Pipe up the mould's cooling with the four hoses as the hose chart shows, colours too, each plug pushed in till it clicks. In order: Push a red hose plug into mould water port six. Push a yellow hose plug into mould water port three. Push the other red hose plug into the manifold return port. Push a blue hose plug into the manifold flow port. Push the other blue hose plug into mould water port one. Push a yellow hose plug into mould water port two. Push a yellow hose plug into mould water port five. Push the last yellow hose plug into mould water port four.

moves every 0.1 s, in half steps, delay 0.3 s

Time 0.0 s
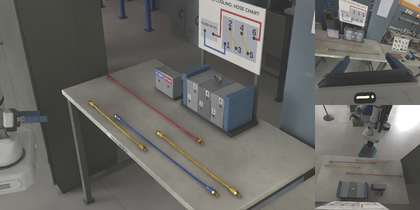C531 R400687550588524541547467418110e337617600

hold
B503500505
B512500516
B524501534
B535501553
R505500504 B543501567
B547502581
B549503590
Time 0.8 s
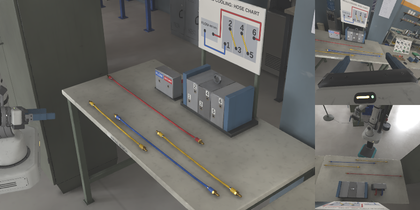C531 R410687557586524545551467421110e344617604

B546502591
B540503588
R498500499 B531504575
B519504557
R497500497
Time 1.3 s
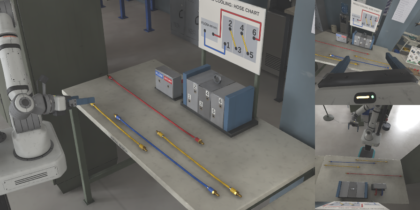C531 R437687581575524561566467432110e363617614

hold
R496498499
R500500500
hold
hold
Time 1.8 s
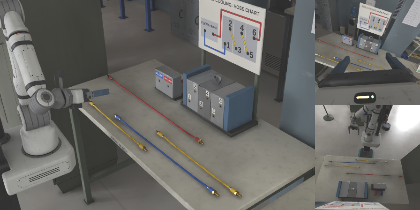C531 R442687591569524568572467438110e366617616

hold
R500502500 B500500500
R500508500e500508500
R500520500e499522502
R500534500e499536502
R500544500e501542498
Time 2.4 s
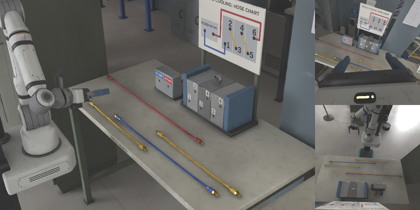C531 R442688591569524568572467439110e366618616

R500554500e505542491
R500550500e502542494
R500544500e500542500
R500540500e499542502
R500542500e500542500
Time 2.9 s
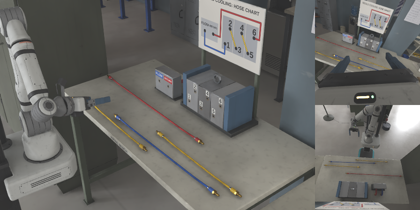C531 R442699591569524568572467439110e367628615

R500542500e500542500
R500542500e499542502
R500542500e500544500
R500544500e500544500
R500542500e499544502
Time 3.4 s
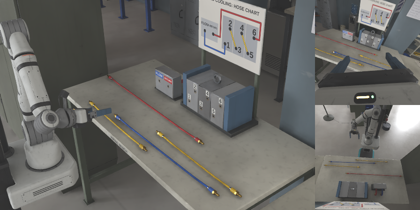C531 R442710591569524568572467439110e367639615

R500542500e499544502
R500540500e499544504
R500532500e495544509
R500520500e495534509
hold
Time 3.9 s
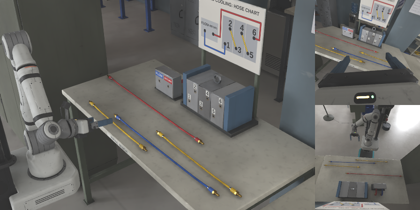C531 R442722591569524568572467439110e367651615

hold
hold
hold
hold
R518502504499504502460
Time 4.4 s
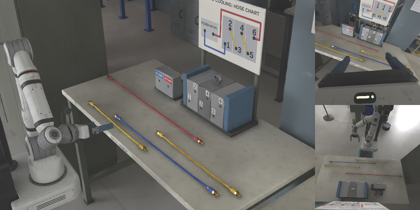C531 R442725591569524568572467439110e366655616

R538504507498510506460
R563506514498518510460
R582508515498526512460
R594508517499532515460
R594506515499536515460
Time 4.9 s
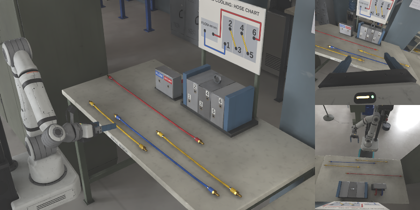C531 R450726592572528563569470434092e364655617

R593506515501536515466
R589506513503536516500
R584508514503536516500
R581508512502536518500
R578508514502534518500
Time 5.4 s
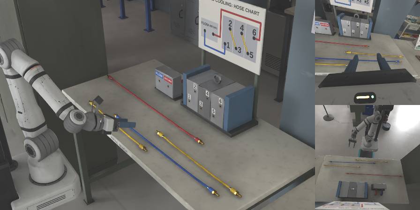C531 R474729597583539540551478417047e357656613

R579508512503534516500
R576508513503536516500
R576506513502538513500
R576506513500538511500
R575508510501538509500
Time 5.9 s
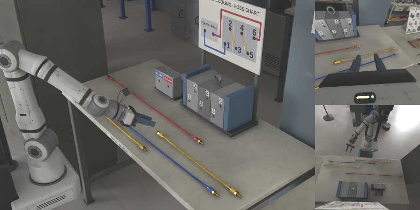C531 R494731600584552514525485404040e365654606

R574504512501538504500
R574502512501538498500
R575504517501538496500
R571512522502538494500
R568520529502536494500
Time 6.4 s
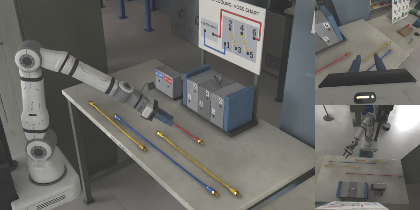C531 R514733604581557485492486401040e385655605

R561526537503536492500
R554536545505536493500
R545544553505536493500
R534554559506538494500
R525560565506538494500
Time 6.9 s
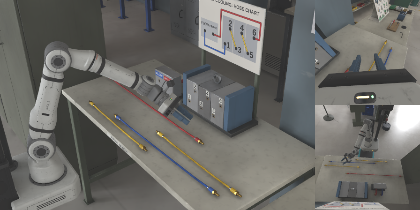C531 R531739612574554460459489409040e409661614

R520564567508536495500
R518568566508536495500
R516574561508534496500
R512574553507530498500
R505562532506522500500
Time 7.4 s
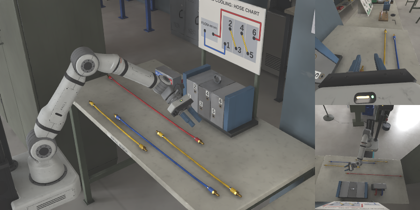C531 R537755629559554440430497428040e429676630

R502544513504514499500
R499522502502508501500
hold
hold
hold
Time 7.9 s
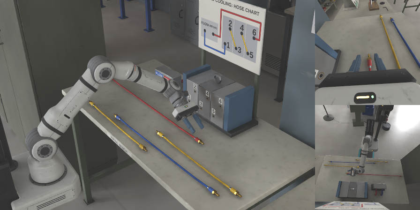C531 R539769637548556432418500442040e440688639

hold
R501510498500500500492
R499520496
R500536494500498500500
R503544492
R503542492
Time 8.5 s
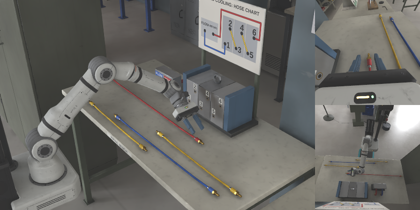C531 R539770637547556432418500443036e440689639

R505530493
R502518494
R501510496
hold
hold
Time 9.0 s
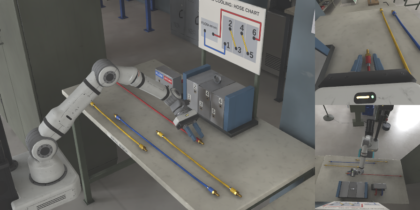C531 R539780635548556433419500442032e443693639

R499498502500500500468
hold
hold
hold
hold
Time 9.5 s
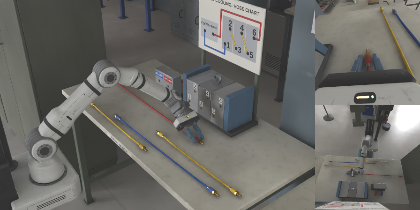C531 R539780635548556433419500442022e444693639

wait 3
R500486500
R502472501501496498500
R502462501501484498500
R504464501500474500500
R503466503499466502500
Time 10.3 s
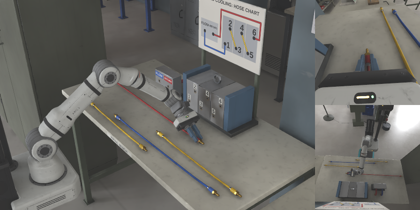C531 R540779635548556433419500442015e442691639

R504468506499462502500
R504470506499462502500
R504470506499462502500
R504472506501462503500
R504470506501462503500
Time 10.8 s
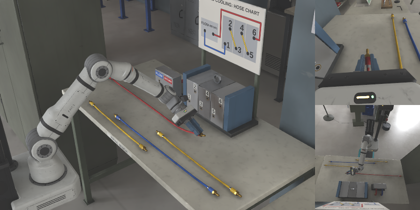C531 R541770636564556448438500422016e434680633

R504472506501462503500
R504472506499462502500
R502472505499462502500
R502474505501462504500
R502474505501462504500
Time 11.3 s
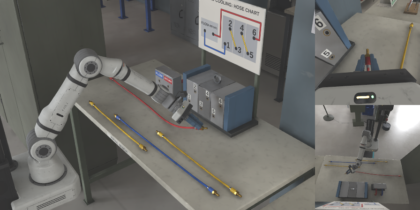C531 R542763638577559473468499405015e426672624

R504474506501462503500
R504472506502462501500
R505472504502462501500
R507472505502462501500
R509472505503462499500
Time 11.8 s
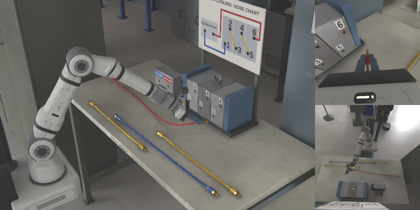C531 R543756639579561501502499400015e421668617

R514474509501462496500
R517478512502462494500
R522486516502462494500
R525492520502464494500
R530498522501472496500
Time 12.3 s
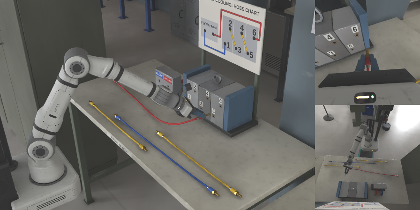C531 R546749641575560529536500407015e422668611

R532504524501482498500
R525506518
R516502510
R505500504
hold
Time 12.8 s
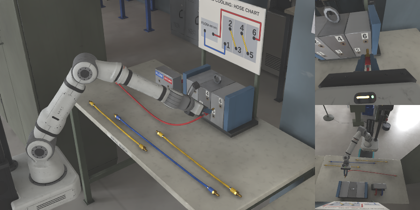C531 R553749647567557548558500418015e431673610

hold
hold
R503498503497498503500
R508498507493498508500
R509498510491498512500
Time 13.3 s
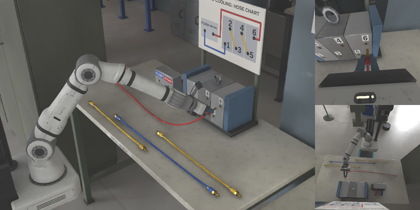C531 R554749648567557548558500418015e432674610

R509498510491498512500
R508498507491496512500
R508498507491496512500
R510498508493498512500
R510500508494498511500
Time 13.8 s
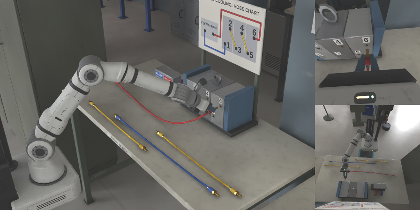C531 R556749650560566545560500420015e434676612

R512500507
R516500510497500501500
R519498513
R522498516
R524500515
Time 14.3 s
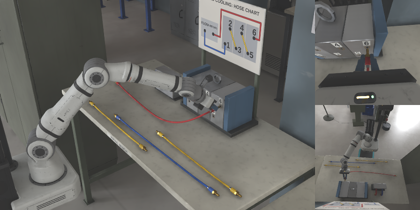C531 R560749652555572543561501421015e439680614

R527498518
R522500515
R520500514
hold
hold
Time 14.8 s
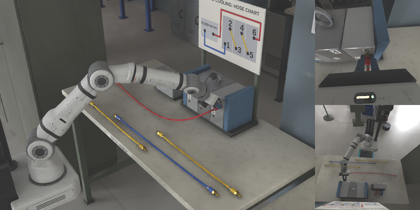C531 R564748656554573542561501421015e443684616

R504500501
R495500496
R493500495
hold
R493500495
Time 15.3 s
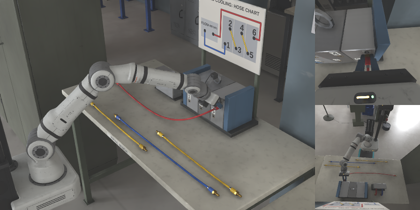C531 R564748656555572542561500421015e442683615

hold
R493500495499500502515
R493500495499500502513
hold
hold
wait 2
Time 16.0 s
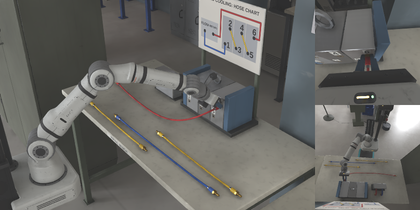C531 R563749655555572542561500421024e442683615

hold
hold
R495496496500500500512
R486490491
R470480483500496500500
R454474479500490500500
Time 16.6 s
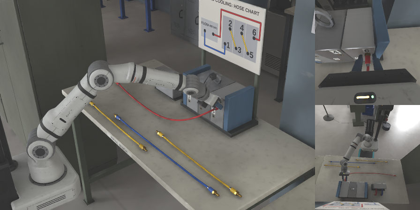C531 R563748655555572542561500421028e441682615

R444480479500480500500
R440492484499470502500
R441504487499464502500
R443508492502462501500
R446512495503462499500
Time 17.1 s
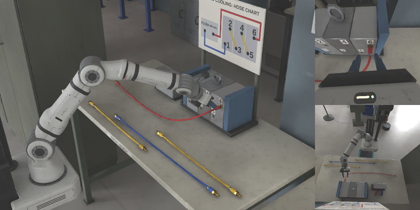C531 R551744650549572549571500429040e434675611

R450516497504462499500
R452516497505464498500
R452518497505464498500
R454518498505462498500
R455520496504462499500
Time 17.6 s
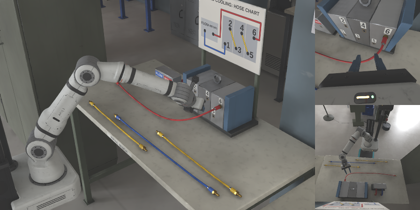C531 R537747648530570565590501457040e432674606

R455520496504464499500
R452520497504464499500
R453520496504462499500
R453522496506462500500
R451522495504464499500
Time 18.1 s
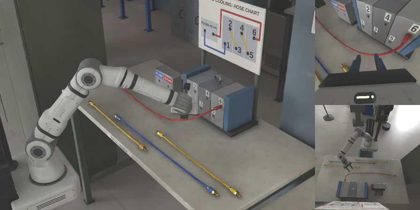C531 R525752648508567574599500489040e434675604

R450524497504464501500
R450524497504464501500
R451526495504462501500
R450528497504462501500
R451530499504464501500
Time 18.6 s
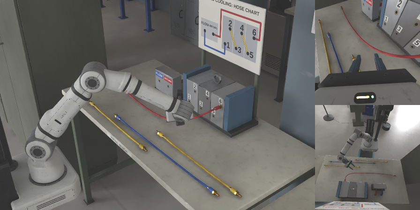C531 R512758646483563576598500522040e438679603

R457536501503466503500
R463534503503468503500
R475532506501476503500
R486524508502486501500
R494514504502492501500
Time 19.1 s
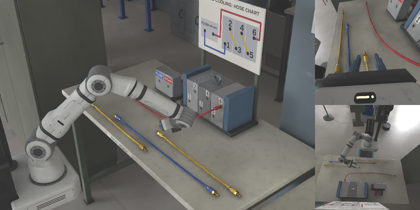C531 R500766646459560568586500552040e444684605

hold
hold
hold
R498508506500502500492
R497518509
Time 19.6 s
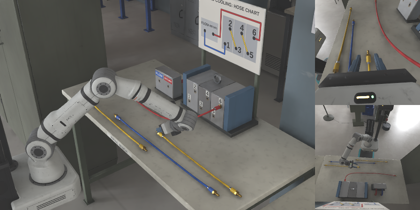C531 R498770647453559566582500558040e446686606

R493530512500500500500
R493536514
R493536514
R494528511
R496516505
R499508504
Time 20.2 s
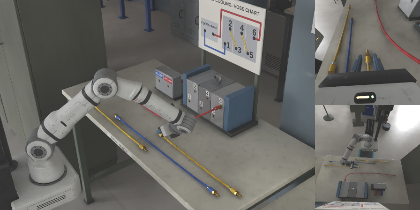C531 R497777650453559566582500558032e448688607

R499504502
hold
R500500500500500500468
hold
hold
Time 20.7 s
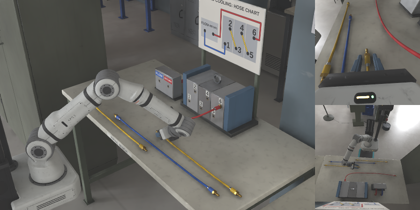C531 R496780651454559566582500558032e449689608

hold
hold
hold
hold
hold
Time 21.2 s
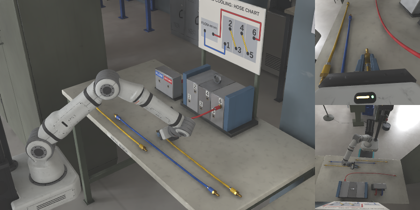C531 R496780651454559566582500558015e449689608

R500484500
R500468500498504499500
R503458503498516499500
R506458506500526500500
R514460509503534499500
R517460512501536498500
R519464518500538500500
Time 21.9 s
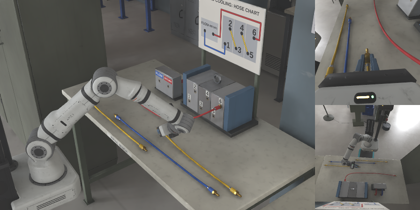C531 R497774652459560569586500551015e444684607

R524468522500538500500
R528474523503538499500
R528476523503538499500
R530482524501538498500
R531486526501538498500
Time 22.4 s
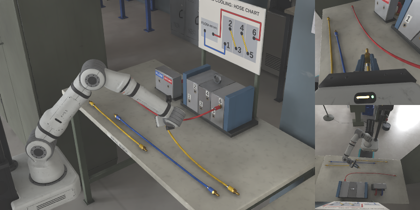C531 R502765656484560579598500520015e434675606

R533490525501538498500
R534494523503538499500
R537496522503540499500
R535500521503538499500
R535500521500538500500
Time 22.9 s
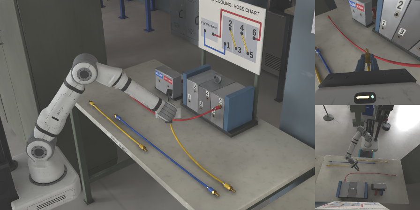C531 R510761663512559580599499486015e427671609

R536502519500538500500
R536504519500538500500
R536508517502538501500
R538510518502538501500
R538512518499540502500
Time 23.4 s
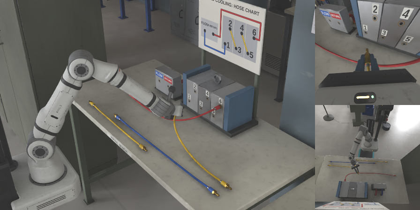C531 R519762668539559571588499453015e424669614

R538512518499540502500
R539514521499536504500
R539516521499526504500
R537518522499516502500
R528510517501508498500
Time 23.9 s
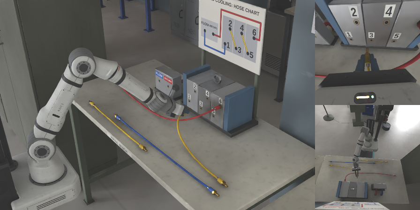C531 R529765673560560553566500425015e425671621

R517504511501504498500
R507500505
hold
hold
hold
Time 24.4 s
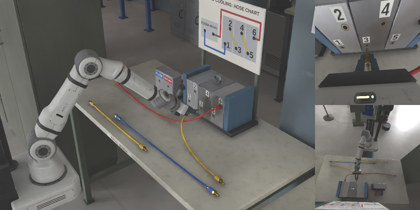C531 R536768677565560546558500418015e429674625

R504498501
R509498503
R514500507
R517500512
R520498514
R520498514
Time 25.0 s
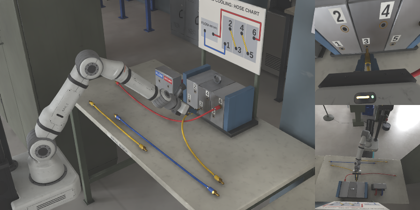C531 R538768678565560546558500418015e431675625

R524498515
R527500518
R522500515
R520500514
hold
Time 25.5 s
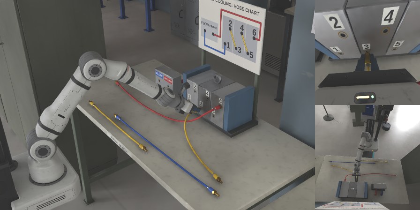C531 R543768681565561546558500418015e434678627

R512500509
R504500501
R495500496
R493500495
hold
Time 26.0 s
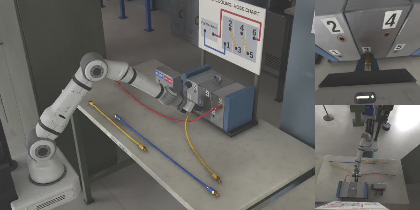C531 R544768682565561546558500418015e434679627

hold
R495498496500500500514
R495498496500500500513
hold
hold
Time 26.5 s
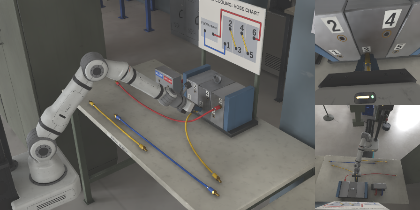C531 R544768682565560546558500418015e434678627

hold
hold
hold
hold
R498502499
hold
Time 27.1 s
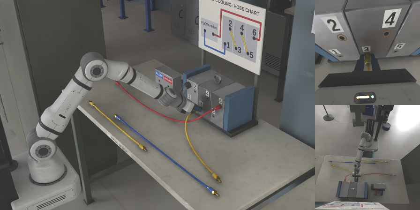C531 R543768682565560546558500418028e434678627

hold
hold
R495494496500500500512
R484486492
R464472489500498500500
R443464494500492500500
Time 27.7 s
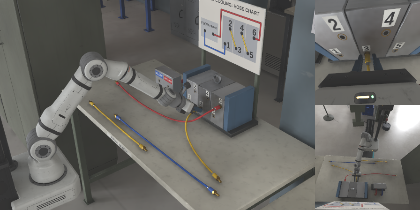C531 R543768681565560546558500418028e433678627

R422466521500482500500
R411476553500474500500
R411490576500468500500
R413498586500466500500
R418502591500464500500
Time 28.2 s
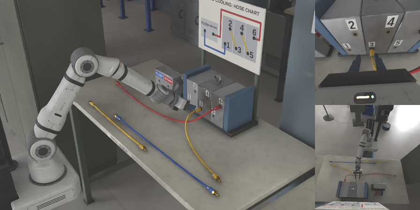C531 R529761683561560552565500424040e422669624

R417502593500462500500
R418504591500462500500
R418504589502462501500
R418504589502462501500
R418502589503462499500
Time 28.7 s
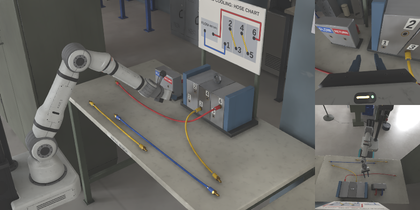C531 R506760705542560568585500447040e417668629

R418502589503462499500
R417502589502460501500
R417502587502460501500
R417502587503462499500
R417502587503462499500
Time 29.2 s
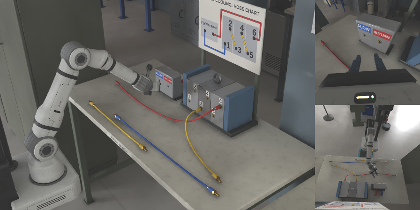C531 R484761728517558579598500479040e416670638

R418502585502462501500
R419502583502464501500
R419502583502466501500
R418504585503466499500
R420508584503466499500
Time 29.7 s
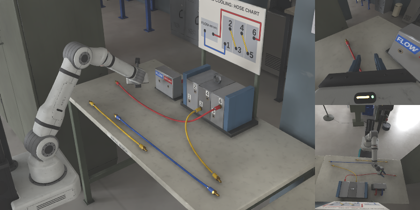C531 R462762751489557581599500514040e415676649

R427518578502468501500
R437528568502474501500
R457532548501482503500
R475530527499488502500
R492518510
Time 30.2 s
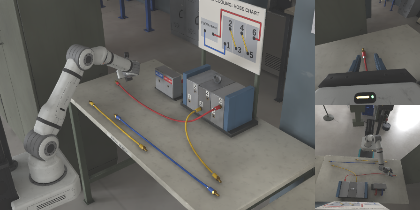C531 R442765772465556575591499542040e415686664

hold
hold
hold
hold
hold
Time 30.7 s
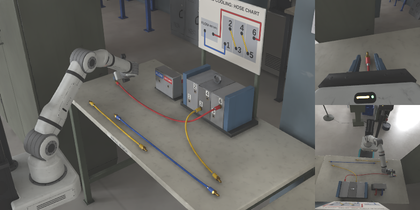C531 R437770778459556572587500549040e416690668

R497508501500500500492
R495520507
R491534512
R491540514
R491538512
R495528509
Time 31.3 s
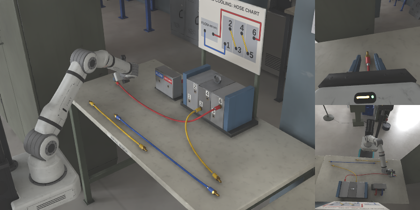C531 R436774779459556572587500549032e416692669

R496518505
R499510504
R499504502
hold
R498500499500500500468
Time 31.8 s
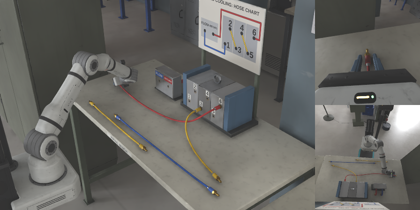C531 R435781781459556572587500549032e417696673

hold
R500498500
hold
hold
hold
hold
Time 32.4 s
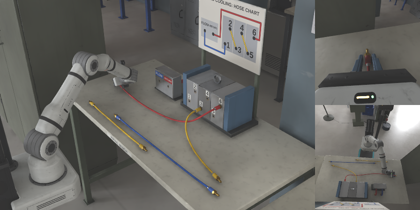C531 R435781781459556572587500549018e417696673

hold
R501484498
R503468497501504498500
R510450489500514500500
R520442480499526502500
R534446466497532501500
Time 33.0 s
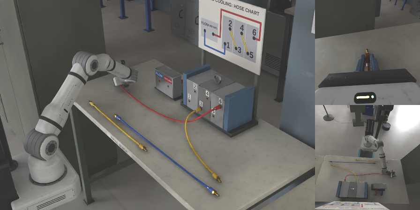C531 R435779781460556572587500549015e416694671

R544462456494536500500
R549478452492536499500
R548486451491536501500
R548492451491536501500
R546496451489536500500
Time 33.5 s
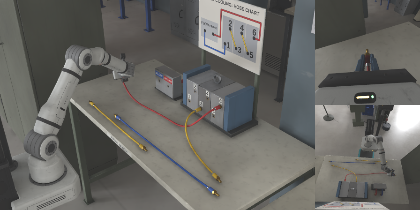C531 R443767773479558579597501524015e411681660

R546500451489536500500
R546500451489536500500
R546498451490536498500
R546498451492538499500
R544498450492538497500
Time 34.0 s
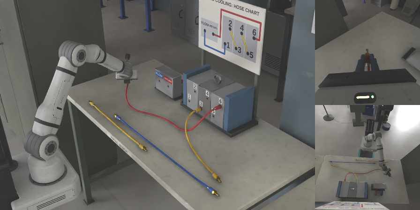C531 R456765760505565576600502492015e408674652

R543498452495536496500
R542496454498536495500
R543498452499538496500
R542496454499538496500
R543498452501538496500
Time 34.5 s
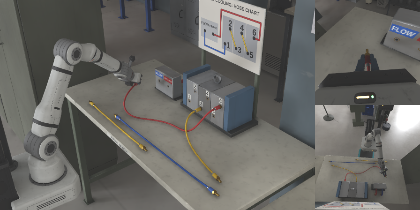C531 R468765748530569566591499459015e405670647

R548498451505536493500
R554498452507536492500
R565498456512534491500
R573502463514532492500
R566508483511522493500
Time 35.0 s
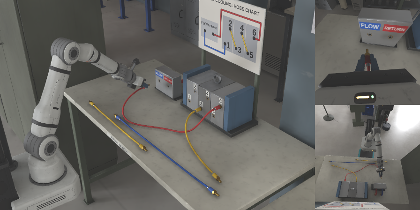C531 R480764735554565553573496432015e404668645

R552510504508512495500
R534506512
R518502509503500499500
R505500504
hold
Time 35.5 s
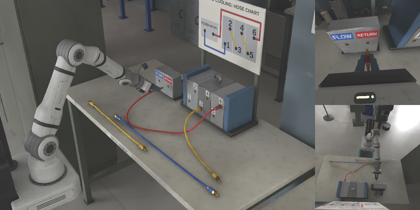C531 R496765731567557547557500418015e410673648

hold
hold
R508498503
R515496505
R518496509
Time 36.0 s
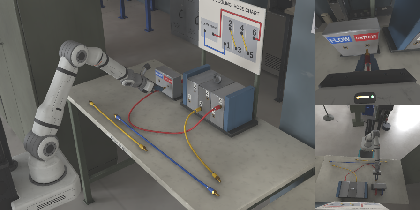C531 R497766732567557547558500418015e411673649

R517498511
R519498513
R522500515
R524498515
R527498518
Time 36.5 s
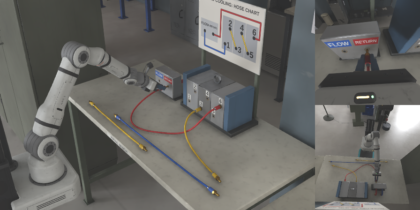C531 R502765734567557547558500418015e413675650

R522498515501500498500
R520498514
R516498510
R514498509
R506498502
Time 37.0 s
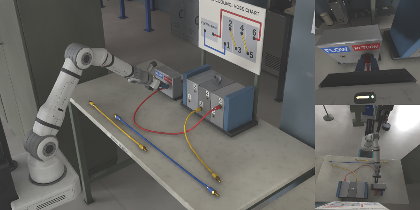C531 R505765737567558547558500419015e416677652

R497498497
R495498496
hold
R495498496
hold
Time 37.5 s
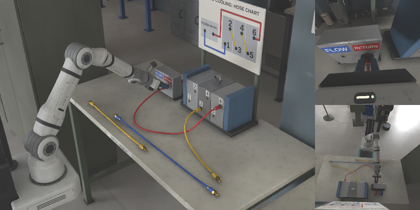C531 R505765737567557548558500419015e415677652

R495498496500500500515
R495498496500500500513
hold
hold
hold
hold
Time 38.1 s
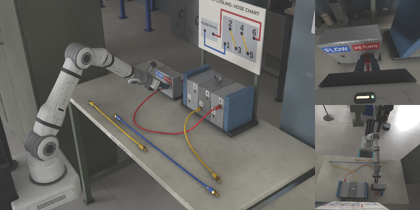C531 R505765736567556548558500419027e415677651

hold
R493494495500500500512
R484488490497500501500
R470478478497496503500
R457472467494490506500
R449474460491480507500
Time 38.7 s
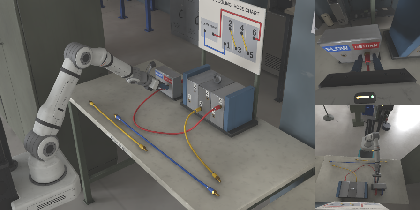C531 R503764735567557547558500419039e414675650

R448482462488472509500
R454494462488466510500
R456500463490464509500
R456502463495462509500
R457502465498460506500
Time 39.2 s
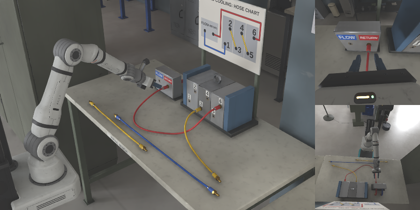C531 R491759726553565554573498431040e407667639

R458502463501460504500
R458504463502462505500
R458504463506462502500
R458506463506462500500
R458504463506462500500
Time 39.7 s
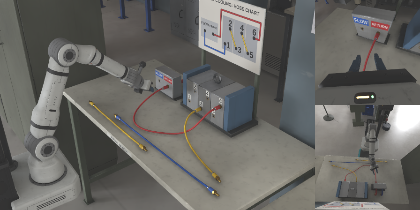C531 R480759716528568567592501460040e405663630

R458504463507462498500
R459504462507462498500
R457506459507462498500
R457504459505462498500
R456506458505462498500
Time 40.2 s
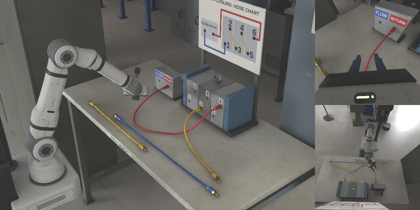C531 R469760706503563577600502494040e406662624

R454508458503460497500
R454510456501460498500
R453514455501462498500
R450518456498462499500
R452526463498462499500
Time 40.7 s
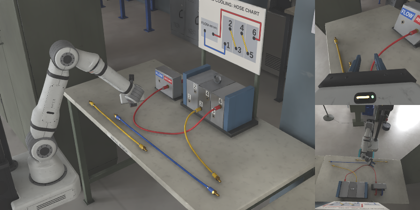C531 R457761695478560577596499529040e408662621

R456530473497466501500
R470532489497474501500
R483528500497482501500
R492518504
hold
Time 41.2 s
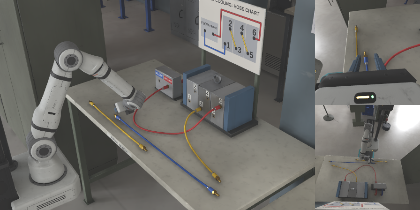C531 R446768687456560566583499556040e413664622

hold
hold
R499508504500500500492
R495518507
R492530510
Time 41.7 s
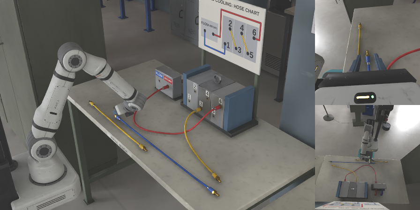C531 R445770687453561564581500559040e415665623

R491538512500498500500
R492534510
R495528509
R496516505
R497508503
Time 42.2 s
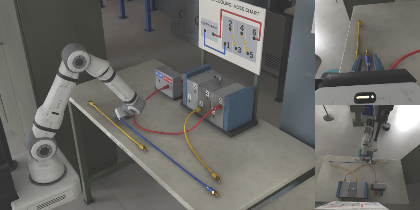C531 R443777690452561564580500560032e419668627

hold
R500502500
R500500500500500500468
hold
hold
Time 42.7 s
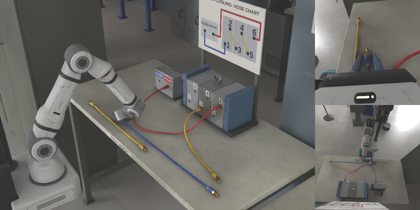C531 R442780690452561564580500560032e420669628

R500500500
hold
hold
hold
hold
hold
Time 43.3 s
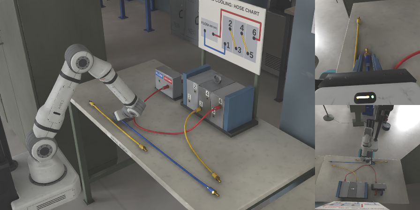C531 R442780690452561564580500560017e420669628

hold
R500484500500502500500
R501466503500506500500
R509452512500516500500
R516450525501528498500
R524456539503536499500
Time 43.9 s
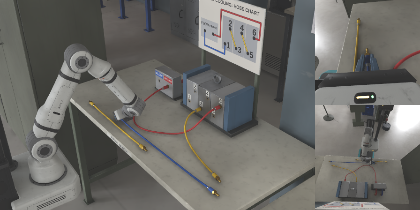C531 R443777691454561564581500558015e418668626

R528464546502538501500
R533476550499538502500
R534482553497538501500
R532488552497540501500
R533492550497540501500
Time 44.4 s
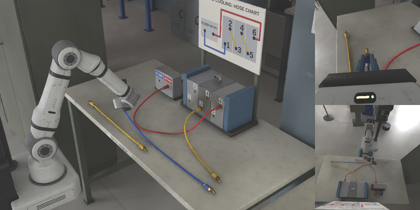C531 R449767701475561575595500532015e408663624

R532494548496540501500
R532496548495538502500
R532496548495538502500
R532498546495538502500
R530496545493538502500
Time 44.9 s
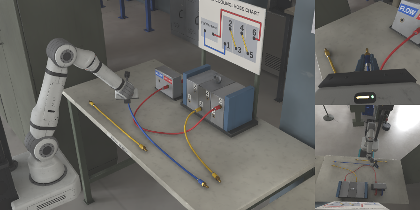C531 R457765714501564577600502497015e403662628

R531496543493540502500
R533494544494540500500
R533496544496538499500
R533496544498538499500
R533496544499540497500
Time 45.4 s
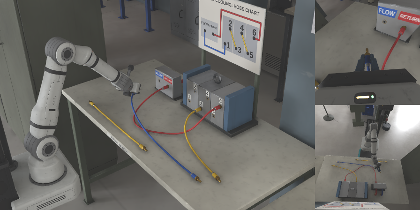C531 R466764726526569568592502462015e401663634

R535496543499538496500
R537498543502538494500
R542498543506538494500
R544498544509536493500
R544502542507528492500
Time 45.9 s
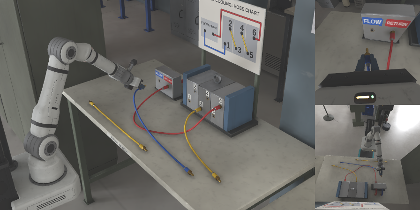C531 R475764737549568554574499433015e402668645

R543504535505516491500
R532504524504508495500
R517502512
R507500505
R502500501501500498500
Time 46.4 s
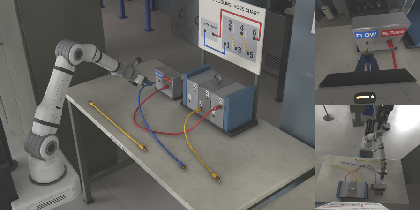C531 R485765747564562545558500418015e406675656

hold
hold
R504498501
R511498506
R516500510
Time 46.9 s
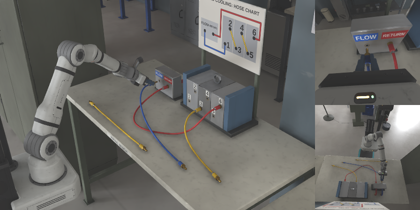C531 R486766748565561545558500418015e407676656

R517500511
R519498511
R522498515
R524500517
R527498518
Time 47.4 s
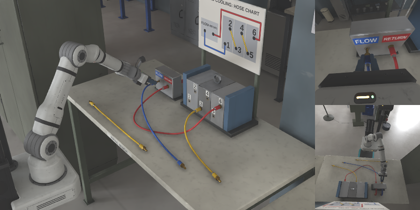C531 R490765750565562545558500418015e409678658

R522498515
R520498514
hold
R512498509
R503500503
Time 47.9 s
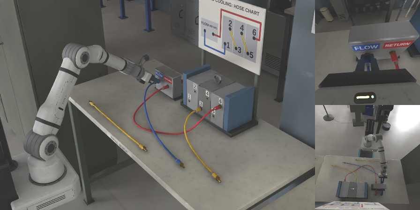C531 R493766753564563545558500418015e411681660

R495500496
R493500495
hold
hold
R493498495499500502514
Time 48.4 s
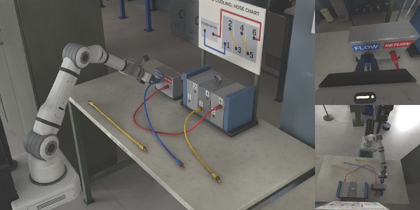C531 R493766753565561545558500418015e411680660

R493498495499500502513
hold
R498500499
hold
hold
hold
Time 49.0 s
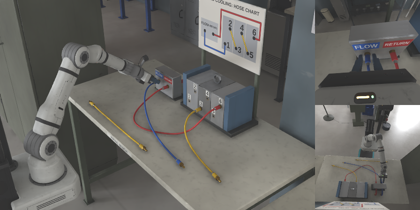C531 R492765752564562545558500418029e410680659

hold
hold
R493494495501498498512
R485486488
R473472469500504500500
R469464446499510502500
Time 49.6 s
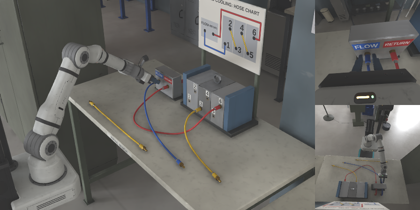C531 R492765752564562546558500419031e410679659

R478468415499520502500
R495478392499528502500
R511492383499534502500
R520500380499538502500
R525506379498540499500
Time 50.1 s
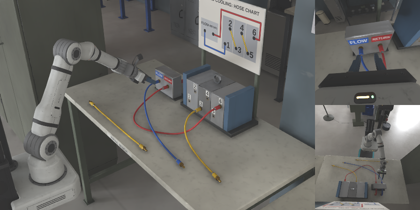C531 R487758735569562537547500412040e403670648

R527506378498540499500
R527506380500540500500
R528506382500540500500
R527504384498540499500
R525506386498540499500
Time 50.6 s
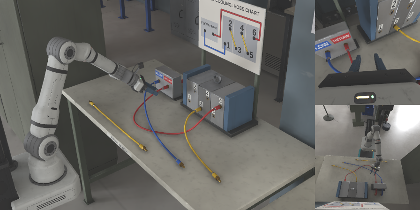C531 R493758704578562512515500401040e401665639

R523506385500540500500
R523506385501542498500
R523504385499542497500
R522506387498540499500
R523504385498540499500
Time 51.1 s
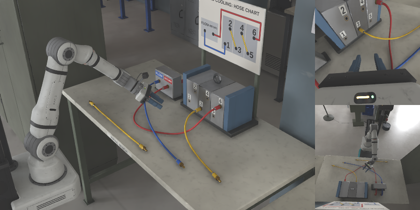C531 R500759674578561484480500402040e403663633

R521504384501540498500
R521504384499540497500
R521504384498540499500
R522504382498538499500
R520506382499538497500
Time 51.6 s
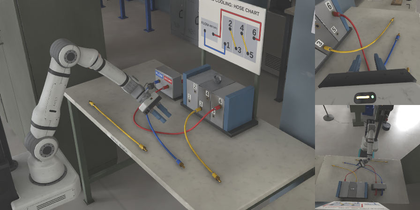C531 R506761644568560457447500415040e408664629

R520508382499538497500
R521510384501538498500
R521520390500534500500
R518528404498530499500
R513534435497522501500
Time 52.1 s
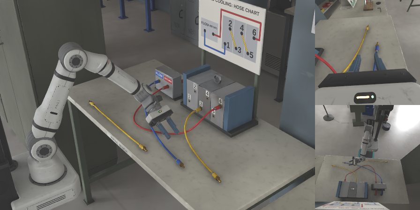C531 R512763613550559437421501439040e417667623

R509532463499514502500
R505518487
R501506496
hold
hold
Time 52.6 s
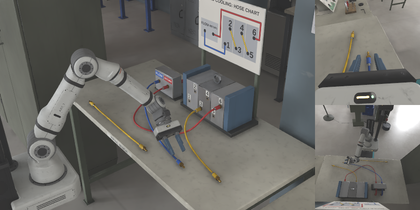C531 R515770598538559429412500453040e427672620

R503508499500500500492
R501518496
R503532492
R506540489
R506536489
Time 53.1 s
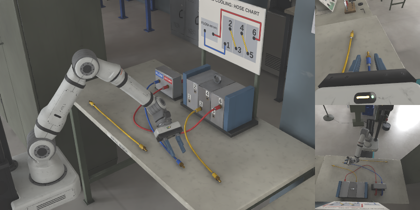C531 R515772598538559429412500453032e428672620

R505528493
R501516496
R501510496
hold
hold
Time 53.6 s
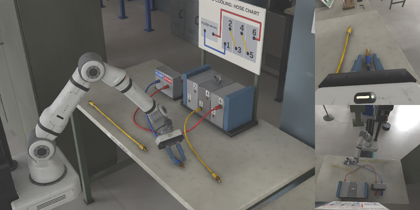C531 R517780596538559428412500453032e433676620

R500498500500498500468
hold
hold
hold
hold
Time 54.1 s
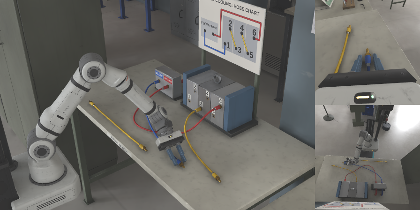C531 R517780595538559429412500452029e433676620

hold
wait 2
R500484500501500498500
R501464504501496498500
R499444521501484498500
R496432541501472498500
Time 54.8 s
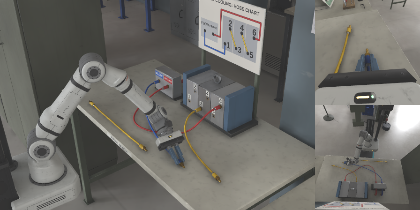C531 R517780595538559429412500452015e433676620

R492438563501464498500
R491450578502462501500
R491466584502462501500
R490474586501462503500
R489478588503460503500
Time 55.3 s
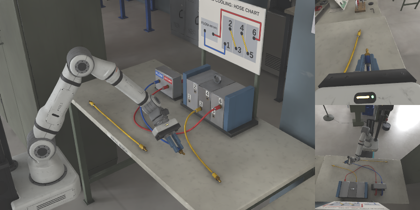C531 R516766605553559439424502435015e418666619

R489480588504460506500
R487482583504462506500
R488482581504462506500
R488484581504462506500
R488482581504462508500
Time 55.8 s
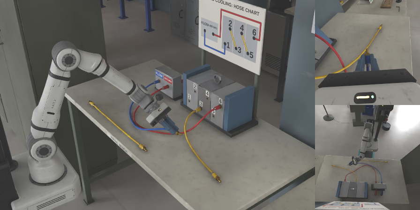C531 R513759628569562463451501413015e407662620

R488484581504462508500
R488482581504462506500
R486484580507462505500
R488484581507460505500
R492488580508460503500
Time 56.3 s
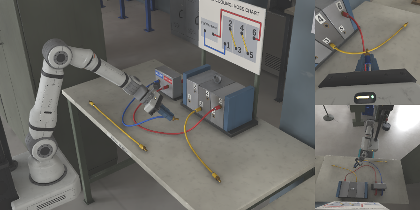C531 R509755649573568489483502401015e400659619

R498492580508462501500
R507502581506462500500
R514512578507462498500
R525522573508462495500
R534530564507462492500
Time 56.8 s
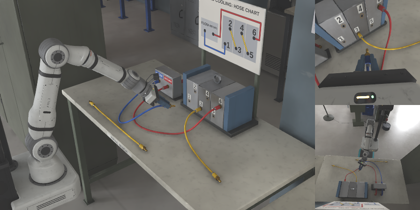C531 R507752671570569519518508402015e400659620

R542538554505466491500
R549544548506470489500
R548542539504478489500
R544538531503486491500
R533528521503494492500
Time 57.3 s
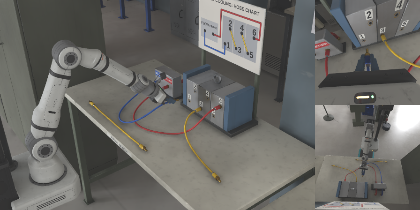C531 R515760688562564544549512414015e415666627

R521518512
R509508503
R502502501
hold
hold
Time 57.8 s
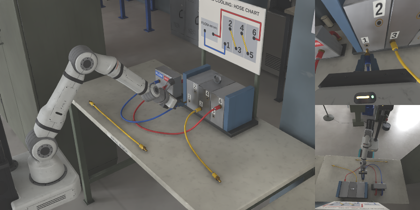C531 R523768695562559552558510419015e424672631

R505500504
R511502510
R516502514
R517500512
R519498513
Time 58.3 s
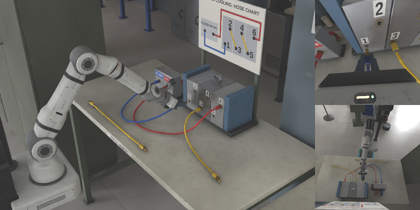C531 R524768696562559552557511419015e425673632

R520500514
R524498517
R525500518
R522500515
R520500514
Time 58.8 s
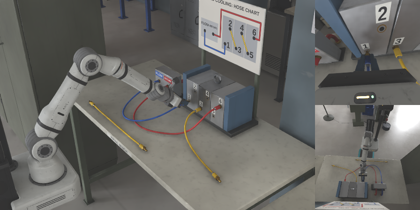C531 R529768699562560551557510419015e428676634

R516500510
R512500509
R504500501
R495500496
R493500495
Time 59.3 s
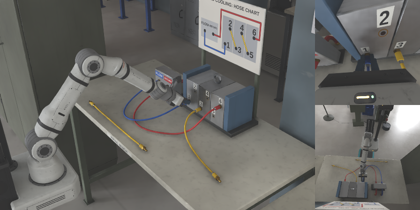C531 R531768700561560551557510419015e429677634

hold
hold
R493500495499500502514
R493500495499500502513
hold
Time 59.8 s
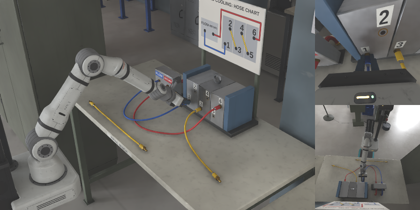C531 R531768700562559552557511419015e429677634

hold
hold
R500500500
hold
hold
hold
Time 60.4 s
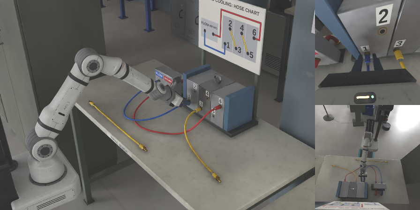C531 R530768700562560551557511419029e428676634

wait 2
R495494496500500500512
R488484491
R475468480500502500500
R463454472497506501500
R453438459497516503500
R448428449498526506500
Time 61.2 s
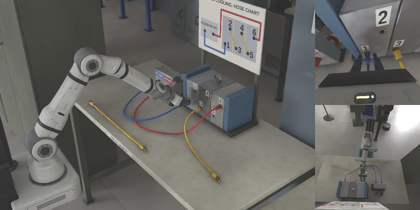C531 R528766699562560551557511419040e425674632

R453432436498534506500
R464444425498536506500
R482464415497538503500
R499480408495538502500
R517496406495538502500
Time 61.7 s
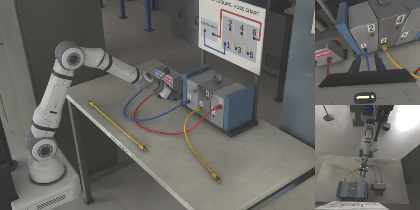C531 R517750685569563537539510409040e406662623

R528508406495538502500
R531514409496538501500
R533516410496538501500
R535518410496536499500
R535518410494536498500
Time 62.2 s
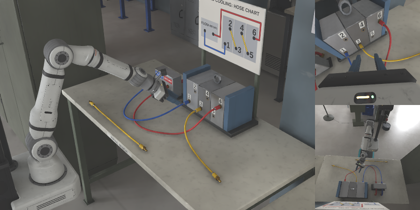C531 R520747661575565510507507400040e404660620

R532516412495538496500
R530516413495538496500
R532516414495536496500
R532516412497536497500
R530516411497538497500
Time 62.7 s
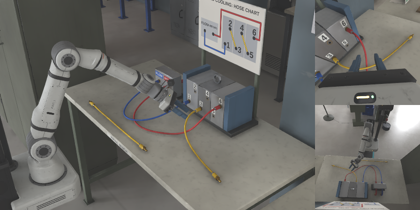C531 R528751638575563482474504404040e412664619

R530516411495538496500
R531516409495536496500
R530516407497536497500
R530516407497538497500
R530518407497538497500
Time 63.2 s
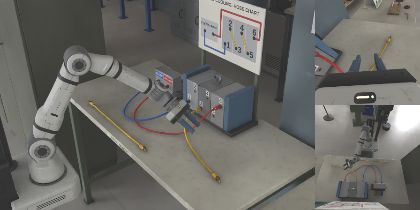C531 R537755615567560455444502417040e424670618

R531522405496536499500
R531524403496536499500
R529532408496534499500
R525540420498530499500
R518538445500522500500
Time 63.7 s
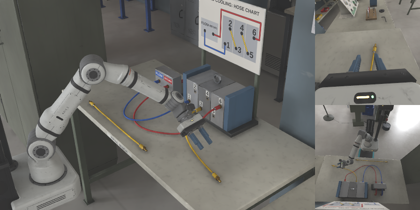C531 R545761590549557434419501441040e439680614

R509530469499514502500
R502516488
R501506498
hold
hold
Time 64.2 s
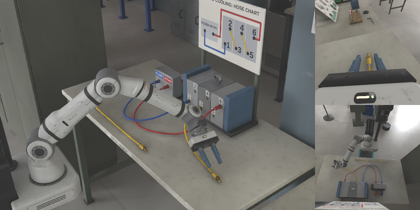C531 R550770575534556425409500459040e450691611

R501510498500500500492
R501520496
R505534493
R505542491
R505538491
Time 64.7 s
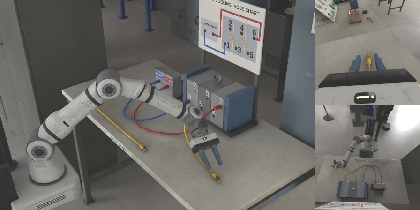C531 R551771575534556425409500459033e450692611

R503528492
R502518494
R501510496
hold
hold
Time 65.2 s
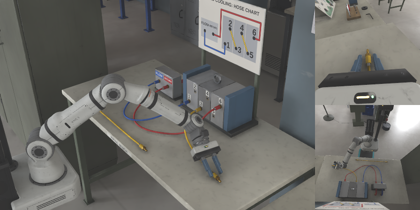C531 R552780573534556425409500459032e454696610

R499500497500500500468
hold
hold
hold
hold
hold
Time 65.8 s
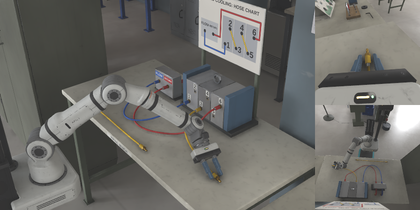C531 R552781572534556425409500459026e454696610

hold
hold
R500482500501498498500
R501464503501494498500
R499436508499484497500
R495418519499476497500
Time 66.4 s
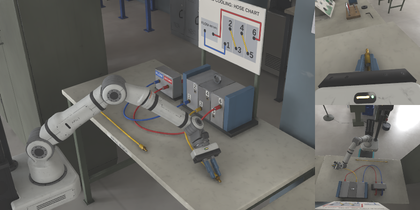C531 R552780572534556425409500458015e454696610

R487412540501468498500
R479420558500464500500
R473440575499464502500
R467458584501464503500
R466474588503464503500
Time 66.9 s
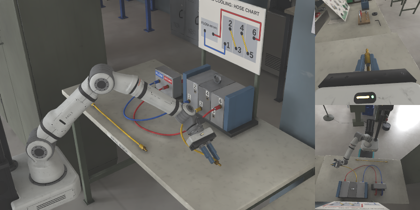C531 R550761580552555435421501439015e439680610

R464480587502462505500
R464484587501462504500
R464484587501462504500
R466484588503464503500
R465484585503464503500
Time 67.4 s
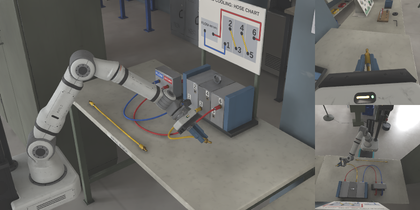C531 R540753602569558456446500416015e423668613

R465484583503462503500
R465484583502462505500
R465484585503462503500
R463484584501464503500
R463484584502462501500
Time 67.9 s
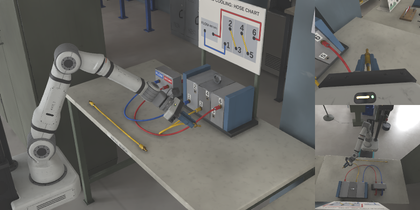C531 R531749625577561482477500403015e410662614

R463482584502462501500
R463484584504462501500
R462484586504462499500
R468488588503462499500
R477490592503462499500
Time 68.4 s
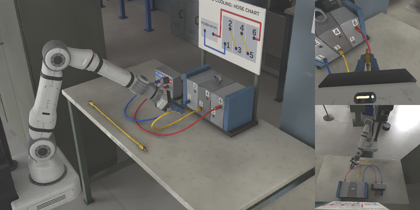C531 R521744647578562510511502401015e400659614

R495498596503464499500
R514508595503464497500
R540520589501464496500
R555524576502468494500
R556524557502478494500
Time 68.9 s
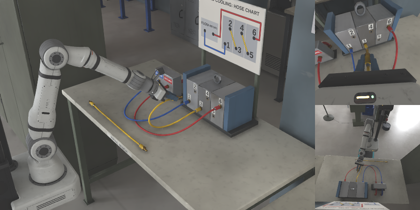C531 R517744672571560536543504410015e402660617

R546518536502488494500
R531510520
R520506509
hold
hold
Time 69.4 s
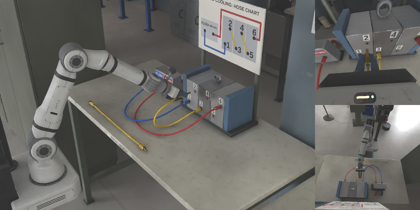C531 R528749686566557549558503419015e417667624

hold
R509498505
R516498510
R519500513
R519498513
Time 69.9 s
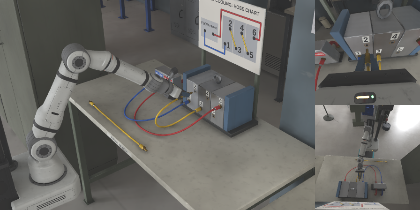C531 R530749686566557549558503419015e418668624

R520498514
R522500515
R524498515
R525498518500502500500
R522498515
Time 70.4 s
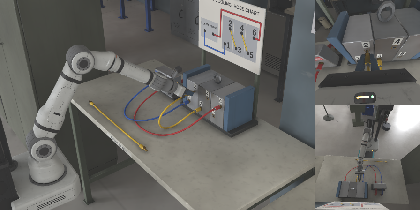C531 R535750690566557549558503419015e422670627

R522498515
hold
R512498507
R504498501
R495498496
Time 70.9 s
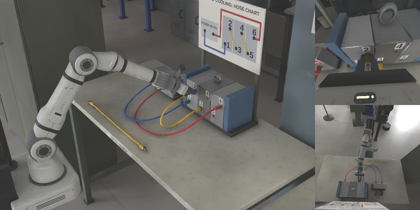C531 R537750692566558549558503418015e425672628

R494498494
hold
hold
R493498495500500500514
R493498495500500500513
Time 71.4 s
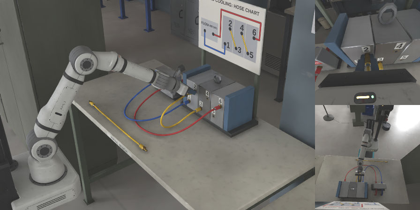C531 R537750692566557549558503418015e424671628

hold
hold
hold
hold
hold
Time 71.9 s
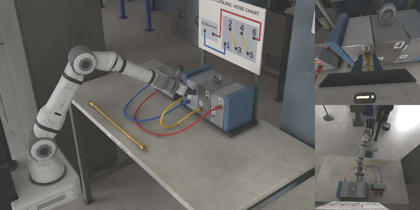C531 R537749691566557549558503418028e423671627

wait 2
R495494496500500500512
R487488489
R470478476500504500500
R455468465500512500500
R444466456500522500500
R441472451499532502500
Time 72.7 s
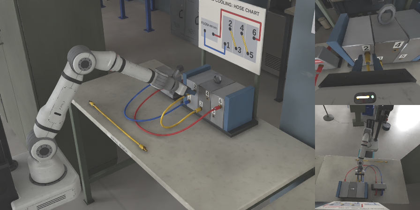C531 R535748689566557549558503418034e420669626

R442482449499536502500
R445490448500538500500
R448500449500538500500
R450508450500540500500
R452516451499540502500
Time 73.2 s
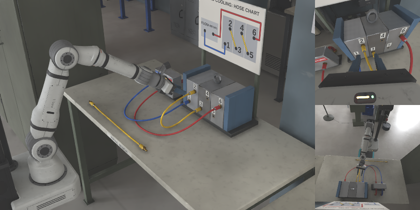C531 R521740677576557531536503407040e403660620

R451518452499538502500
R453522453499538504500
R454526456499538504500
R456530456501538504500
R455530454501540503500
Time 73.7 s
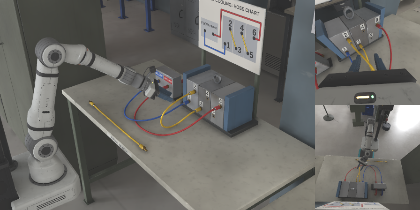C531 R508743664582557504502503400040e394658619

R453528453499540502500
R453528455499538504500
R452530457499538504500
R453530455501538503500
R451532454501538503500
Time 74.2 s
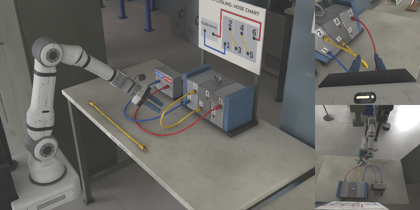C531 R495750652577559475468502405040e393657620

R449532452499538502500
R449536452499540502500
R451540452501538503500
R460544453501536503500
R467546456499534502500
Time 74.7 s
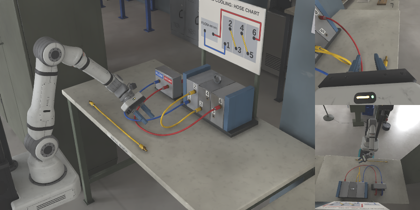C531 R482758639563560451438501422040e395658623

R484540469499526502500
R497532480499516502500
R502518490
R501506496
hold
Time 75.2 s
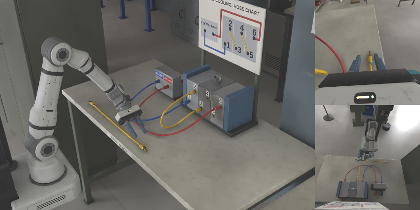C531 R474768629546561435418501442040e402661628

hold
R501508498500500500492
R502516494
R506528489499498502500
R507536488500496500500
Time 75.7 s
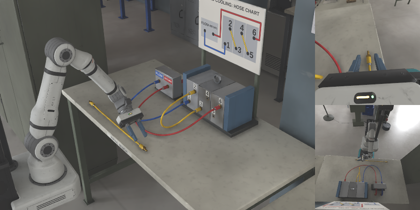C531 R475770628545561435417500444040e403662629

R506534489
R505528493
R504516495
R501510496
hold
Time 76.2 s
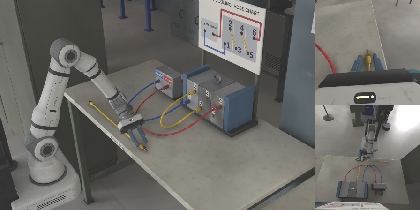C531 R476778625546561435418500442032e408665631

hold
R500498500500500500468
hold
hold
hold
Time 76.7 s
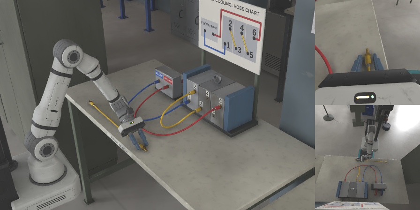C531 R476780625546561435418500442032e409665632

hold
hold
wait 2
R500484500
R504468501499496502500
R515450505496486505500
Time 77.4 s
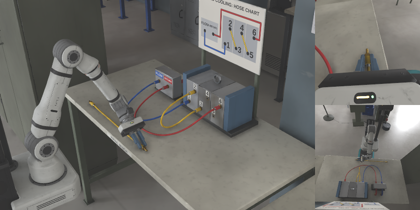C531 R476779625546561435418500442015e409665632

R528444510494476506500
R541446515491470507500
R553454519491466507500
R558464521489464507500
R560472522489464507500
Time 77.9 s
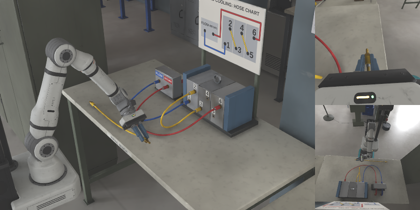C531 R482768627553561440428494431015e402661626

R560476522487464506500
R560480522488464504500
R558482523488464504500
R556482522489464502500
R556482522487464502500
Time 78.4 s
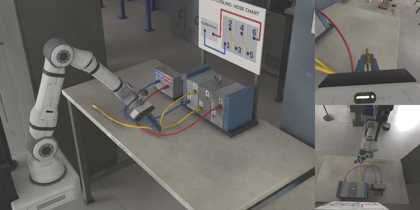C531 R498761633566559454455482413015e403661624

R556482522487466500500
R556480522487466500500
R556482522487464500500
R556482522486464497500
R555482524487464495500
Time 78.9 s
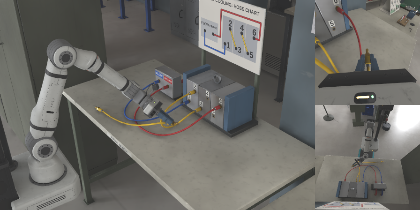C531 R513756639577556470484471406015e406662623

R555484524487464495500
R555488524487466495500
R559494526484466496500
R560502528484466496500
R558512528484466496500
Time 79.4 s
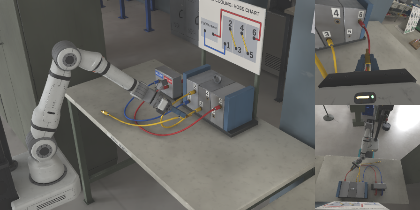C531 R527753646585551490513460409015e411664622

R557524531484466498500
R554540533483468500500
R548552530483470500500
R536554524487476500500
R525546518494486500500
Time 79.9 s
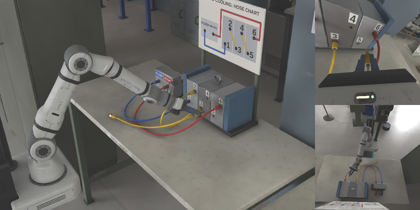C531 R543758654586550509538447425015e423670623

R514530514498494499500
R508518507
R503506503
hold
hold
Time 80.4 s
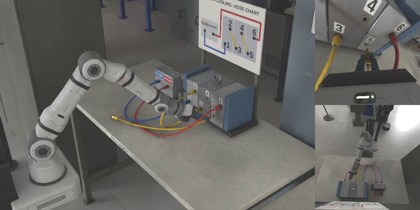C531 R549768659585551516547442433015e433677625

hold
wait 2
R507498505502498501500
R515496512
R519498513
R516500514
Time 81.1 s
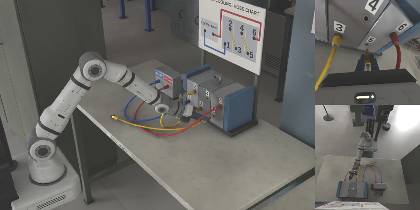C531 R549768659585551516547442433015e433677625

R518500515
R522498515
R524498515
R527498518
R522498515
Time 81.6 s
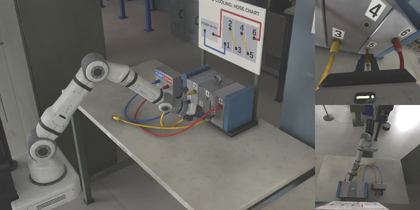C531 R554768662585551517548443433015e436680627

R522500515
hold
R514498509
R505500504
R497500497
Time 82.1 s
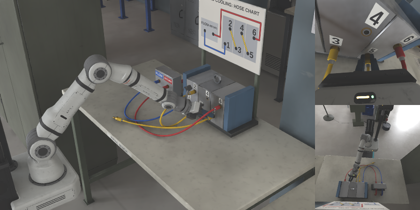C531 R557768664584552516548443433015e438682628

R495500496
hold
R495498496
hold
R495498496500500500515
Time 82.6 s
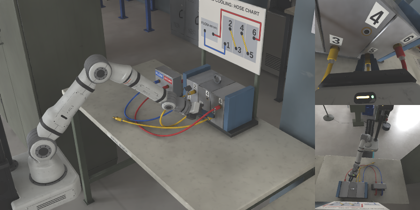C531 R557768664585550517548443433015e437681628

R495498496500500500513
hold
hold
hold
hold
hold
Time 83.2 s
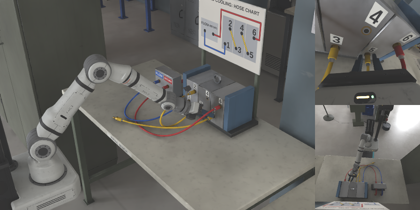C531 R556768664585550517548443433030e437681628

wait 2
R496492499500500500512
R492478499499500502500
R484454498499496504500
R475434497497492508500
R469420497498482512500
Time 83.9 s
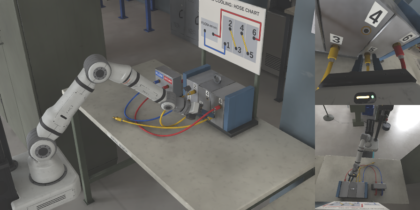C531 R556767664585551517548443433028e436680627

R464416500499470515500
R459420502503464516500
R453428506505464515500
R445442512506464513500
R436460513508462514500
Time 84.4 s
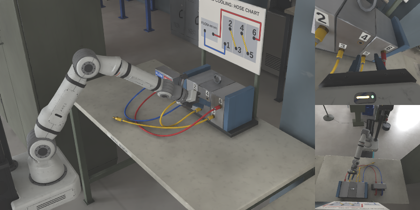C531 R549748663576558529563447443040e424670620

R428478516509462512500
R425494518509464512500
R424508521509464512500
R427518520509462512500
R429524521509462512500
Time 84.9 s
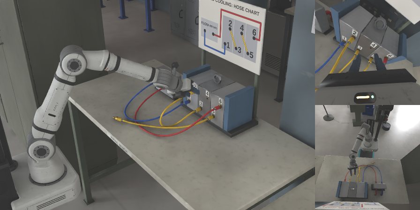C531 R532737667555563555584458464040e415664614

R429526521507462511500
R427528518507462511500
R425528518507462511500
R425528518504462512500
R424528517502462511500
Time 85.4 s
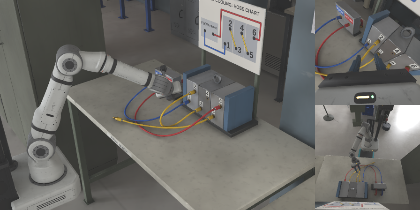C531 R513741672527562573594468492040e415664612

R424530517500462511500
R424530515500462511500
R424528515498460510500
R422528514498460512500
R421528514496462511500
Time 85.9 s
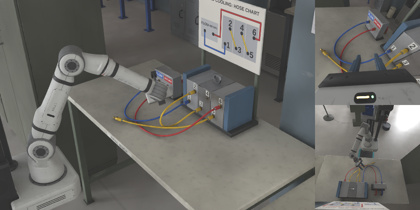C531 R493748676496561579595477523040e417665613

R421528512496462511500
R421528512494462511500
R421530512494462511500
R421532514492464510500
R421536512493464508500
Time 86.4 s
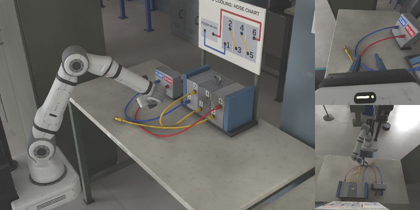C531 R473755679463561570582486555040e420667618

R426540511491464507500
R436542513491468507500
R455540511494476506500
R472534507496484505500
R489518502
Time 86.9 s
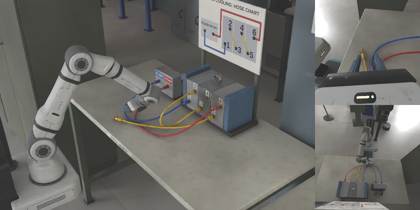C531 R452764682439561550561497579040e422670625

R496506501
R500500500
hold
R500500500500498500500
hold
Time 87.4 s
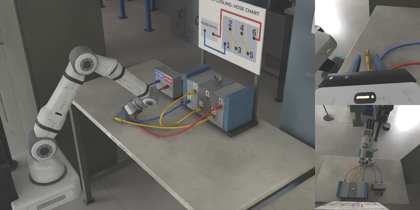C531 R447770684432561542553500585040e424672628

R499504502500500500492
R496512505
R491522507
R486534508
R486538508500498500500
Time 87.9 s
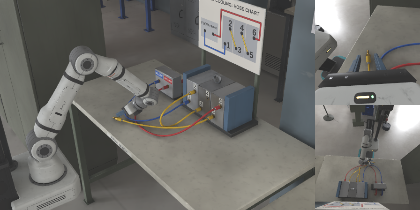C531 R447771684432561542553500585033e424672629

R491532507
R494522506
R495512502
R497506501
hold
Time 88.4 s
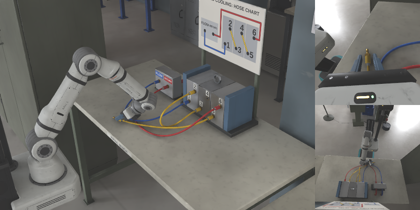C531 R444779686432561541552501586032e427675632

hold
R501498498500500500468
hold
R500500500
hold
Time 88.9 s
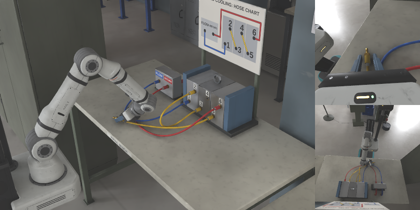C531 R444780686432561541552500586032e428675632

hold
hold
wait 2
R500484500501502498500
R500466500501506498500
R504442499501516498500
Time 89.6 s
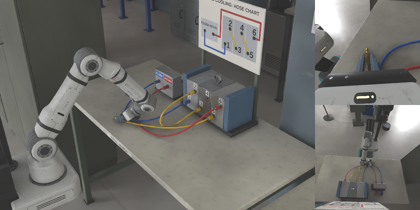C531 R444780686432560541552500586015e428675632

R513428498500526500500
R525422494500534500500
R536426488500538500500
R549436484500538500500
R556446480500538500500
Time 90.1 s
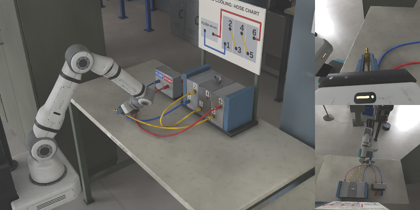C531 R447765686441561552566500575015e418667625

R562456476502538501500
R565464475500538500500
R567470473500538500500
R567472473500538500500
R566474471500538500500
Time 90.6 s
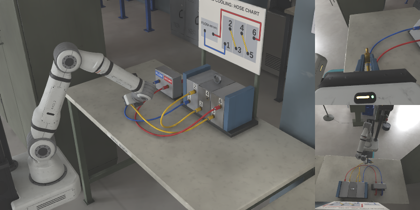C531 R462752680462561569588500548015e411662616

R565474473500538500500
R567474473498538499500
R568474472498538499500
R566474471500538500500
R566474471501538498500
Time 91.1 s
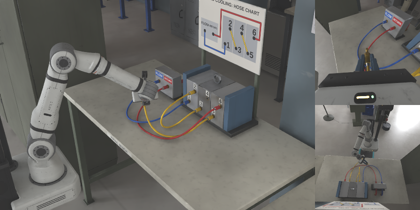C531 R480745673488562578599501515015e408661611

R564474470499538497500
R564474470500538500500
R564474470500538500500
R568476472501538498500
R570478472501538498500
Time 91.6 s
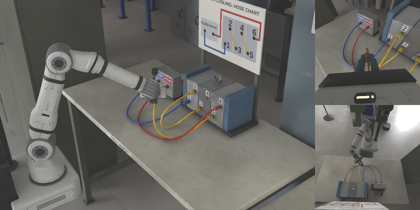C531 R497738666515562577598500481015e406660609

R573486475501538498500
R578496484501538498500
R579506493501538498500
R580518503501538498500
R576530513500540500500
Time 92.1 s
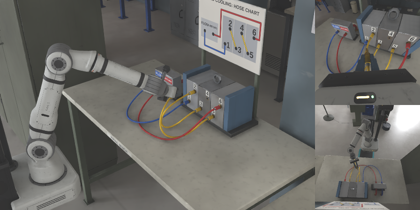C531 R516734660541561568586500449015e408661609

R572544524500538500500
R567550531500536500500
R557548531502528501500
R541538528500516500500
R525526518500506500500
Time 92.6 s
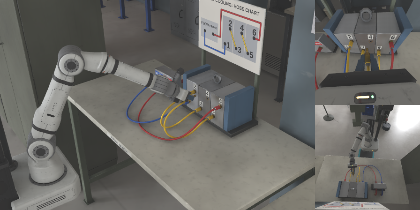C531 R536743663561562550564500423015e418666615

R514514509
R505506504
hold
hold
hold
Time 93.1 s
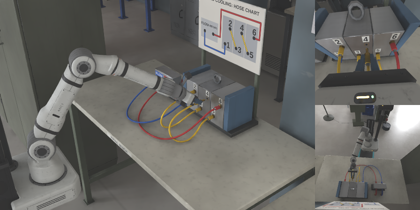C531 R543749668564562546558500418015e425670618

R505498504
R512498509
R517500512
R517500512
R520498514500502500500
R522498516
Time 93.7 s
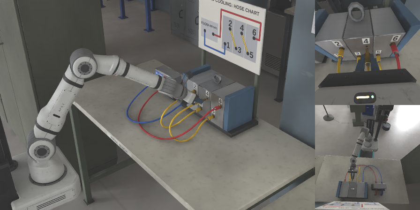C531 R545749669564562546558500418015e427671619

R524500517
R525500518
R522500515
R520500514
R514500509501500498500
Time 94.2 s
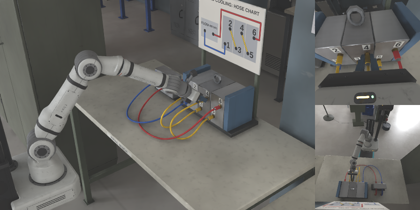C531 R549749673564562545557500418015e430674621

R512498509
R503498503
R495498496
R493498495
R493498495
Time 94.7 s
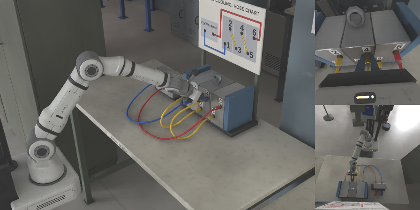C531 R550749673564563545557500418015e431675622

hold
hold
R493498495500500500515
hold
hold
hold
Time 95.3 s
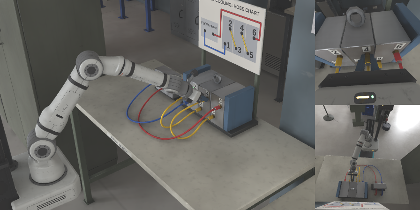C531 R550749673565562545557500418016e430674621

hold
hold
R497498497500500500510
R493494495
R481486487
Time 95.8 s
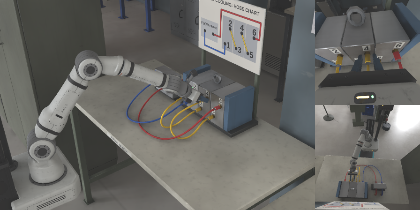C531 R549749673565562545557500418030e430674621

R466474477
R449460464500500500520
R435450457501498498500
R426444452
R425444449503500497500
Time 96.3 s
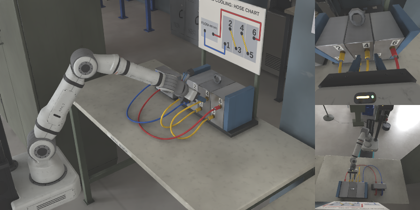C531 R543744668565562545557500418049e423669618

R429444451503500497500
R434448454501500496500
R445456463501500496500
R462470476
R480484484
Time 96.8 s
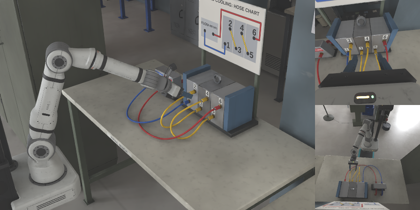C531 R524729655567558547557500418060e401658610

hold
R498498499
hold
hold
R500500500
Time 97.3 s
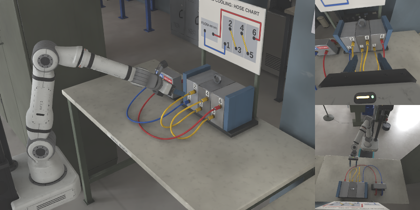C531 R519725651567558547557500418060e394657608

hold
hold
hold
hold
hold
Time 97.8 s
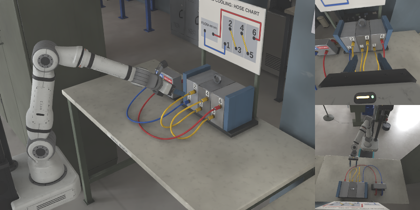C531 R519725651567558547558500418060e394657608

hold
hold
hold
hold
hold
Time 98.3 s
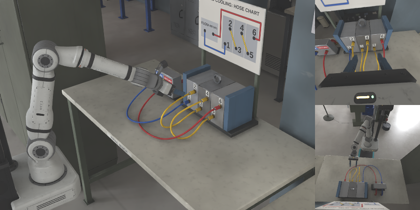C531 R519725651567558547558500418060e394657608

done
